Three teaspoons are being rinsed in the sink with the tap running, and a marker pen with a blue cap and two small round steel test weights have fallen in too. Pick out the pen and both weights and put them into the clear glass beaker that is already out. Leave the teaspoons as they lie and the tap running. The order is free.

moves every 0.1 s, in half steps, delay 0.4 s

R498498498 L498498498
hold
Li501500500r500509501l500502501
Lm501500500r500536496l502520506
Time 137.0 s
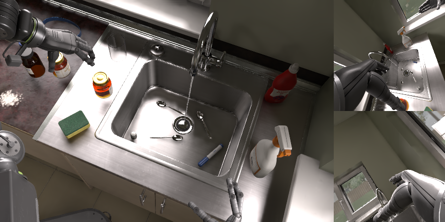C563 R533672286452502588582467546081t513490603i518589604m503590605r489590602l476588586e493734206 L449659361500600500404500473080t513510603i518411604m503411605r489410602l476412586e357645356

Li502500500m502500500r502554473l505545497
Lr502544457l506552473
Lr502521462l504533460
hold
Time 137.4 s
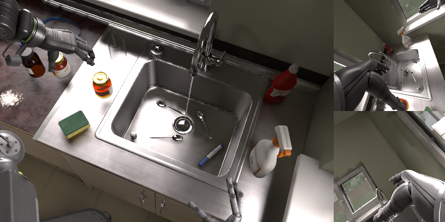C563 R533672287452502588582467546081t513490603i518589604m503590605r489590602l476588586e493734206 L449659361500600500404500473080t513510603i518411604m503411605r489415603l477414587e357645356

Ll500500488
Li500501500r500499495l500500496
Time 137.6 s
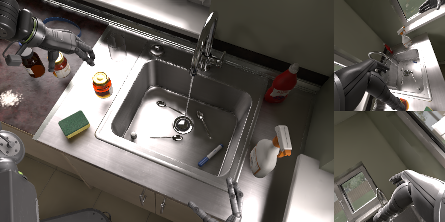C563 R533672287452502588582467546081t513490603i518589604m503590605r489590602l476588586e493734206 L449659361500600500404500473080t513510603i519411604m505411605r490457588l479446589e357645356

L496506499t500494501i500509501m500506500l500500498
L492516500t500489501i500514501m500512500
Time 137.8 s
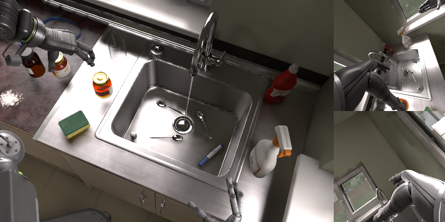C563 R533672287452502588582467546081t513490603i518589604m503590605r489590602l476588586e493734206 L449659361500600500404500473080t513510603i520411604m505411605r491467561l482468558e357645356

L485536505499502496500t500489501i500514501m500512500
L478558513498504490500t500488500i500512500m500512500
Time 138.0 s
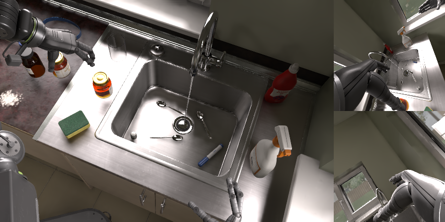C563 R533672287452502588582467546081t513490603i518589604m503590605r489590602l476588586e493734206 L449659361500600500404500473080t513511603i520411604m505411605r491467559l482468552e357645356

L473578518495508485500t500488500i500505500m500512500e452586526
L474588520493512479500t500495500i500503500m500505500e448604525
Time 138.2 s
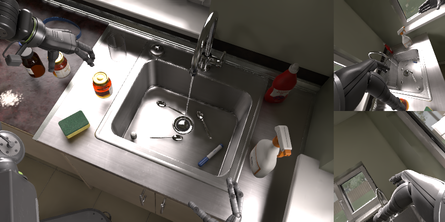C563 R533672286452502588582467546081t513490603i518589604m503590605r489590602l476588586e493734206 L448659361500600500404500473079t513507604i520417605m505414605r491466556l482467551e357646357

L477590519491516477500t500494500i500503500m500505500e450606517
L485588515491520475500t500495500l500500499e455606510
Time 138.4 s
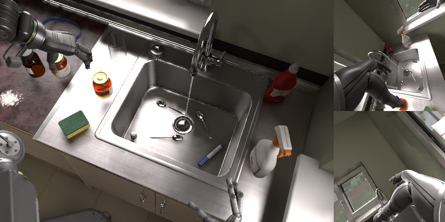C563 R533672286452502588582467546081t513490603i518589604m503590605r489590602l476588586e493734206 L447663362501600499403501474063t513500605i520426606m505422605r491466555l482467550e354650358

R499500496 L493586514490522473500t501480497i499509499m500509498r500500498l500500498e463594500
L501584512490522473500t500498500i500501500m500502500r500500501l501500500e469590498
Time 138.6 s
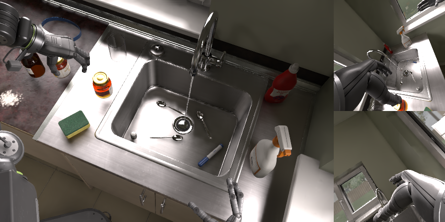C563 R533672286452502588582467546081t513490603i518589604m503590605r489590602l476588586e493734206 L445670364506600497403506476050t513493605i520430606m505430605r491466555l482467550e349659361

L509584512490522473500t500503500r500500501e480580500
L517586511489524476500m500497501l500500501
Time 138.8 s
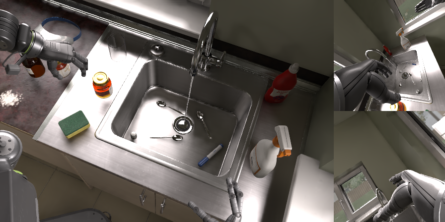C563 R533671287452502588582467546081t513490603i518589604m503590605r489590602l476588586e493734206 L444678366514599494403512481047t513491605i520432606m505431605r491466555l482467550e345668362

L524590509489526476500
L534594505489528478500
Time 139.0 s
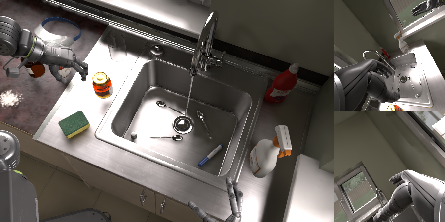C563 R533672287452502588582467546081t513490603i518589604m503590605r489590602l476588586e493734206 L444685367521597490403520487032t513481604i519436605m505436604r492466554l482467549e342676361

L544596503490528482500
L555598499491530486500
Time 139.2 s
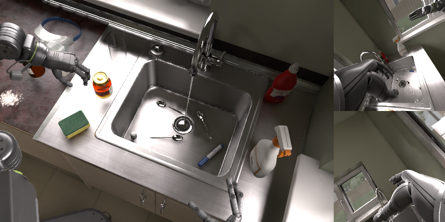C563 R533672286452502588582467546081t513490603i518589604m503590605r489590602l476588586e493734206 L445692368528595485404527493039t513486604i520434605m505434605r492466556l482467550e341683362

L564600495494530491500
L572600493495530495500
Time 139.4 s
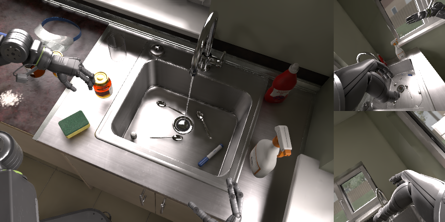C563 R533672286452502588582467546081t513490603i518589604m503590605r489590602l476588586e493734206 L447700369534592479406534499042t513488604i520433606m505433605r492466556l482467550e342689363

L578600490498530500500
L583598485499528506500
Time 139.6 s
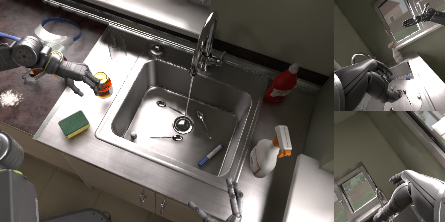C563 R533672286452502588582467546081t513490603i518589604m503590605r489590602l476588586e493734206 L452708369537589473408540506042t513488604i520433606m505433605r492466556l482467550e345693367

L584596480503528514500
L585594478504524520500
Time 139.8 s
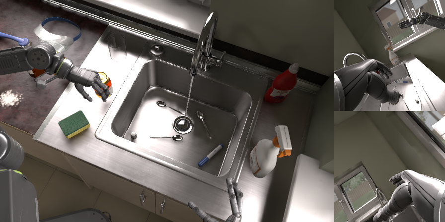C563 R533672287452502588582467546081t513490603i518589604m503590605r489590602l476588586e493734206 L457717368536587467411543514042t513488604i520433606m505433605r492466556l482467550e351695373

L583594476507524523500
L583592476510520527500
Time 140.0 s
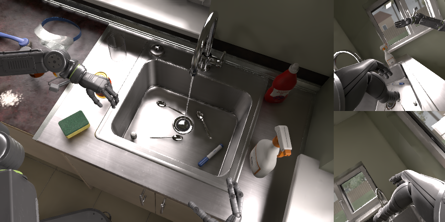C563 R533672287452502588582467546081t513490603i518589604m503590605r489590602l476588586e493734206 L464726368533587463412543521042t513488604i520433606m505433605r492466556l482467550e360696379

L581590475511520530500
L578588473513518532500
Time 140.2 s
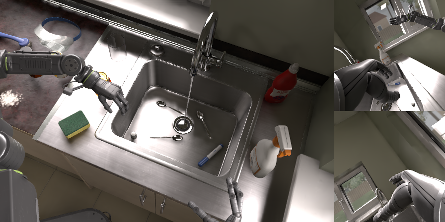C563 R533672287452502588582467546081t513490603i518589604m503590605r489590602l476588586e493734206 L471734366526588461413539529042t513488604i520433606m505433605r492466556l482467550e371695385

L571590471513516534500
L566590472516514536500e644508494
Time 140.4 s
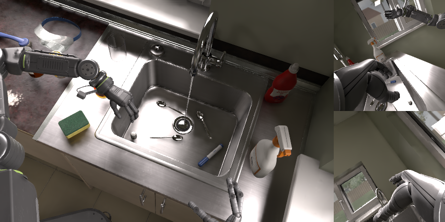C563 R533672287452502588583467546081t513490603i518589604m503590605r489590602l476588586e493734206 L478743364517590461412532536042t513488604i520433606m505433605r492466556l482467550e383695389

L559592471516512537500e643508482
L553596470516512537500e639514471
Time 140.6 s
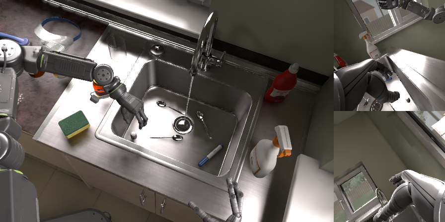C563 R533672287452502588583467546081t513490603i518589604m503590605r489590602l476588586e493734206 L485751362507593463412523542042t513488604i520433606m505433605r492466556l482467550e395695391

L539592473515508532500e618520467
L524582479511506522500e586524470
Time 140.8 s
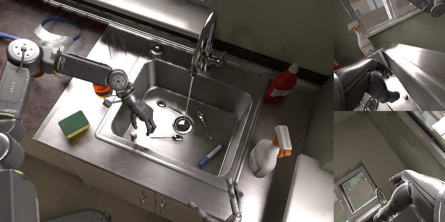C563 R533672287452502588583467546081t513490603i518589604m503590605r489590602l476588586e493734206 L491759360495594466413513547042t513488604i520433606m505433605r492466556l482467550e407696391

L511558485507502513500e551520479
L502534491e526516488
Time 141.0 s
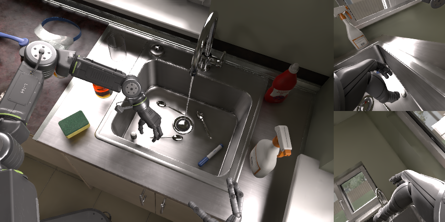C563 R533672287452502588583467546081t513490603i518589604m503590605r489590602l476588586e493733206 L496767358483594471414501551042t513488604i520433606m505433605r492466556l482467550e420696389

L499514496502500502500
hold
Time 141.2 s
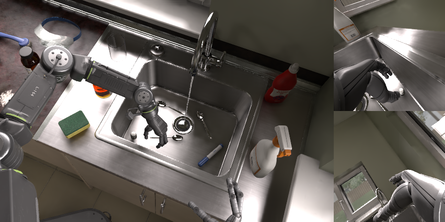C563 R533672286452502588583467546081t513490603i518589604m503590605r489590602l476588586e493733206 L499775356474593475416490553042t513488604i520433606m505433605r492466556l482467550e428699386

hold
hold
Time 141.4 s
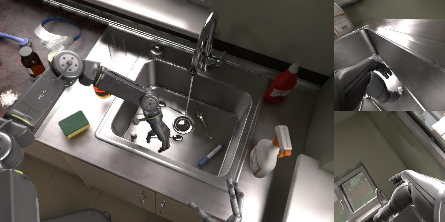C563 R533672286452502588582467546081t513490603i518589604m503590605r489590602l476588586e493734206 L500780355470593477417486554042t513488604i520433606m505433605r492466556l482467550e431700385

hold
hold
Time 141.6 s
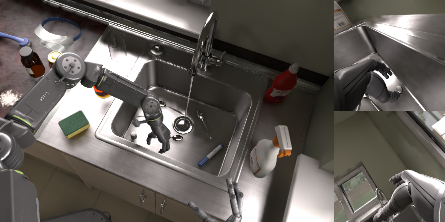C563 R533672286452502588582467546081t513490603i518589604m503590605r489590602l476588586e493734206 L500781355470593478417486554042t513488604i520433606m505433605r492466556l482467550e431700385

L497496497
hold
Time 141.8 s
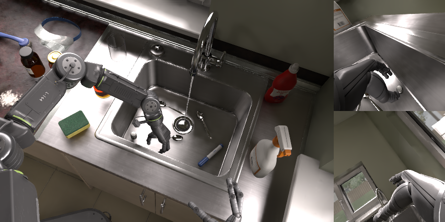C563 R533672286452502588582467546081t513490603i518589604m503590605r489590602l476588586e493734206 L500782355470593478417486554042t513488604i520433606m505433605r492466556l482467550e431700385

L497496497
hold
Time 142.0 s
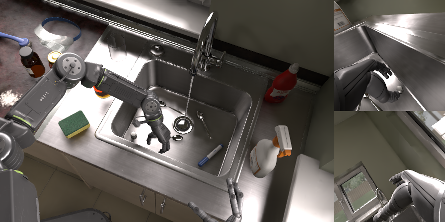C563 R533672286452502588582467546081t513490603i518589604m503590605r489590602l476588586e493734206 L500782355470593478417486554042t513488604i520433606m505433605r492466556l482467550e431700385

hold
L498506498
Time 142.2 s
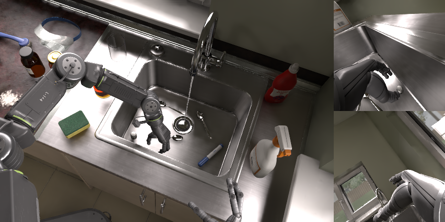C563 R533672286452502588582467546081t513490603i518589604m503590605r489590602l476588586e493734206 L500781355470593478417486554042t513488604i520433606m505433605r492466556l482467550e431700385

L495514497
L493526497
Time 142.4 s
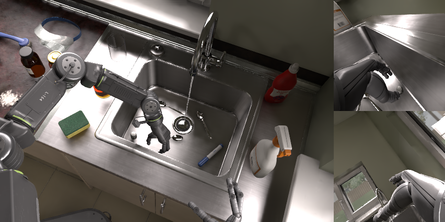C563 R533672286452502588582467546081t513490603i518589604m503590605r489590602l476588586e493734206 L500781355470593478417486554042t513488604i520433606m505433605r492466556l482467550e431700385

L491536496
L489542496
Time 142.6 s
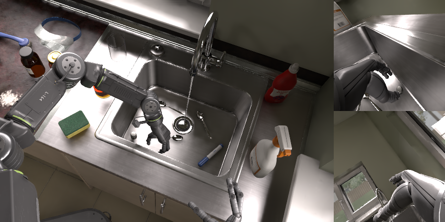C563 R533672286452502588582467546081t513490603i518589604m503590605r489590602l476588586e493734206 L500781355470593478417486554042t513488604i520433606m505433605r492466556l482467550e431700385

L491542494
L491536496
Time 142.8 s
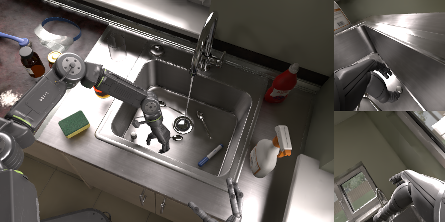C563 R533672286452502588582467546081t513490603i518589604m503590605r489590602l476588586e493734206 L499783355470593478417486554042t513488604i520433606m505433605r492466556l482467550e431701384

L492532493
L493524495
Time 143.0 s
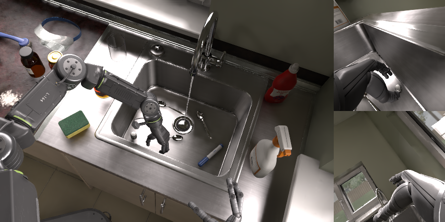C563 R533672286452502588582467546081t513490603i518589604m503590605r489590602l476588586e493734206 L499786354470593478417486554042t513488604i520433606m505433605r492466556l482467550e432703384

L495520495
L497514497
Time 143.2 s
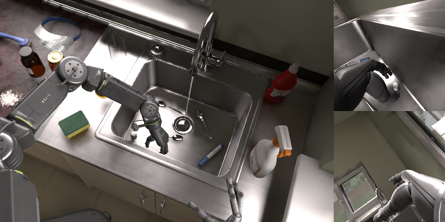C563 R533672286452502588582467546081t513490603i518589604m503590605r489590602l476588586e493734206 L498790354470593478417486554042t513488604i520433606m505433605r492466556l482467550e432706383

L497508497
hold
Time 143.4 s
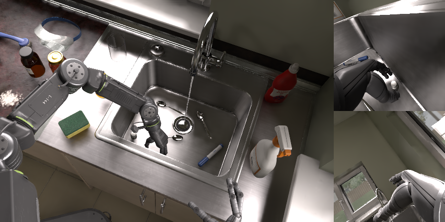C563 R533672286452502588582467546081t513490603i518589604m503590605r489590602l476588586e493734206 L497793354470593478417486554042t513488604i520433606m505433605r492466556l482467550e432707383

L498500498
hold
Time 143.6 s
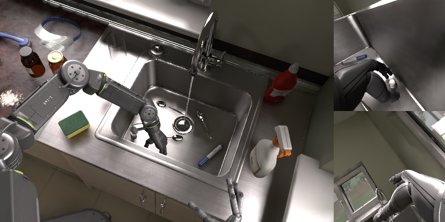C563 R533672286452502588582467546081t513490603i518589604m503590605r489590602l476588586e493734206 L497794354470593478417486554042t513488604i520433606m505433605r492466556l482467550e432708383

hold
hold
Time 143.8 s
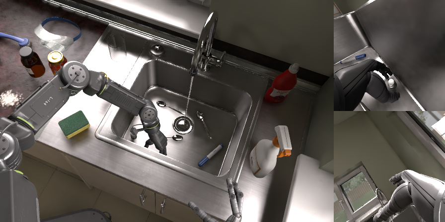C563 R533672286452502588582467546081t513490603i518589604m503590605r489590602l476588586e493734206 L497795353470593478417486554042t513488604i520433606m505433605r492466556l482467550e432708383

Lt500497500i500503500m500503500
L498502498t500491500i500509500m500508500
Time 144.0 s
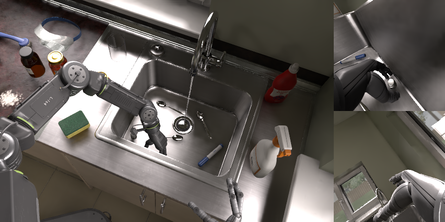C563 R533672286452502588582467546081t513490603i518589604m503590605r489590602l476588586e493734206 L497795353470593478417486554042t513488604i520433606m505433605r492466556l482467550e432708383

Lt500488500i500512500m500512500
Lt500489500i500513500m500512500
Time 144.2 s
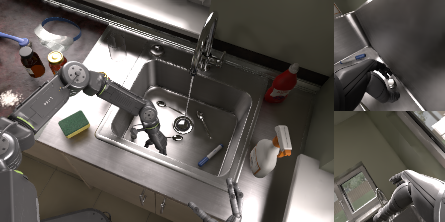C563 R533672286452502588582467546081t513490603i518589604m503590605r489590602l476588586e493734206 L497795353470593478417486554042t513488604i520433606m505433605r492466556l482467550e432708383

Lt500490500i500509500m500511500
Lt500494500i500506500m500505500
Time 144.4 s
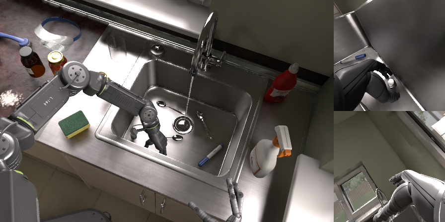C563 R533672286452502588582467546081t513490603i518589604m503590605r489590602l476588586e493734206 L497795353470593478417486554039t513487604i520435606m505435605r492466556l482467550e432708383

Lt500497499i500502499m500501499
L498498498t501488496i499505498m500504497r500500498l501500498
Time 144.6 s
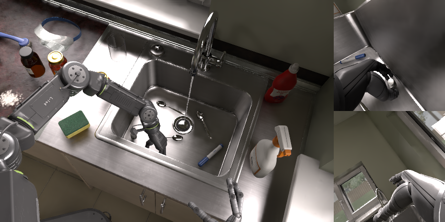C563 R533672286452502588582467546081t513490603i518589604m503590605r489590602l476588586e493734206 L497796353470593478417486554023t513479604i520443606m505443605r492466556l482467550e432709383

L500494500t502480492i498509496m499508495
L500484502t502480492i498510496m499510496r500500497
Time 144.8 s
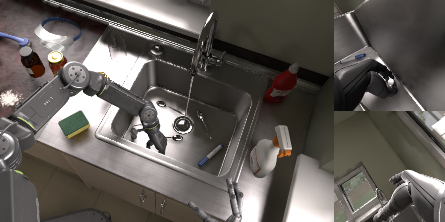C563 R533672286452502588582467546081t513490603i518589604m503590605r489590602l476588586e493734206 L497796353470593478417486554016t513476605i520448606m505447606r492466556l482467550e432709383

L502458508502500498500t502480492i498512495m499512495l501500498
L502432518503500497500t501484494i499511496m500511496r500500498e483458514
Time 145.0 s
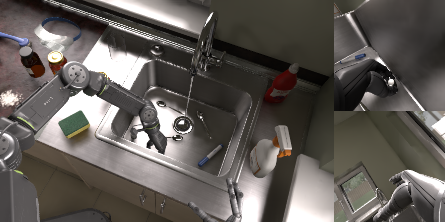C563 R533672286452502588582467546081t513490603i518589604m503590605r489590602l476588586e493734206 L497796353470593478417486554016t513476605i520448606m505447605r492466556l482467550e432709383

L500406537507498492500t500487496i499509497m500509497r500500498l501500498e468442521
L495392554510498490500t501486496r500500498l500500498
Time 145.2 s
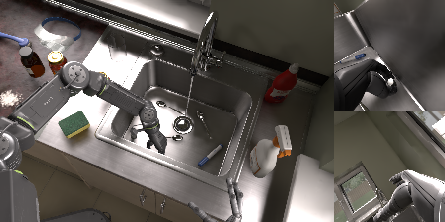C563 R533672286452502588582467546081t513490603i518589604m503590605r489590602l476588586e493734206 L497796354470593478417486554013t513474604i520448605m505447605r492466554l482467549e432708383

L486388570512496487500t501483494i498510497m500510496r500500498l500500498
L481392582513496485500t502481493m500511495r500500498l500500498
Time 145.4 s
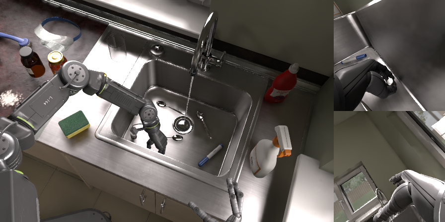C563 R533672286452502588582467546081t513490603i518589604m503590605r489590602l476588586e493734206 L497792354470593478417486554013t513474604i520449605m505447605r492466553l483467548e431705384

L474398589513494483500t502479492i498511496r500500498
L469402593513494483500r500499498l500499499
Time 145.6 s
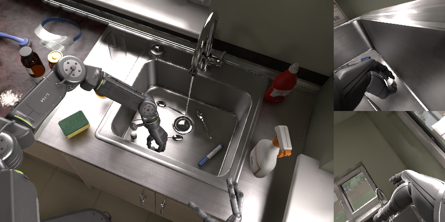C563 R533672286452502588582467546081t513490603i518589604m503590605r489590602l476588586e493733206 L498784358473594480416487553013t513474604i520449605m505447605r492466552l483467547e427700386

L463406596513494483500l500499499
L460412599513492483500
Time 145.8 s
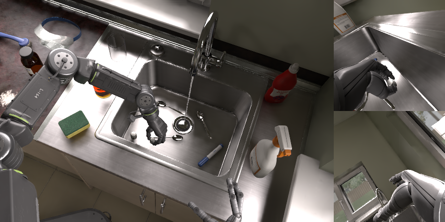C563 R533672286452502588582467546081t513490603i518589604m503590605r489590602l476588586e493733206 L497774364477596483415488552013t513474604i520450605m505448605r492466550l482467545e420696389

L458416599512492481500
L454418600512490481500m499512495r500499499l500499499
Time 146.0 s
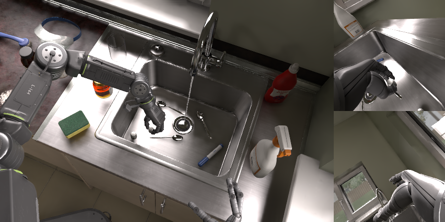C563 R533672286452502588582467546081t513490603i518589604m503590605r489590602l476588586e493733206 L495766373482598487414491550013t513474604i520450605m505448605r492467549l482467544e413693390

L450422601511490483500
L446424603511488483500
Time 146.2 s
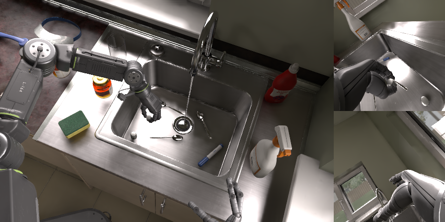C563 R533672286452502588582467546081t513490603i518589604m503590605r489590602l476588586e493733206 L492758381488599490412494548013t513474604i520450605m505448605r492466548l482466544e406692391

L444428602511488483500
L442430602511488483500
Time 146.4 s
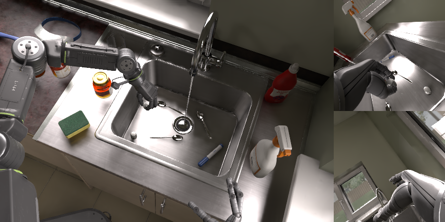C563 R533672286452502588582467546081t513490603i518589604m503590605r489590602l476588586e493733206 L489751390494600493411497545013t513474604i520450605m505448605r492466548l482466544e399692391

L440432603509486484500e462508494
L437436605508486482500e470508494
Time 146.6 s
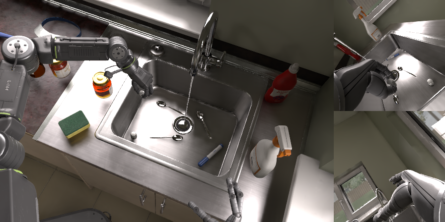C563 R533672287452502588582467546081t513490603i518589604m503590605r489590602l476588586e493733206 L485744399499600496409501542012t513474604i520450605m504448605r492465548l482465543e393692391

L435442606508484482500e476508495
L432448604511484483500e483504495
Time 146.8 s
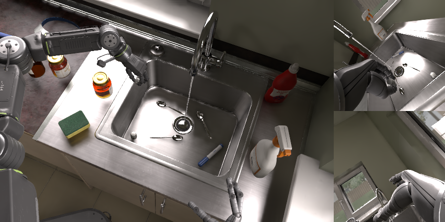C563 R533672287452502588582467546081t513490603i518589604m503590605r489590602l476588586e493733206 L480738408505600499408504539012t513474604i520450605m504448605r492465547l482465543e389692390

L433458600511484483500e491502498
L438470593509486486500e498500500
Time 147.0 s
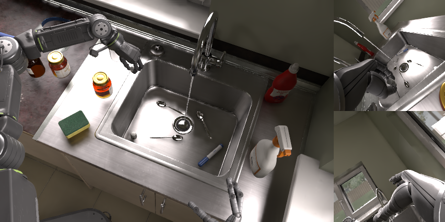C563 R533672286452502588582467546081t513490603i518589604m503590605r489590602l476588586e493734206 L475733418510600502407508535012t513474604i520450605m504448605r492465547l482465543e386693390

L454488571508490488500e504500501
L471500545505492493500
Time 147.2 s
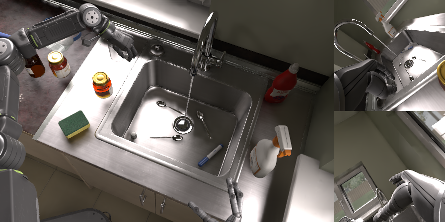C563 R533672287452502588582467546081t513490603i518589604m503590605r489590602l476588586e493734206 L470728427515599505406513531012t513474604i520450605m504448605r492465547l482465543e384693389

L486508521503496497500
L495508507t500487496i498507498m501509496r499499499
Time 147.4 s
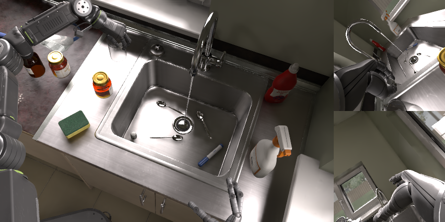C563 R533672287452502588582467546081t513490603i518589604m503590605r489590602l476588586e494734206 L464724436520598508405517527012t513474604i520450605m504448605r492465547l482465543e383693389

hold
hold
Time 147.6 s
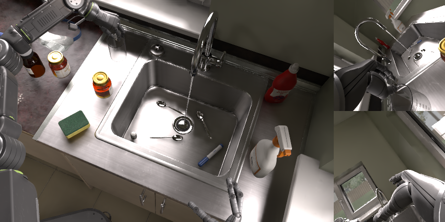C563 R533672287452502588582467546081t513490603i518589604m503590605r489590602l476588586e494734206 L460723443523597511405520525012t513474604i520450605m504448605r492465547l482465543e383693389

hold
hold
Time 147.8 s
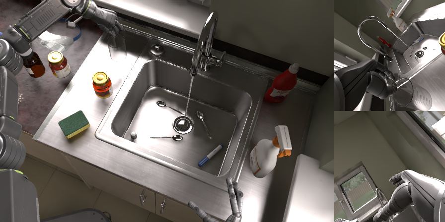C563 R533672287452502588582467546081t513490603i518589604m503590605r489590602l476588586e494734206 L459724445523597511405520524012t513474604i520450605m504448605r492465547l482465543e383693389

L499500496500496500500
L499506496500492500500
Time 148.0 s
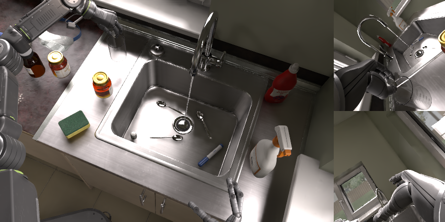C563 R533672286452502588582467546081t513490603i518589604m503590605r489590602l476588586e494734206 L459725445523597512405520524013t513475604i520450605m505448605r491464547l482465543e383693389

L499516496500488500500
L499526496502488500500
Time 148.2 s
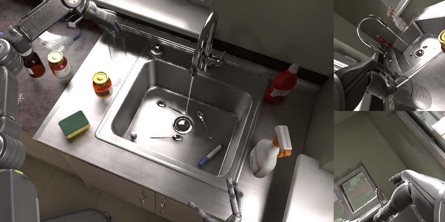C563 R533672287452502588582467546081t513490603i518589604m503590605r489590602l476588586e494734206 L459725445523597512405520524013t513475604i520450605m506448605r491464547l482465543e383693389

L502532498502490500500
L502534498
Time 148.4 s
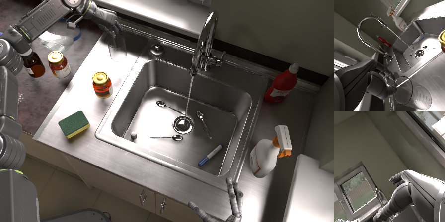C563 R533672287452502588582467546081t513490603i518589604m503590605r489590602l476588586e494734206 L460725445523597512405520523013t512475604i520450605m506448605r491464547l482465543e383694389

L502530500
L500522498
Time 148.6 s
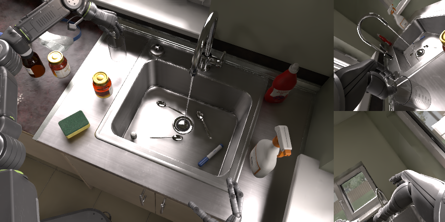C563 R533672286452502588582467546081t513490603i518589604m503590605r489590602l476588586e494734206 L460727445522597513404520519013t512475604i520450605m506448605r491464547l482465543e381694389

L500514498t502485496
L499508496
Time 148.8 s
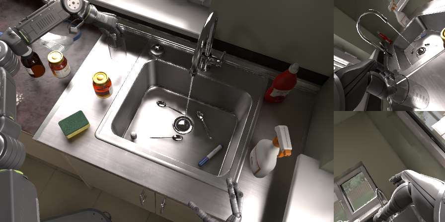C563 R533672286452502588582467546081t513490603i518589604m503590605r489590602l476588586e494734206 L460730445522597514403520516013t512475604i520450605m506448605r491464547l482465543e380694388

hold
hold
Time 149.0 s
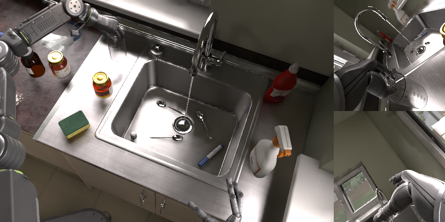C563 R533672287452502588582467546081t513490603i518589604m503590605r489590602l476588586e494734206 L460733445522596514403520516013t512475604i520450605m506448605r491464547l482465543e381694389

hold
L500498498t501489497i499505498m499507497
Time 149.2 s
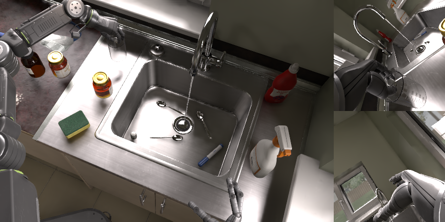C563 R533672287452502588582467546081t513490603i518589604m503590605r489590602l476588586e494734206 L460734445522596514403520516013t513475604i520450605m506448605r491464547l482465543e381695389

Lt500496499i500502499m500502499
L500494498t500501500i500499500m500499500
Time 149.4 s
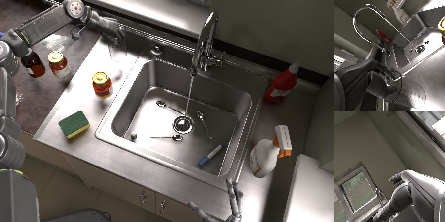C563 R533672287452502588582467546081t513490603i518589604m503590605r489590602l476588586e494734206 L460735445522596514403520516013t513475604i520450606m506448605r491464547l482465543e381695389

L497486497t500501500i500499500m501499500
L495470495500498500500t500502500i500498500m500498500
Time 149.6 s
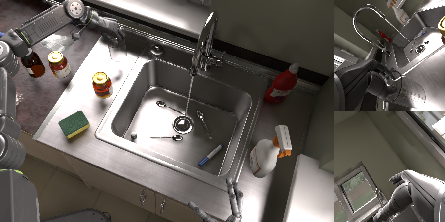C563 R533672287452502588582467546081t513490603i518589604m503590605r489590602l476588586e494734206 L460735445522596514403520516013t513475604i520450606m506448605r491464547l482465543e381695389

L496454491500500500500t500502500i500497500m500498500
L504446472498510500500t500503500i500495500m500496500r500500501l500500501
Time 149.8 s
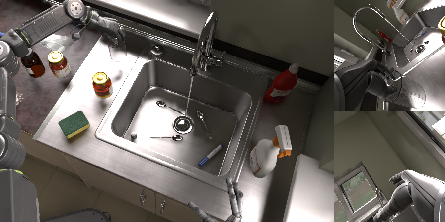C563 R533672287452502588582467546081t513490603i518589604m503590605r489590602l476588586e494734206 L460735445522596514403520516015t513476605i520449605m505447606r491464547l482465543e381694389

L517450454498520502500t500501500i500495500m500497500r500501503l500500502
L530474430497532505500l500501503
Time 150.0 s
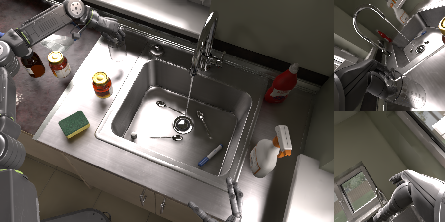C563 R533672287452502588582467546081t513490603i518589604m503590605r489590602l476588586e494734206 L460734445522596514403520516017t513477605i520448606m506446606r491464547l482465543e381694388

L541502416497538507500r500502505l501502505
L549526406498542509500r500500504l500501503
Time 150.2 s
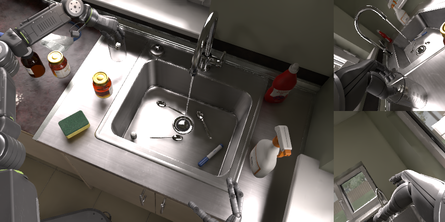C563 R533672287452502588582467546081t513490603i518589604m503590605r489590602l476588586e494734206 L460730445522596514403520516019t513478605i520447605m506445606r491464547l482465543e380694388

L551538401498542509500r500500503l500500503
L551546401498540511500r500500502l500500501
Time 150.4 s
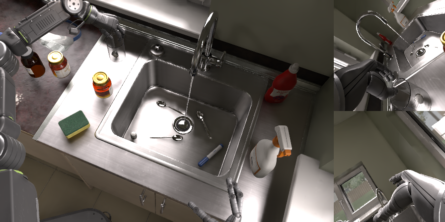C563 R533672286452502588582467546081t513490603i518589604m503590605r489590602l476588586e494734206 L462726440522597512404519522023t513479605i520443605m506443606r491465549l482465544e381694389

L549550402499540513500r500500502l501500501
L545554403499540515500l501500501
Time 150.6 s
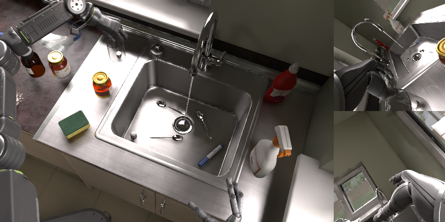C563 R533672286452502588582467546081t513490603i518589604m503590605r489590602l476588586e494734206 L465727433521597509407517533024t513479605i520442605m506442606r491466551l482467547e382693389

L543558403501538516500r500500501
L539560406502538518500l500500501
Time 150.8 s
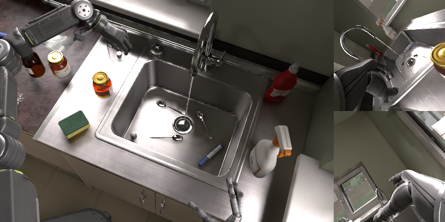C563 R533672287452502588582467546081t513490603i518589604m503590605r489590602l476588586e494734206 L470730425519598506412515544024t513479605i520442605m506442606r491465553l481467548e384693389

L536562409503536522500r500501501
Re500500500 L532564411503536524500e568498504
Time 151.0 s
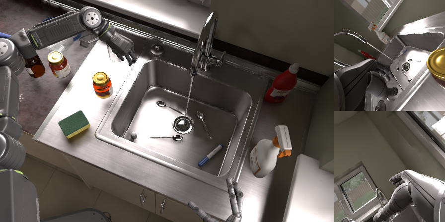C563 R533672287452502588582467546081t513490603i518589604m503590605r489590602l476588586e494734206 L474735416516599504417511554024t513479605i520442605m506442606r491466554l482467549e388693390

L527564415505536523500e572498503
L521564418505536525500
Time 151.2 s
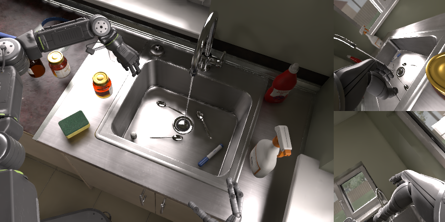C563 R533672287452502588582467546081t513490603i518589604m503590605r489590602l476588586e494734206 L478740408511599503423507564024t513479605i520442605m506442606r491466555l482467549e392693391

L516564421508536527500
L511564426508534529500
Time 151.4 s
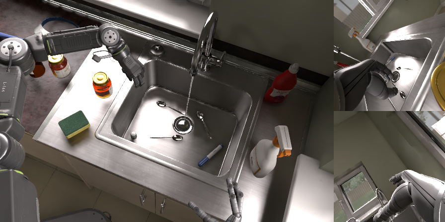C563 R533672286452502588582467546081t513490603i518589604m503590605r489590602l476588586e494734206 L481746400505600503430502572024t513479605i520442605m506442606r491466555l482467550e397694391

L506564431508534529500
L500562434508534529500
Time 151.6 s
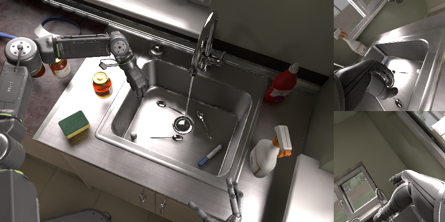C563 R533672287452502588582467546081t513490603i518589604m503590605r489590602l476588586e494734206 L483752393498600504439496579024t513479605i520442605m506442606r491466556l482467550e403693391

L495562440509534531500
L490562445509534531500e583512478
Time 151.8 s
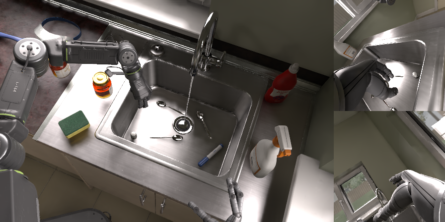C563 R533672286452502588582467546081t513490603i518589604m503590605r489590602l476588586e494734206 L484757387490599507448489585024t513479605i520442605m506442606r491466556l482467550e410694391

L487562450509532531500
L485558460505526525500
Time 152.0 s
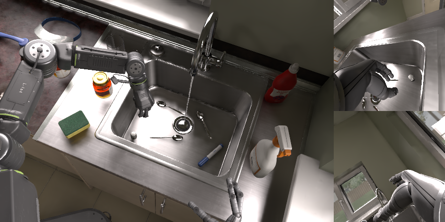C563 R533672286452502588582467546081t513490603i518589604m503590605r489590602l476588586e494734206 L484763381483598511458483589024t513479605i520442605m506442606r491466556l482467550e416695390

L484550471504520520500
L486534484502512512500
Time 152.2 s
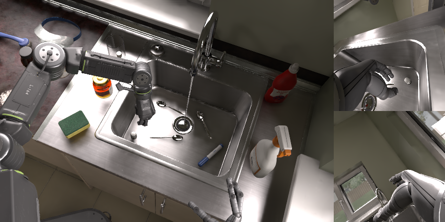C563 R533672287452502588582467546081t513490603i518589604m503590605r489590602l476588586e494734206 L484769376475596516469477592024t513479605i520442605m506442606r491466556l482467550e423696388

L491518494
L496506499
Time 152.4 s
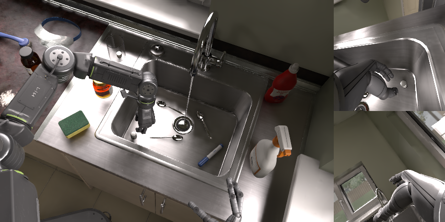C563 R533672286452502588582467546081t513490603i518589604m503590605r489590602l476588586e494734206 L483774372468592521481472594024t513479605i520442605m506442606r491466556l482467550e429698386

hold
hold
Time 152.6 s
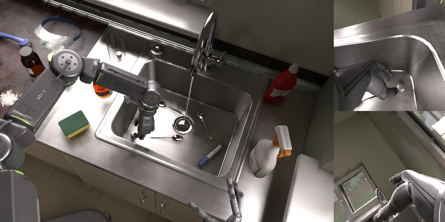C563 R533672286452502588582467546081t513490603i518589604m503590605r489590602l476588586e494734206 L481778370464590523488471595024t513479605i520442605m506442606r491466556l482467550e431699385

hold
L498506498t500505500i500495500m500495500
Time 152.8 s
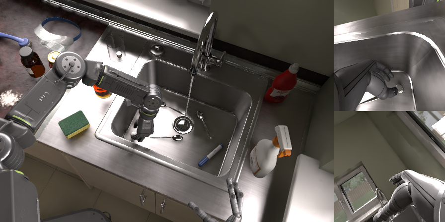C563 R533672286452502588582467546081t513490603i518589604m503590605r489590602l476588586e494734206 L480780370463590524490470595024t513479605i520442605m506442606r491466556l482467550e432700384

L494514501t500511500i500490500m500490500
L492528502
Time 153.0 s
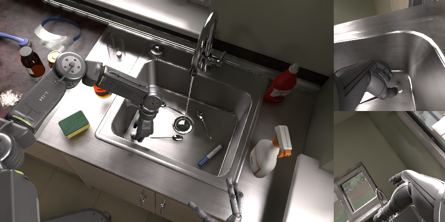C563 R533672286452502588582467546081t513490603i518589604m503590605r489590602l476588586e494734206 L480780370463590524490470595024t513479605i520442605m506442606r491466556l482467550e432700384

L491536504
L491542504
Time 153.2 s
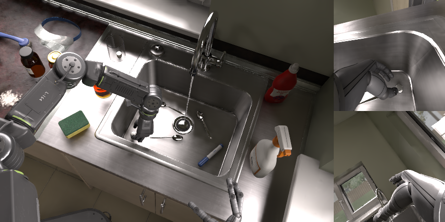C563 R533672286452502588582467546081t513490603i518589604m503590605r489590602l476588586e494734206 L480780370463590524490470595024t513479605i520442605m506442606r491466556l482467550e432700384

L489540506
L491536506
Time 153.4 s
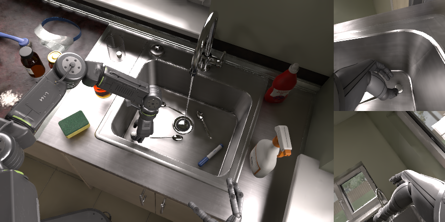C563 R533672286452502588582467546081t513490603i518589604m503590605r489590602l476588586e494734206 L480782370463590524490470595037t513485605i520436606m506436606r491466556l482467550e432701384

L491532504
L492526502
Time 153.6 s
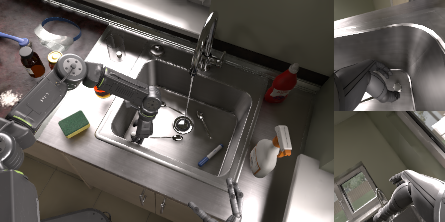C563 R533672286452502588582467546081t513490603i518589604m503590605r489590602l476588586e494734206 L479785371463590524490470595044t513489605i520433605m506433606r491466556l482467550e432703384

L494520499
L496512501
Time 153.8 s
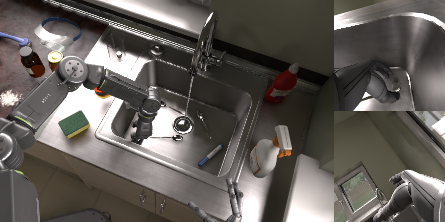C563 R533672286452502588582467546081t513490603i518589604m503590605r489590602l476588586e494734206 L479789372463590524490470595044t513489605i520432605m506432606r491466556l482467550e433705383

L498508500
hold
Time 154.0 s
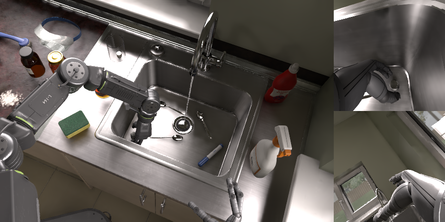C563 R533672286452502588582467546081t513490603i518589604m503590605r489590602l476588586e494734206 L478792372463590524489470595044t513489605i520432605m506432606r491466556l482467550e433706383

hold
hold
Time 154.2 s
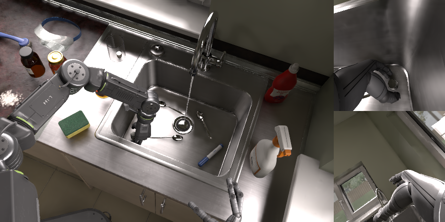C563 R533672286452502588582467546081t513490603i518589604m503590605r489590602l476588586e494734206 L478794372463590524490470595044t513489605i520432605m506432606r491466556l482467550e433707383

L498500498t500494500i500506500m500506500
Lt500488500i500511500m500512500
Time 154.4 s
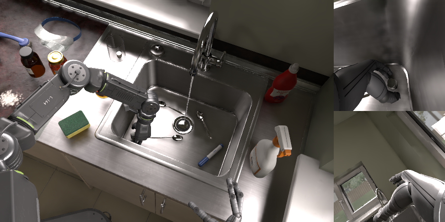C563 R533672286452502588582467546081t513490603i518589604m503590605r489590602l476588586e494734206 L478794372463590524490470595044t513489605i520432605m506432606r491466556l482467550e433707383

Lt500488500i500512500m500513500
Lt500489500i500513500m500513500
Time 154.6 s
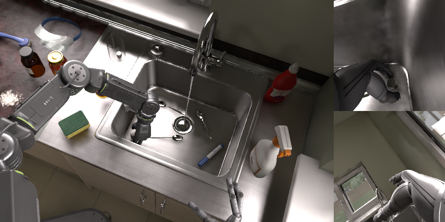C563 R533672286452502588582467546081t513490603i518589604m503590605r489590602l476588586e494734206 L478794372463590524490470595044t513489605i520432605m506433606r491466556l482467550e433707383

Lt500494500i500506500m500506500
Lt500502500i500507500m500500499
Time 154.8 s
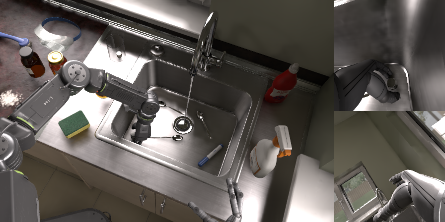C563 R533672286452502588582467546081t513490603i518589604m503590605r489590602l476588586e494734206 L478795372463590524490470595039t513487605i520435606m506436606r491466556l482467550e433707383

L498500498t500492498i499503499m499505498
Lt501483495i498506497m499509496r500500498l501500498
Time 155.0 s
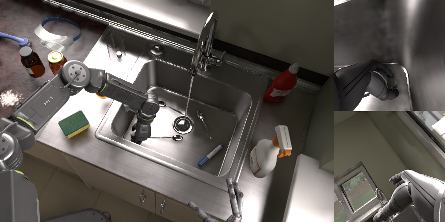C563 R533672286452502588582467546081t513490603i518589604m503590605r489590602l476588586e494734206 L478795372463590524490470595024t513480605i520443606m506443606r491466556l482467550e433707383

L500494498t502476492i498508496m499511495
L502486498t502479494i499507497m500510496r500500497
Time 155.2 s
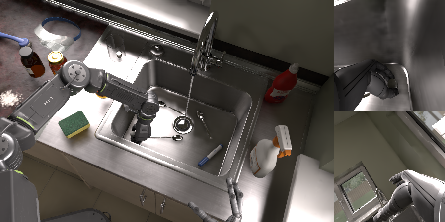C563 R533672286452502588582467546081t513490603i518589604m503590605r489590602l476588586e494734206 L478795372463590524490470595022t513481606i521447606m506445607r491466556l482467550e433707383

L506462499502498498500t501482495i499507498m500510496l500500498e495474505
L511436504501494494500t501485496r500500498
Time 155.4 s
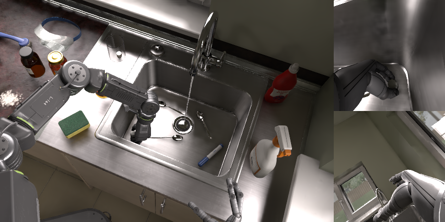C563 R533672286452502588582467546081t513490603i518589604m503590605r489590602l476588586e494734206 L478795372463590524490470595021t513481605i520448606m505446606r491466556l482467550e433707383

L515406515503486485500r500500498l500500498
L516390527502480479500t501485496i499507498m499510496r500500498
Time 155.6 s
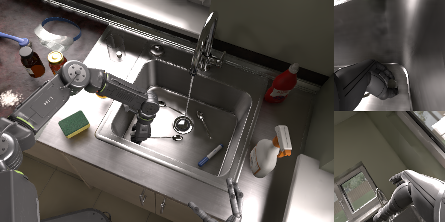C563 R533672286452502588582467546081t513490603i518589604m503590605r489590602l476588586e494734206 L478794372463590524490470595018t513478604i520448605m505446606r491467554l482467548e433707383

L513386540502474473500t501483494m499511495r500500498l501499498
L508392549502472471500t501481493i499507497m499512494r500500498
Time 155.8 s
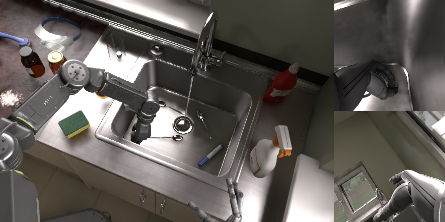C563 R533672287452502588582467546081t513490603i518589604m503590605r489590602l476588586e494734206 L478791373463590524489470595018t513478604i520448605m506446606r491467553l482467547e432704384

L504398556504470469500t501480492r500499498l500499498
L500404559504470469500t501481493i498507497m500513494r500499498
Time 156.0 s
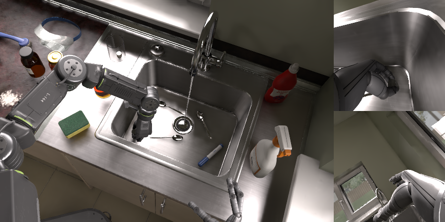C563 R533672286452502588582467546081t513490603i518589604m503590605r489590602l476588586e493734206 L480783374467591524483470594015t513476604i520450605m506447606r492467552l482467546e427700386

L495408564504468471500
L490410570502468471500
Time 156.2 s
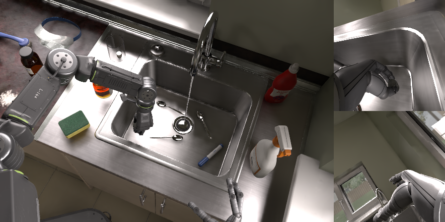C563 R533672286452502588582467546081t513490603i518589604m503590605r489590602l476588586e493734206 L481774378473594522474471592014t513476604i520451605m505447605r492467550l482466545e420696389

L483414575502468471500
L478416578500468473500i499507498r500499499l500499499
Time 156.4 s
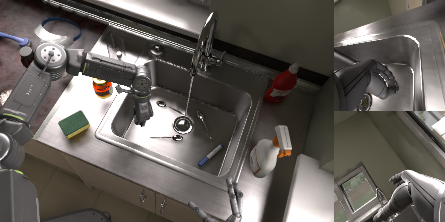C563 R533672286452502588582467546081t513490603i518589604m503590605r489590602l476588586e493734206 L482765383480596520463473589014t513475604i520451604m505447605r492466549l482466544e413694390

L473418583500468473500
L469422586501466475500
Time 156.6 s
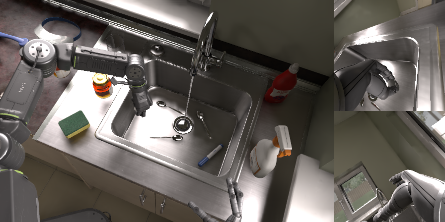C563 R533672287452502588582467546081t513490603i518589604m503590605r489590602l476588586e493734206 L482757388486597520452476585014t513475604i519451604m506447605r492466548l482465544e406693391

L464424589501466475500
L458428591501466477500
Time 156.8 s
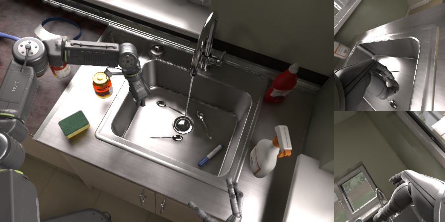C563 R533672286452502588582467546081t513490603i518589604m503590605r489590602l476588586e493734206 L481750395493598519443481580014t513476604i519451604m506447605r492466548l482465544e400692391

L452432594499468478500t500481493m498513494r500499499
L447438595500468480500
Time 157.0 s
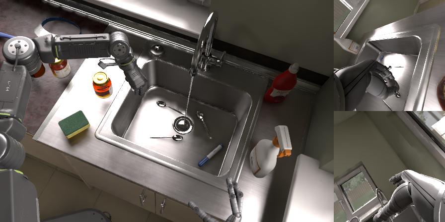C563 R533672287452502588582467546081t513490603i518589604m503590605r489590602l476588586e493734206 L479743402499598518434486574014t513476604i520451605m506447605r492465547l482465543e394692391

L443444598498468480500
L439450599498468482500
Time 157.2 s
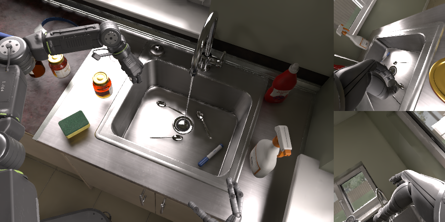C563 R533672287452502588582467546081t513490603i518589604m503590605r489590602l476588586e493734206 L476737410504598518426491566014t513476604i520451605m506447605r492465547l482465543e390692390

L438462595498468482500e483506497
L443474586499470484500e487506499
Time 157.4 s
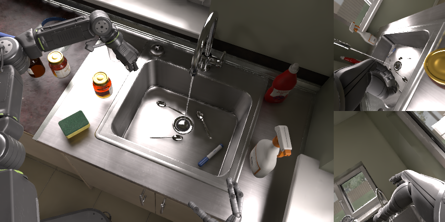C563 R533672286452502588582467546081t513490603i518589604m503590605r489590602l476588586e493734206 L472731419509598519419496559014t513475604i520451605m505447605r492464547l482464543e386692390

L454488565499478488500e494506499
L472498543500486492500e498502500
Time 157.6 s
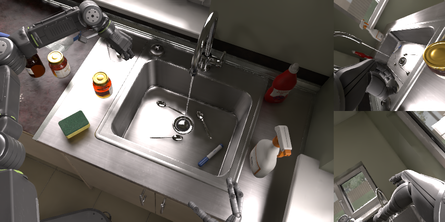C563 R533672287452502588582467546081t513490603i518589604m503590605r489590602l476588586e493734206 L468727428513597519414502551014t513475604i520451605m505447605r492464547l482464543e384692389

L486506519e500502502
L493506508e500500502
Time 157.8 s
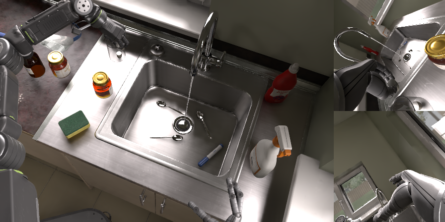C563 R533672287452502588582467546081t513490603i518589604m503590605r489590602l476588586e494734206 L463724436516597519410507542014t513475604i520451605m505447605r492464547l482464543e383693389

Le502500502
hold
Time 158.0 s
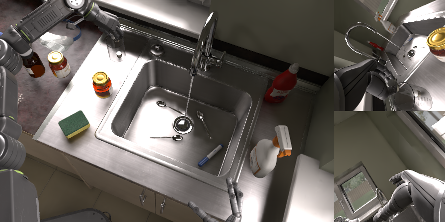C563 R533672287452502588582467546081t513490603i518589604m503590605r489590602l476588586e494734206 L459723442519596519407511536014t513475604i520451605m505447605r492464547l482464543e382693389

hold
L499500496500496500500
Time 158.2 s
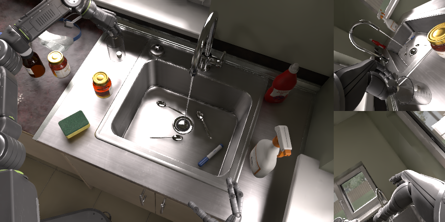C563 R533672287452502588582467546081t513490603i518589604m503590605r489590602l476588586e494734206 L458724444520596520407512535014t513475604i520451605m505447605r492464547l482464543e382693389

L501506496498492500500
L502518498496488501500
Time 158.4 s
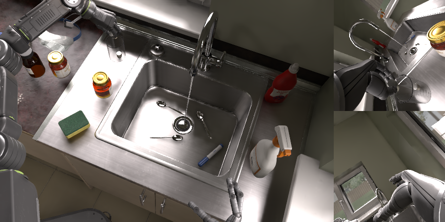C563 R533672286452502588582467546081t513490603i518589604m503590605r489590602l476588586e494734206 L458724444520596520407512535014t513475604i520451605m505447605r492464547l482464543e382693389

L502528500494486501500
L502534500494488501500t499481494
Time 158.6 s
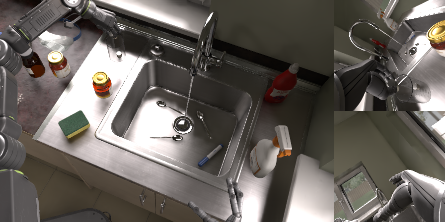C563 R533672287452502588582467546081t513490603i518589604m503590605r489590602l476588586e494734206 L458724444519596520407512535014t513475604i520451605m505447605r492464547l482464543e382693389

L502534500
L502530500
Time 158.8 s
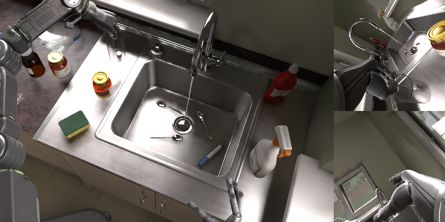C563 R533672287452502588582467546081t513490603i518589604m503590605r489590602l476588586e494734206 L458725444519596520406512532014t513475604i520451605m505447605r492464547l482464543e382694389

L500524500
L500514498
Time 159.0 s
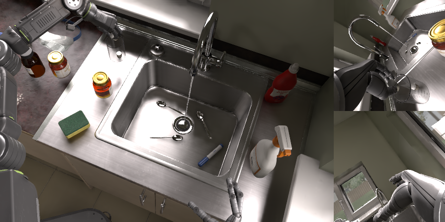C563 R533672286452502588582467546081t513490603i518589604m503590605r489590602l476588586e494734206 L458728444517597519405512528014t513475604i520451605m505447605r492464547l482464543e382694389

L499508496
L499502496
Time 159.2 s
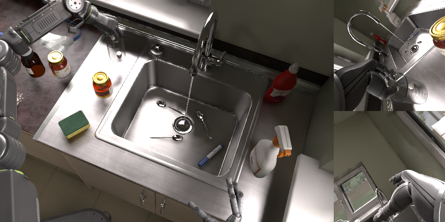C563 R533672287452502588582467546081t513490603i518589604m503590605r489590602l476588586e494734206 L459731444517597518404512526014t512476604i519451605m505447605r492464547l482464543e382694389

hold
hold
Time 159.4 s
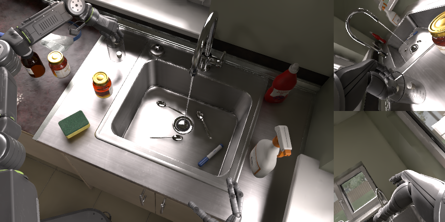C563 R533672287452502588582467546081t513490603i518589604m503590605r489590602l476588586e494734206 L459733445517597518404512526014t512476604i519451605m505447605r492464547l482464543e382694389

hold
L498498498t500490497i500503499m500507497
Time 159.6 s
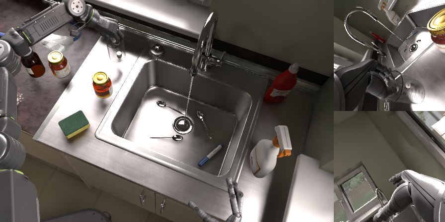C563 R533672287452502588582467546081t513490603i518589604m503590605r489590602l476588586e494734206 L459734445517597518404512526014t512476604i519451605m505447605r492464547l482464543e382694389

Lt501500500i500501500m500501500
L499494496t500501500i500499500m500499500
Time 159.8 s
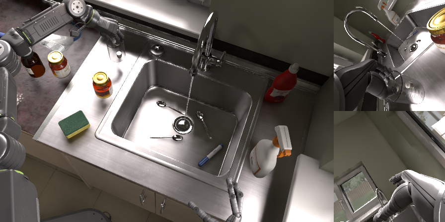C563 R533672287452502588582467546081t513490603i518589604m503590605r489590602l476588586e494734206 L459734445517597518404512526014t512476604i519451605m505447605r492464547l482464543e382694389

L499486496t500501500i500498500m500498500
L497468495t500501500i500497500m500498500
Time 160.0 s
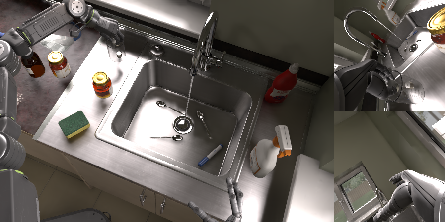C563 R533672287452502588582467546081t513490603i518589604m503590605r489590602l476588586e494734206 L459734445517597518404512526014t512476604i519451605m505447605r492464547l482464543e382694389

L498454490t500504500i500493500m500495500r500500501l500500501
L514452468500504500500i500492501m500495500r500502505l501502503
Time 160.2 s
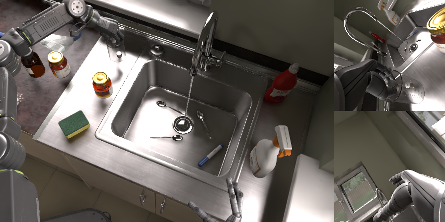C563 R533672287452502588582467546081t513490603i518589604m503590605r489590602l476588586e494734206 L459735445517597518404512526016t512477604i520451605m505446606r492464547l482464543e382694389

L537462441500510500500i500493501r500501504l501502505
L560488416500516502500t501501500i500496500r500502504l500501503
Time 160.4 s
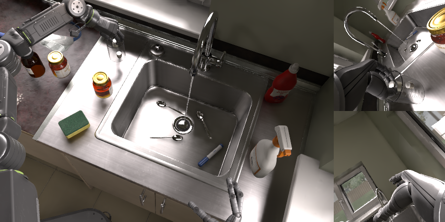C563 R533672287452502588582467546081t513490603i518589604m503590605r489590602l476588586e494734206 L459733445517597518404512526017t512477604i520450605m505446605r492464547l482464543e382694389

L573514403500520502500i500498500m501499500r500501504l500500501
L578532397500522500500r500500504l500500501
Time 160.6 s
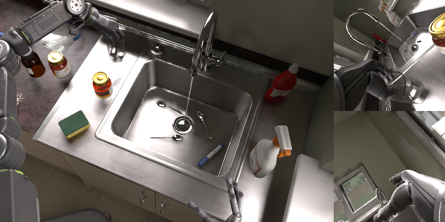C563 R533672286452502588582467546081t513490603i518589604m503590605r489590602l476588586e494734206 L459729444517597518404512526022t512480604i520446605m505443606r492464547l482465543e381694389

L578542397500522500500
L578546397500522500500r500500502
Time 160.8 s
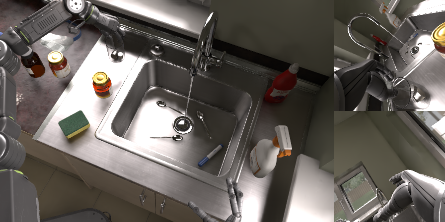C563 R533672287452502588582467546081t513490603i518589604m503590605r489590602l476588586e494734206 L462727439517597518405512529027t512481604i520441606m505440606r492466551l482466546e381694389

L580548397498522500500l500500501
L581548399498520500500l500500501
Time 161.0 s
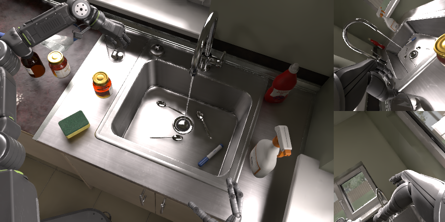C563 R533672286452502588582467546081t513490603i518589604m503590605r489590602l476588586e494734206 L469728430517597517407511535028t512481604i520440605m505440606r492467553l482466547e382693389

L581548399498520500500l500501502
L581548399500520500500
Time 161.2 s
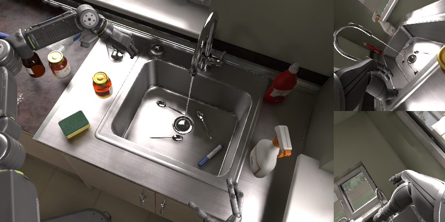C563 R533672287452502588582467546081t513490603i518589604m503590605r489590602l476588586e494734206 L476732422518597516409510541029t513481604i520440605m506440606r492466555l482466548e384694389

L581550399500520500500e573502507
L582550403500518498500e579502506
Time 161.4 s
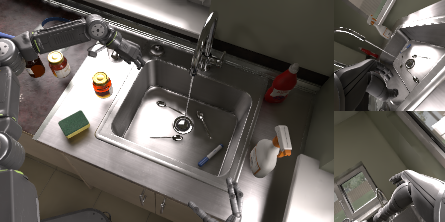C563 R533672287452502588582467546081t513490603i518589604m503590605r489590602l476588586e494734206 L483736413519597515412510546029t513481604i520440605m506440606r492466556l482466548e388694390

L582550403500516498500e586500500
L582550403502516498500e589508493
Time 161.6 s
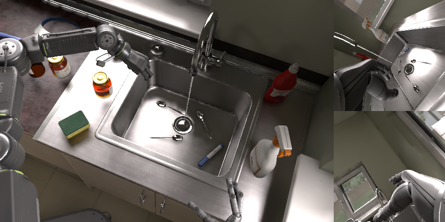C563 R533672286452502588582467546081t513490603i518589604m503590605r489590602l476588586e494734206 L490741405519597513415510551029t513481604i520440605m506440606r492467556l482467549e394694391

L582548403502516500500
L582550403502514500500
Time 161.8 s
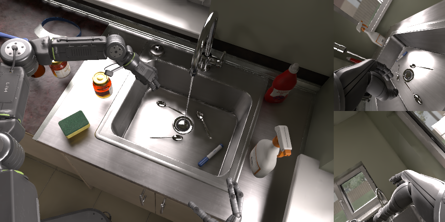C563 R533672287452502588582467546081t513490603i518589604m503590605r489590602l476588586e494734206 L497745396520597512418510556029t513481604i520440605m506440606r492467556l482467550e400694391

L584552404502514500500
L584554406502512498500
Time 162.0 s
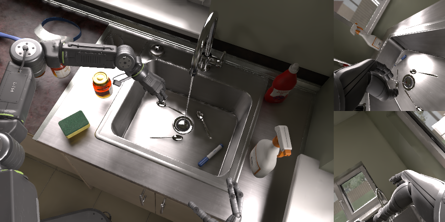C563 R533672286452502588582467546081t513490603i518589604m503590605r489590602l476588586e494734206 L504750388521597511421510560029t513481604i520440605m506440606r492467556l482467550e408695391

L585554408503512497500e608524461
L585556410503510497500
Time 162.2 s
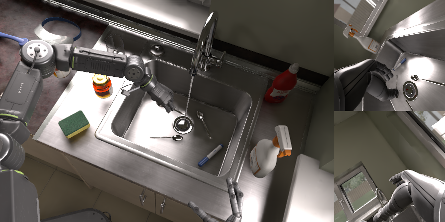C563 R533672287452502588582467546081t513490603i518589604m503590605r489590602l476588586e494734206 L511754380521597511424510564029t513481604i520440605m506440606r492467556l482467550e416696390

L584558413504510499500
L584562415504508499500
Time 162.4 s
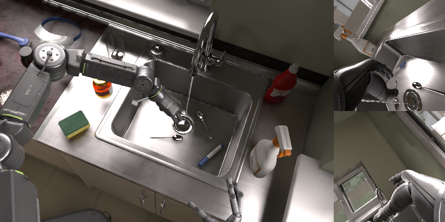C563 R533672287452502588582467546081t513490603i518589604m503590605r489590602l476588586e494734206 L519759372521597510426509567029t513481604i520440605m506440606r492467556l482467550e425698387

L579566420505506497500
L564564435505504497500
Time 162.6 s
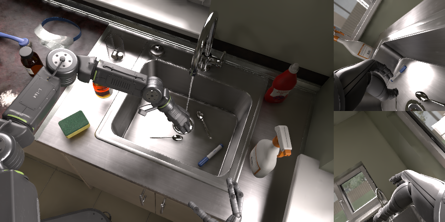C563 R533672287452502588582467546081t513490603i518589604m503590605r489590602l476588586e494734206 L526764364522597510429509570029t513481604i520440605m506440606r492467556l482467550e434700384

L546556456
L524538477
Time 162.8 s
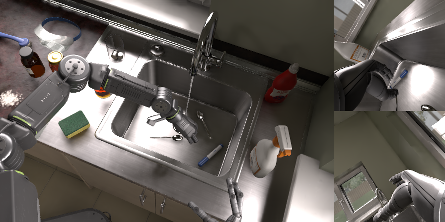C563 R533672286452502588582467546081t513490603i518589604m503590605r489590602l476588586e494734206 L534769356522597510431508572029t513481604i520440605m506440606r492467556l482467550e442704378

L510520492
L502508498
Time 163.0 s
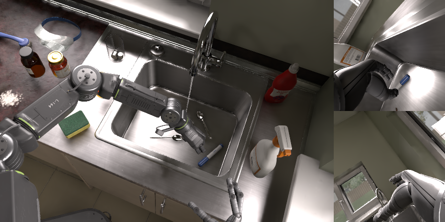C563 R533672286452502588583467546081t513490603i518589604m503590605r489590602l476588586e494734206 L541775350523597511432508573029t513481604i520440605m506440606r492467556l482467550e449708372

hold
hold
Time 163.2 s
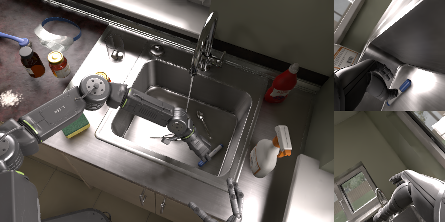C563 R533672286452502588582467546081t513490603i518589604m503590605r489590602l476588586e494734206 L545780346523597512433507574029t513481604i520440605m506440606r492467556l482467550e453711368

hold
L498504498t500504500i500496500m500497500
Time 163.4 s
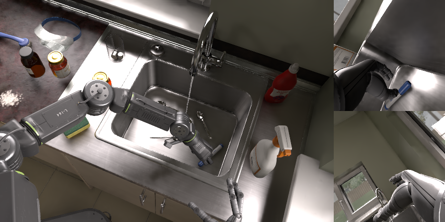C563 R533672286452502588582467546081t513490603i518589604m503590605r489590602l476588586e494734206 L545782345524596512433507574029t513481604i520440605m506440606r492467556l482467550e453712368

L498514500
L500528500t500503500i500497500
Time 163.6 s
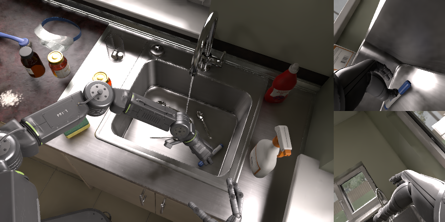C563 R533672286452502588582467546081t513490603i518589604m503590605r489590602l476588586e494734206 L546782345524596512433507574029t513481604i520440605m506440606r492467556l482467550e453712368

L500538500e511528477
L502544498e513530473
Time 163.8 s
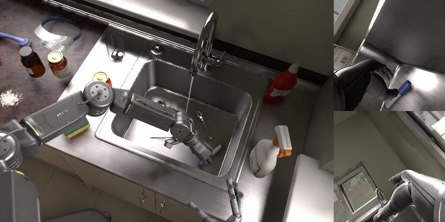C563 R533672286452502588582467546081t513490603i518589604m503590605r489590602l476588586e494734206 L546782345524596512433507574029t513481604i520440605m506440606r492467556l482467550e453712368

L502544500
L502538500
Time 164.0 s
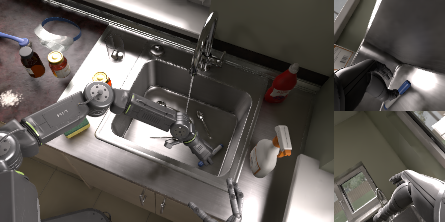C563 R533672286452502588582467546081t513490603i518589604m503590605r489590602l476588586e494734206 L546783346524596512433507574035t512484604i520437605m506437606r492467556l482467550e453714367

L502532500
L500526498
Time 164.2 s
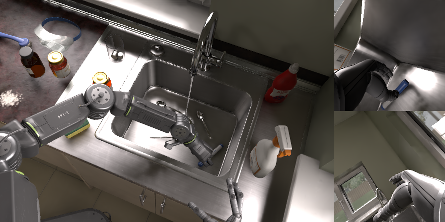C563 R533672286452502588582467546081t513490603i518589604m503590605r489590602l476588586e494734206 L546787346524596512433507574035t512485604i520436605m506437606r492467556l482467550e454716365

L500520498
L498514498
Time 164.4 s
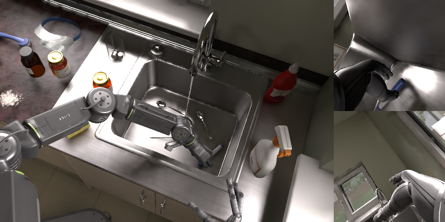C563 R533672286452502588582467546081t513490603i518589604m503590605r489590602l476588586e494734206 L546791346524596512433507574035t512485604i520436605m506437606r492467556l482467550e455719363

L498508498
L498502498
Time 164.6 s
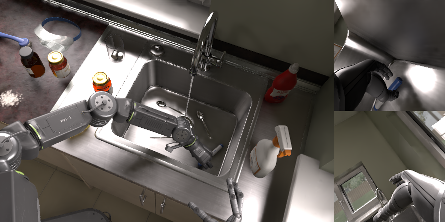C563 R533672286452502588582467546081t513490603i518589604m503590605r489590602l476588586e494734206 L547794346524596512433507574035t512485604i520436605m506437606r492467556l482467550e455721361

hold
hold
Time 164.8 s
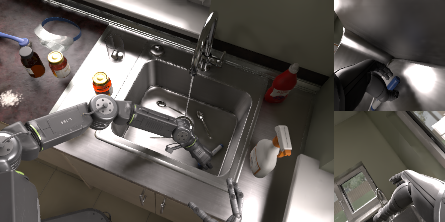C563 R533672286452502588582467546081t513490603i518589604m503590605r489590602l476588586e494734206 L547796346524596512433507574035t512485604i520436605m506437606r492467556l482467550e456723360

L498502500t501497500i500503500m500504500
Lt501491500i500509500m500509500
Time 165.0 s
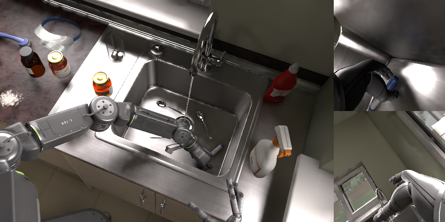C563 R533672286452502588582467546081t513490603i518589604m503590605r489590602l476588586e494734206 L547796346524596512433507574035t512485604i520436605m506437606r492467556l482467550e456723359

Lt500488500i500513500m500513500
Lt500488500i500512500m500511500
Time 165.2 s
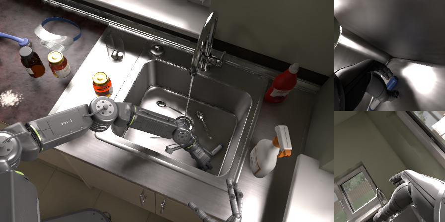C563 R533672286452502588582467546081t513490603i518589604m503590605r489590602l476588586e494734206 L547796346524596512433507574036t512485604i520436605m506437606r492467556l482467550e456723359

Lt501490500i500506500
L498502498t501497499i500503499m499503498
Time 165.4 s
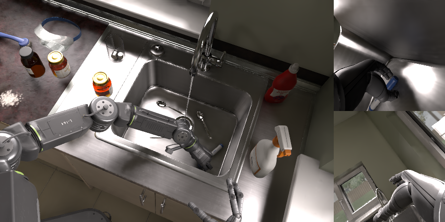C563 R533672286452502588582467546081t513490603i518589604m503590605r489590602l476588586e494734206 L547796346524596512433507574033t512484604i520438606m506439606r492467556l482467550e456723359

Lt502489496i499506497m499507496r500500498l500499499
Lt503481493i498510496m499511494l501500498
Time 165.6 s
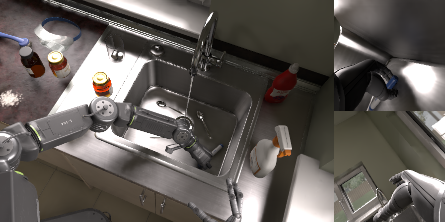C563 R533672286452502588582467546081t513490603i518589604m503590605r489590602l476588586e494734206 L547797346524596512433507574019t511478605i520446606m506447606r492467556l482467550e456723359

L496496499t503479492r500500497
L494486499t503479492i498510497m499512495l501500498
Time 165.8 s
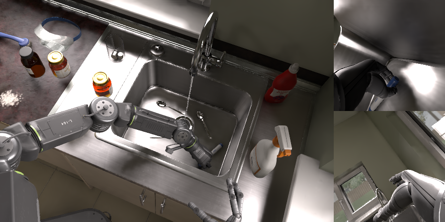C563 R533672286452502588582467546081t513490603i518589604m503590605r489590602l476588586e494734206 L547796346524596512433507574016t512476605i520448606m506448607r492467556l482467550e456723359

L488464501498500500500r500500498l500500498
L478440503494496501500t502487496i499508498m500509497r500500498
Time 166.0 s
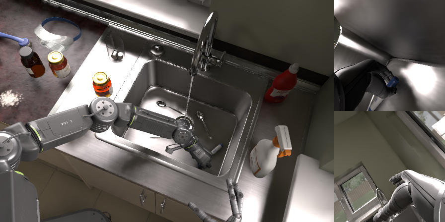C563 R533672286452502588582467546081t513490603i518589604m503590605r489590602l476588586e494734206 L547797346524596512433507574013t512475604i520450605m505449605r492467555l482467549e456723359

L461416508486492503500t501487496m500509496r500500498l500500498e463440565
L446402514480488502500t501486496i499508497r500500498e447430577
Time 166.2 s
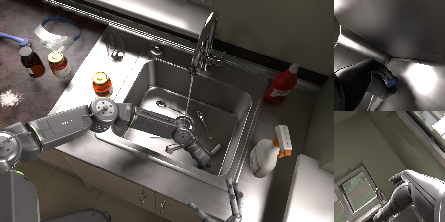C563 R533672286452502588582467546081t513490603i518589604m503590605r489590602l476588586e494734206 L547797346524596512433507574012t512474604i519450605m505449605r492467553l483467548e456723360

L433398520474482503500t501483494i499509496m499510495r500500498l500499498
L423400524472480504500t501480493i499510496m500511495r500500498
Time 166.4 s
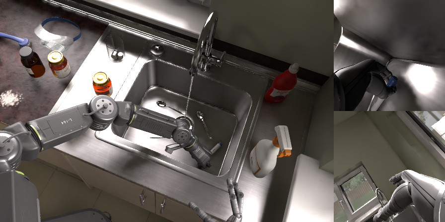C563 R533672286452502588582467546081t513490603i518589604m503590605r489590602l476588586e494734206 L546794346524596512433508574011t512474604i519450605m504450606r492467552l482467547e454720363

L421402531470478504500t502479492
L418406536468476503500r499499499l500499499
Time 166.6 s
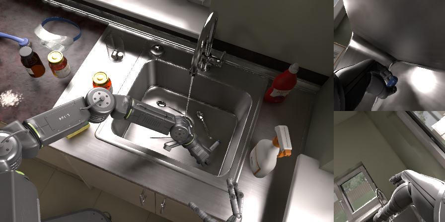C563 R533672286452502588582467546081t513490603i518589604m503590605r489590602l476588586e494734206 L543787347523597509431510571012t512474604i519450606m505450606r492467551l482467546e450713370

L417408540467474501500m498511494
L417412542469474500500
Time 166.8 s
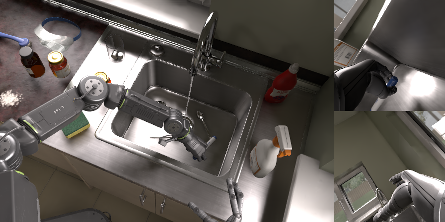C563 R533672286452502588582467546081t513490603i518589604m503590605r489590602l476588586e494734206 L537778348522598503427515567012t512475604i520450605m505450605r492467550l482466545e443707377

L418414546471472500500r500499499l500499499e393464535
L419416550471472498500
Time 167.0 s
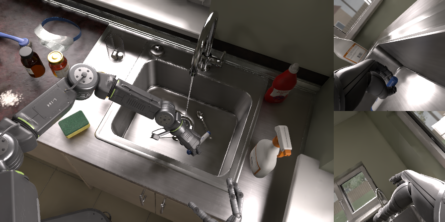C563 R533672286452502588582467546081t513490603i518589604m503590605r489590602l476588586e494734206 L531770351521598496423519560011t512474604i520451605m506450606r492467549l482466544e434703383

L419418554471470498500
L420420558471470496500
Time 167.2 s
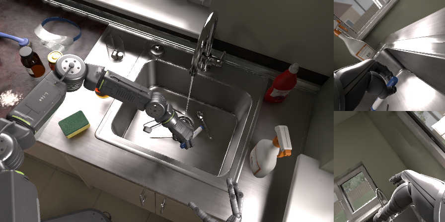C563 R533672286452502588582467546081t513490603i518589604m503590605r489590602l476588586e494734206 L524762354522597488418525552011t512474604i520451605m505450606r491466548l482465543e425700387

L423422561471470496500
L423424563472468496500
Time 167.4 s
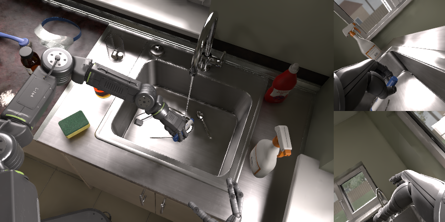C563 R533672286452502588582467546081t513490603i518589604m503590605r489590602l476588586e494734206 L517755358523596482414529543011t512474604i520451605m504450605r492466548l482465543e415697390

L426424567474468495500r500499499
L429426568474468495500
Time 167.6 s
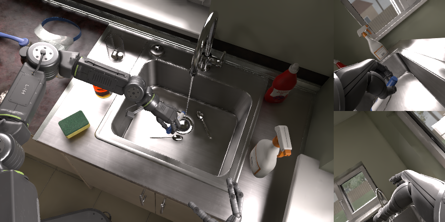C563 R533672286452502588582467546081t513490603i518589604m503590605r489590602l476588586e494734206 L510748363526594476411533532011t512474604i520451605m504450605r492465547l482464543e405696391

L431428570474468495500
L431430572474468493500
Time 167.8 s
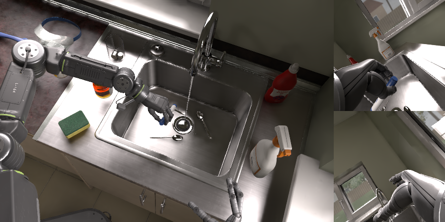C563 R533672286452502588582467546081t513490603i518589604m503590605r489590602l476588586e494734206 L504742368530591471409536521011t512474604i520451605m504450605r492465547l482464543e395695391

L434432573474468493500
L437436577474466493500
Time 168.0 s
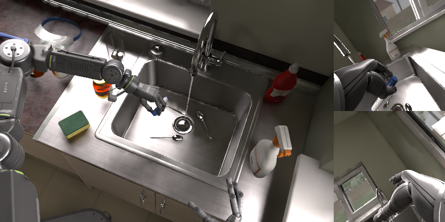C563 R533672287452502588582467546081t513490603i518589604m503590605r489590602l476588586e494734206 L498735374534588467408539509011t512474604i520451605m504450605r492465547l482464543e386695390

L439438578474466493500e446508475
L441440580474466493500t501483494i498508497m501510495
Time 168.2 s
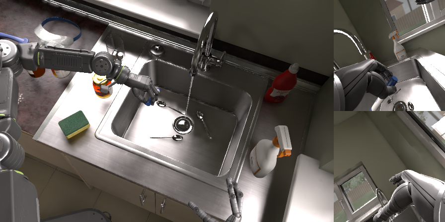C563 R533672286452502588582467546081t513490603i518589604m503590605r489590602l476588586e494734206 L492729380538585464408540497011t512474604i520451605m504450605r492464547l482464543e379694388

L443440580474468493500t500487496i498506498m501508497r500499500
L446444581472466494500t500485495i498507498m500509496
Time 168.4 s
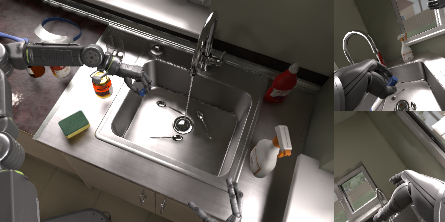C563 R533672286452502588582467546081t513490603i518589604m503590605r489590602l476588586e494734206 L487723387544581462410542485011t512474604i520451605m504450605r492464547l482464543e373694386

L446448583472466494500t501485495
L448450583472466492500t501486496i499506498m499509496
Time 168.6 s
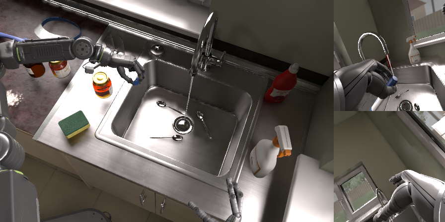C563 R533672286452502588582467546081t513490603i518589604m503590605r489590602l476588586e494734206 L482718394550577460413542473011t512474604i520451605m504450605r492464547l482464543e368695384

L450454584472468492500
L454460583472468492500
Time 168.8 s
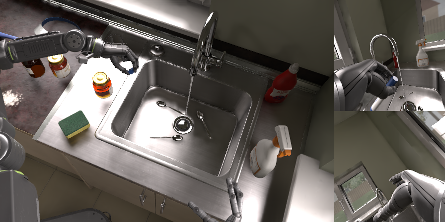C563 R533672287452502588582467546081t513490603i518589604m503590605r489590602l476588586e494734206 L477713401555573459417540461012t511475604i520450605m506449605r492464547l482464543e364695382

L456468583472468492500
L461480576472472494500t502483495i499507498
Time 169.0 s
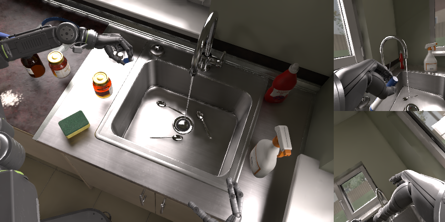C563 R533672286452502588582467546081t513490603i518589604m503590605r489590602l476588586e494734206 L473708409560568459423538449012t511474604i519450605m505449606r492464547l482464543e362695381

L472492559478478494500t502481493i499508497m499510495
L482504539485486497500t502484494i499507497
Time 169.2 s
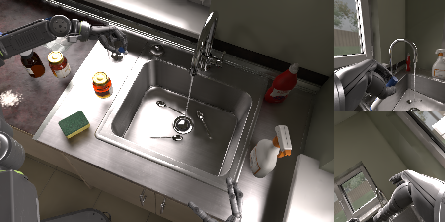C563 R533672286452502588582467546081t513490603i518589604m503590605r489590602l476588586e494734206 L469704416566563459429535439012t511475604i519451605m505449605r492464547l482464543e361694380

L490508521t502486496i499506498m500509496
L495508507498496498500
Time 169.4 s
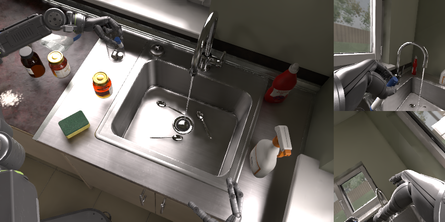C563 R533672287452502588582467546081t513490603i518589604m503590605r489590602l476588586e494734206 L465702423571558460436531430012t511475604i519451605m505450605r492464547l482464543e361694380

hold
hold
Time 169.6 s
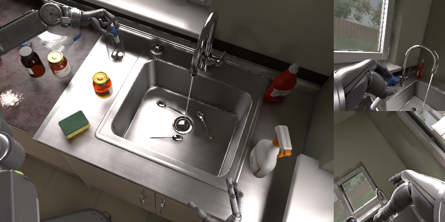C563 R533672287452502588582467546081t513490603i518589604m503590605r489590602l476588586e494734206 L463701429574554461441527424012t511474604i519451605m505449605r492464547l482464543e361694380

hold
hold
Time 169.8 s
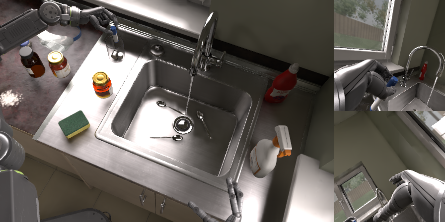C563 R533672287452502588582467546081t513490603i518589604m503590605r489590602l476588586e494734206 L463702431575553461442525423012t511475604i519451605m506450605r492464547l482464543e361694380

L498508500500500502500
L497522507502500502500
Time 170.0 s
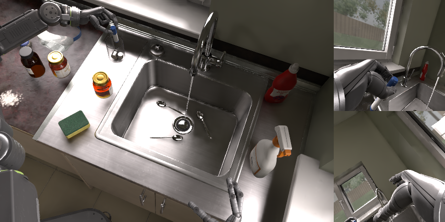C563 R533672286452502588582467546081t513490603i518589604m503590605r489590602l476588586e494734206 L463703431576553461443525422012t511475604i519451605m506450605r492464547l482464543e361694380

L497548515
L499570523502500502500
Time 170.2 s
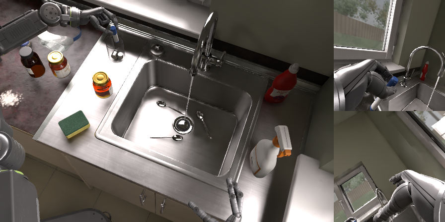C563 R533672286452502588582467546081t513490603i518589604m503590605r489590602l476588586e494734206 L463703431576553461443525422012t511475604i519451605m506450605r492464547l482464543e361694380

L498584527502500502500e520538508
L500586527t502483494i499507497e524546509
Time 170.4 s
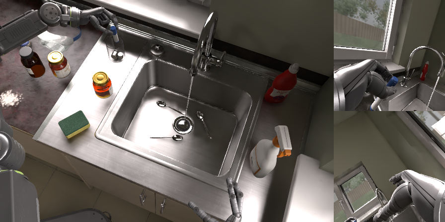C563 R533672286452502588582467546081t513490603i518589604m503590605r489590602l476588586e494734206 L462703431575553461443525422012t511475604i519451605m506450605r492464547l482464543e361695380

L498572521t502481493i499508497m498510495e522544508
L499558516t503479492i499509497m498511495e522534508
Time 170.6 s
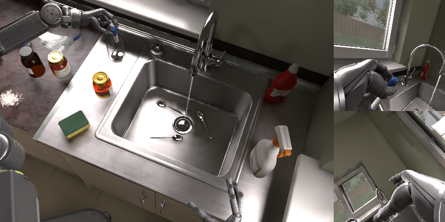C563 R533672286452502588582467546081t513490603i518589604m503590605r489590602l476588586e494734206 L462708433575554462442526422012t511475604i519451605m506450605r492464547l482464543e362696381

L498540511e515522505
L499528506t502483494i499508497m500510495e513518503
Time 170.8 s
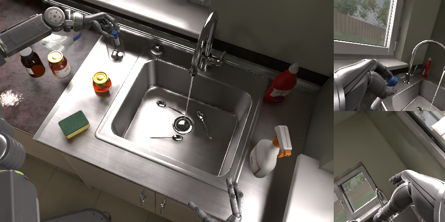C563 R533672287452502588582467546081t513490603i518589604m503590605r489590602l476588586e494734206 L462715435575554462442526423012t511475604i519451605m506450605r492464547l482464543e364700382

L499518504t502486495i499507497
L498510502t502487496i499506498m500509496
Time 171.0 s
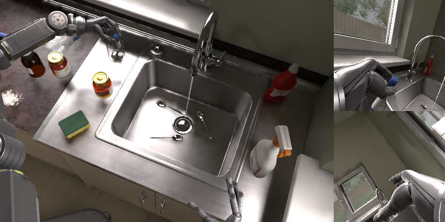C563 R533672287452502588582467546081t513490603i518589604m503590605r489590602l476588586e494734206 L462722438575554462442526423011t511474604i519451605m505450605r492464547l482464543e366704382

hold
Lt502485495
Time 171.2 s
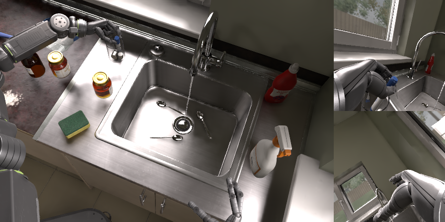C563 R533672286452502588582467546081t513490603i518589604m503590605r489590602l476588586e494734206 L463726439575554462442526423011t511474604i520450605m505449606r492464547l482464543e367705382

hold
hold
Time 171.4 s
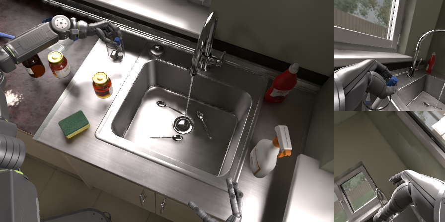C563 R533672286452502588582467546081t513490603i518589604m503590605r489590602l476588586e494734206 L463727439575554462442526423012t511475604i520451605m506450605r492464547l482464543e367706382

L499498496t500493498i499503499m499504498
L499500496t500501500i500501500m500501500
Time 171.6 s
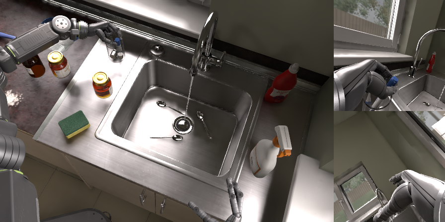C563 R533672286452502588582467546081t513490603i518589604m503590605r489590602l476588586e494734206 L463728439575554462442526423012t511475604i520451605m506450605r492464547l482464543e368706382

Li500499500m500499500
Lt500501500i500498500m500498500
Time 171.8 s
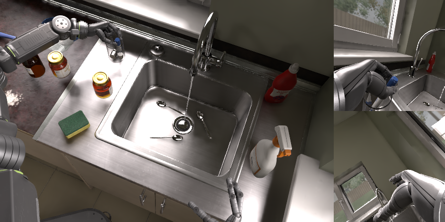C563 R533672286452502588582467546081t513490603i518589604m503590605r489590602l476588586e494734206 L463728439575554462442526423012t512475604i520450605m506450605r492464547l482464543e368706382

L499494496t500501500i500497500m500497500
L499488494t500502500i500497500m500497500
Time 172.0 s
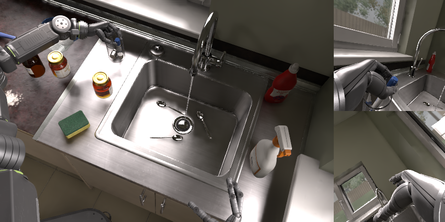C563 R533672286452502588582467546081t513490603i518589604m503590605r489590602l476588586e494734206 L463728439575554462442526423013t511475604i520450605m506449605r492464547l482464543e368706382

L499474488t501508500i500490500m500491500r500501503l500501503
L498460480t501513501i500485500m500486500
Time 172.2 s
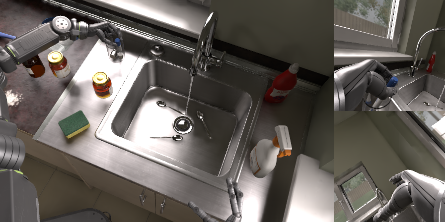C563 R533672287452502588582467546081t513490603i518589604m503590605r489590602l476588586e494734206 L463728439575554462442526423015t511477604i520450605m506448606r492464547l482464543e368706382

L493440467t501517501i500482500m500483500r500502506
L484424454t501514500i500485500m500485500r500500503l501502504
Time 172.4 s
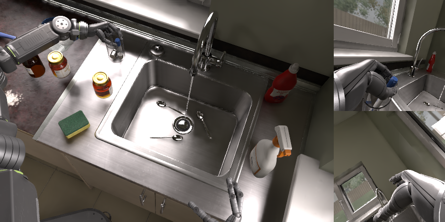C563 R533672287452502588582467546081t513490603i518589604m503590605r489590602l476588586e494734206 L463728439575554462442526423017t511477604i520448605m506447606r492464547l482464543e367706382

L474414444t500508500r500499503l500501503
L464412438r500500502l500500502
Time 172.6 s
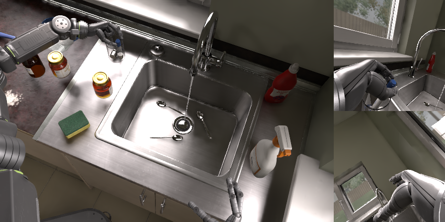C563 R533672287452502588582467546081t513490603i518589604m503590605r489590602l476588586e494734206 L463726439575554462442526423026t512481604i520443605m506442606r492464548l482465544e366705382

L460418439t500501500l500500501
L464428444l500500501
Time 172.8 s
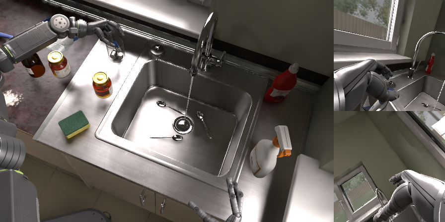C563 R533672287452502588582467546081t513490603i518589604m503590605r489590602l476588586e494734206 L462721436575555462442526422048t512492605i520431606m506431606r492465551l482466546e363704381

L472446457r500500501
L482462471r500500501l500500501
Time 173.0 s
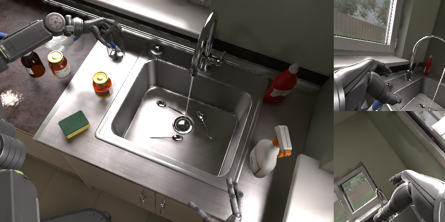C563 R533672286452502588582467546081t513490603i518589604m503590605r489590602l476588586e494734206 L460714431575555463443526422059t512497605i520425606m506425606r492465553l482467548e358702378

L490478484r500501501l501501501
Lr500501501
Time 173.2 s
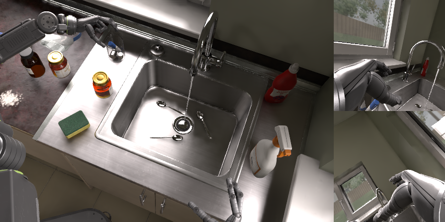C563 R533672286452502588582467546081t513490603i518589604m503590605r489590602l476588586e494734206 L457707426575555463443526422060t512497605i520425606m506424606r492465554l482467548e354700375

hold
hold
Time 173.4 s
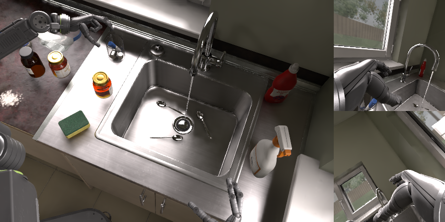C563 R533672286452502588582467546081t513490603i518589604m503590605r489590602l476588586e494734206 L454702423575555463443526422059t512497605i520425606m506424606r492465554l482467549e352699373

hold
hold
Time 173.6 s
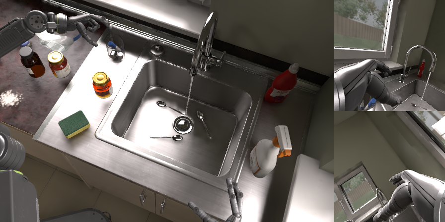C563 R533672286452502588582467546081t513490603i518589604m503590605r489590602l476588586e494734206 L454701422575555463442526422059t512497605i520425606m506424606r492466555l482467550e351699373

hold
hold
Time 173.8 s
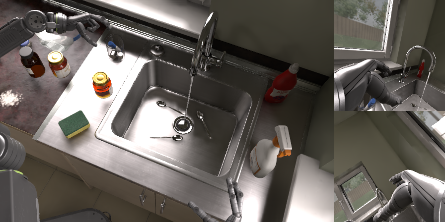C563 R533672287452502588582467546081t513490603i518589604m503590605r489590602l476588586e494734206 L454701422575555462442526423059t512497605i520425606m506424606r492466555l482468550e351699373

hold
hold
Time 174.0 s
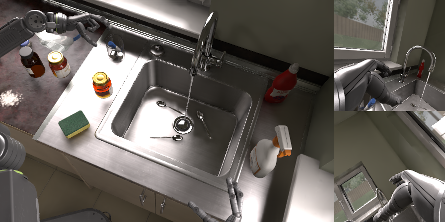C563 R533672287452502588582467546081t513490603i518589604m503590605r489590602l476588586e494734206 L454701422575554462442526423059t512497605i520425606m506424606r492466555l482468550e352699373

hold
hold
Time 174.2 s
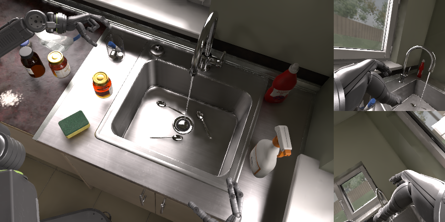C563 R533672286452502588582467546081t513490603i518589604m503590605r489590602l476588586e494734206 L454701422575554462442526423059t512497605i520425606m506424606r492466555l482468550e352699373

hold
hold
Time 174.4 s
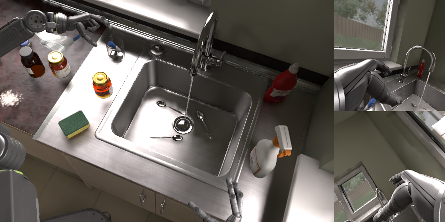C563 R533672287452502588582467546081t513490603i518589604m503590605r489590602l476588586e494734206 L454701422575554462442526423059t512497605i520425606m506424606r492466555l482468550e352699373

hold
hold
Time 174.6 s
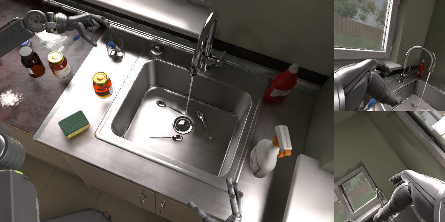C563 R533672286452502588582467546081t513490603i518589604m503590605r489590602l476588586e494734206 L454701422575554462442526423059t512497605i520425606m506424606r492466555l482468550e352699373

hold
hold
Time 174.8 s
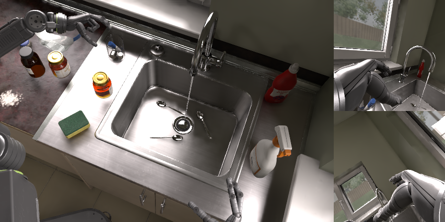C563 R533672286452502588582467546081t513490603i518589604m503590605r489590602l476588586e494734206 L454701422575554462442526423059t512497605i520425606m506424606r492466555l482468550e352699373

hold
hold
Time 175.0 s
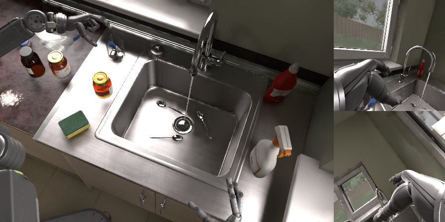C563 R533672286452502588582467546081t513490603i518589604m503590605r489590602l476588586e494734206 L454701422575554462442526423059t512497605i520425606m506424606r492466555l482468550e352699373

done
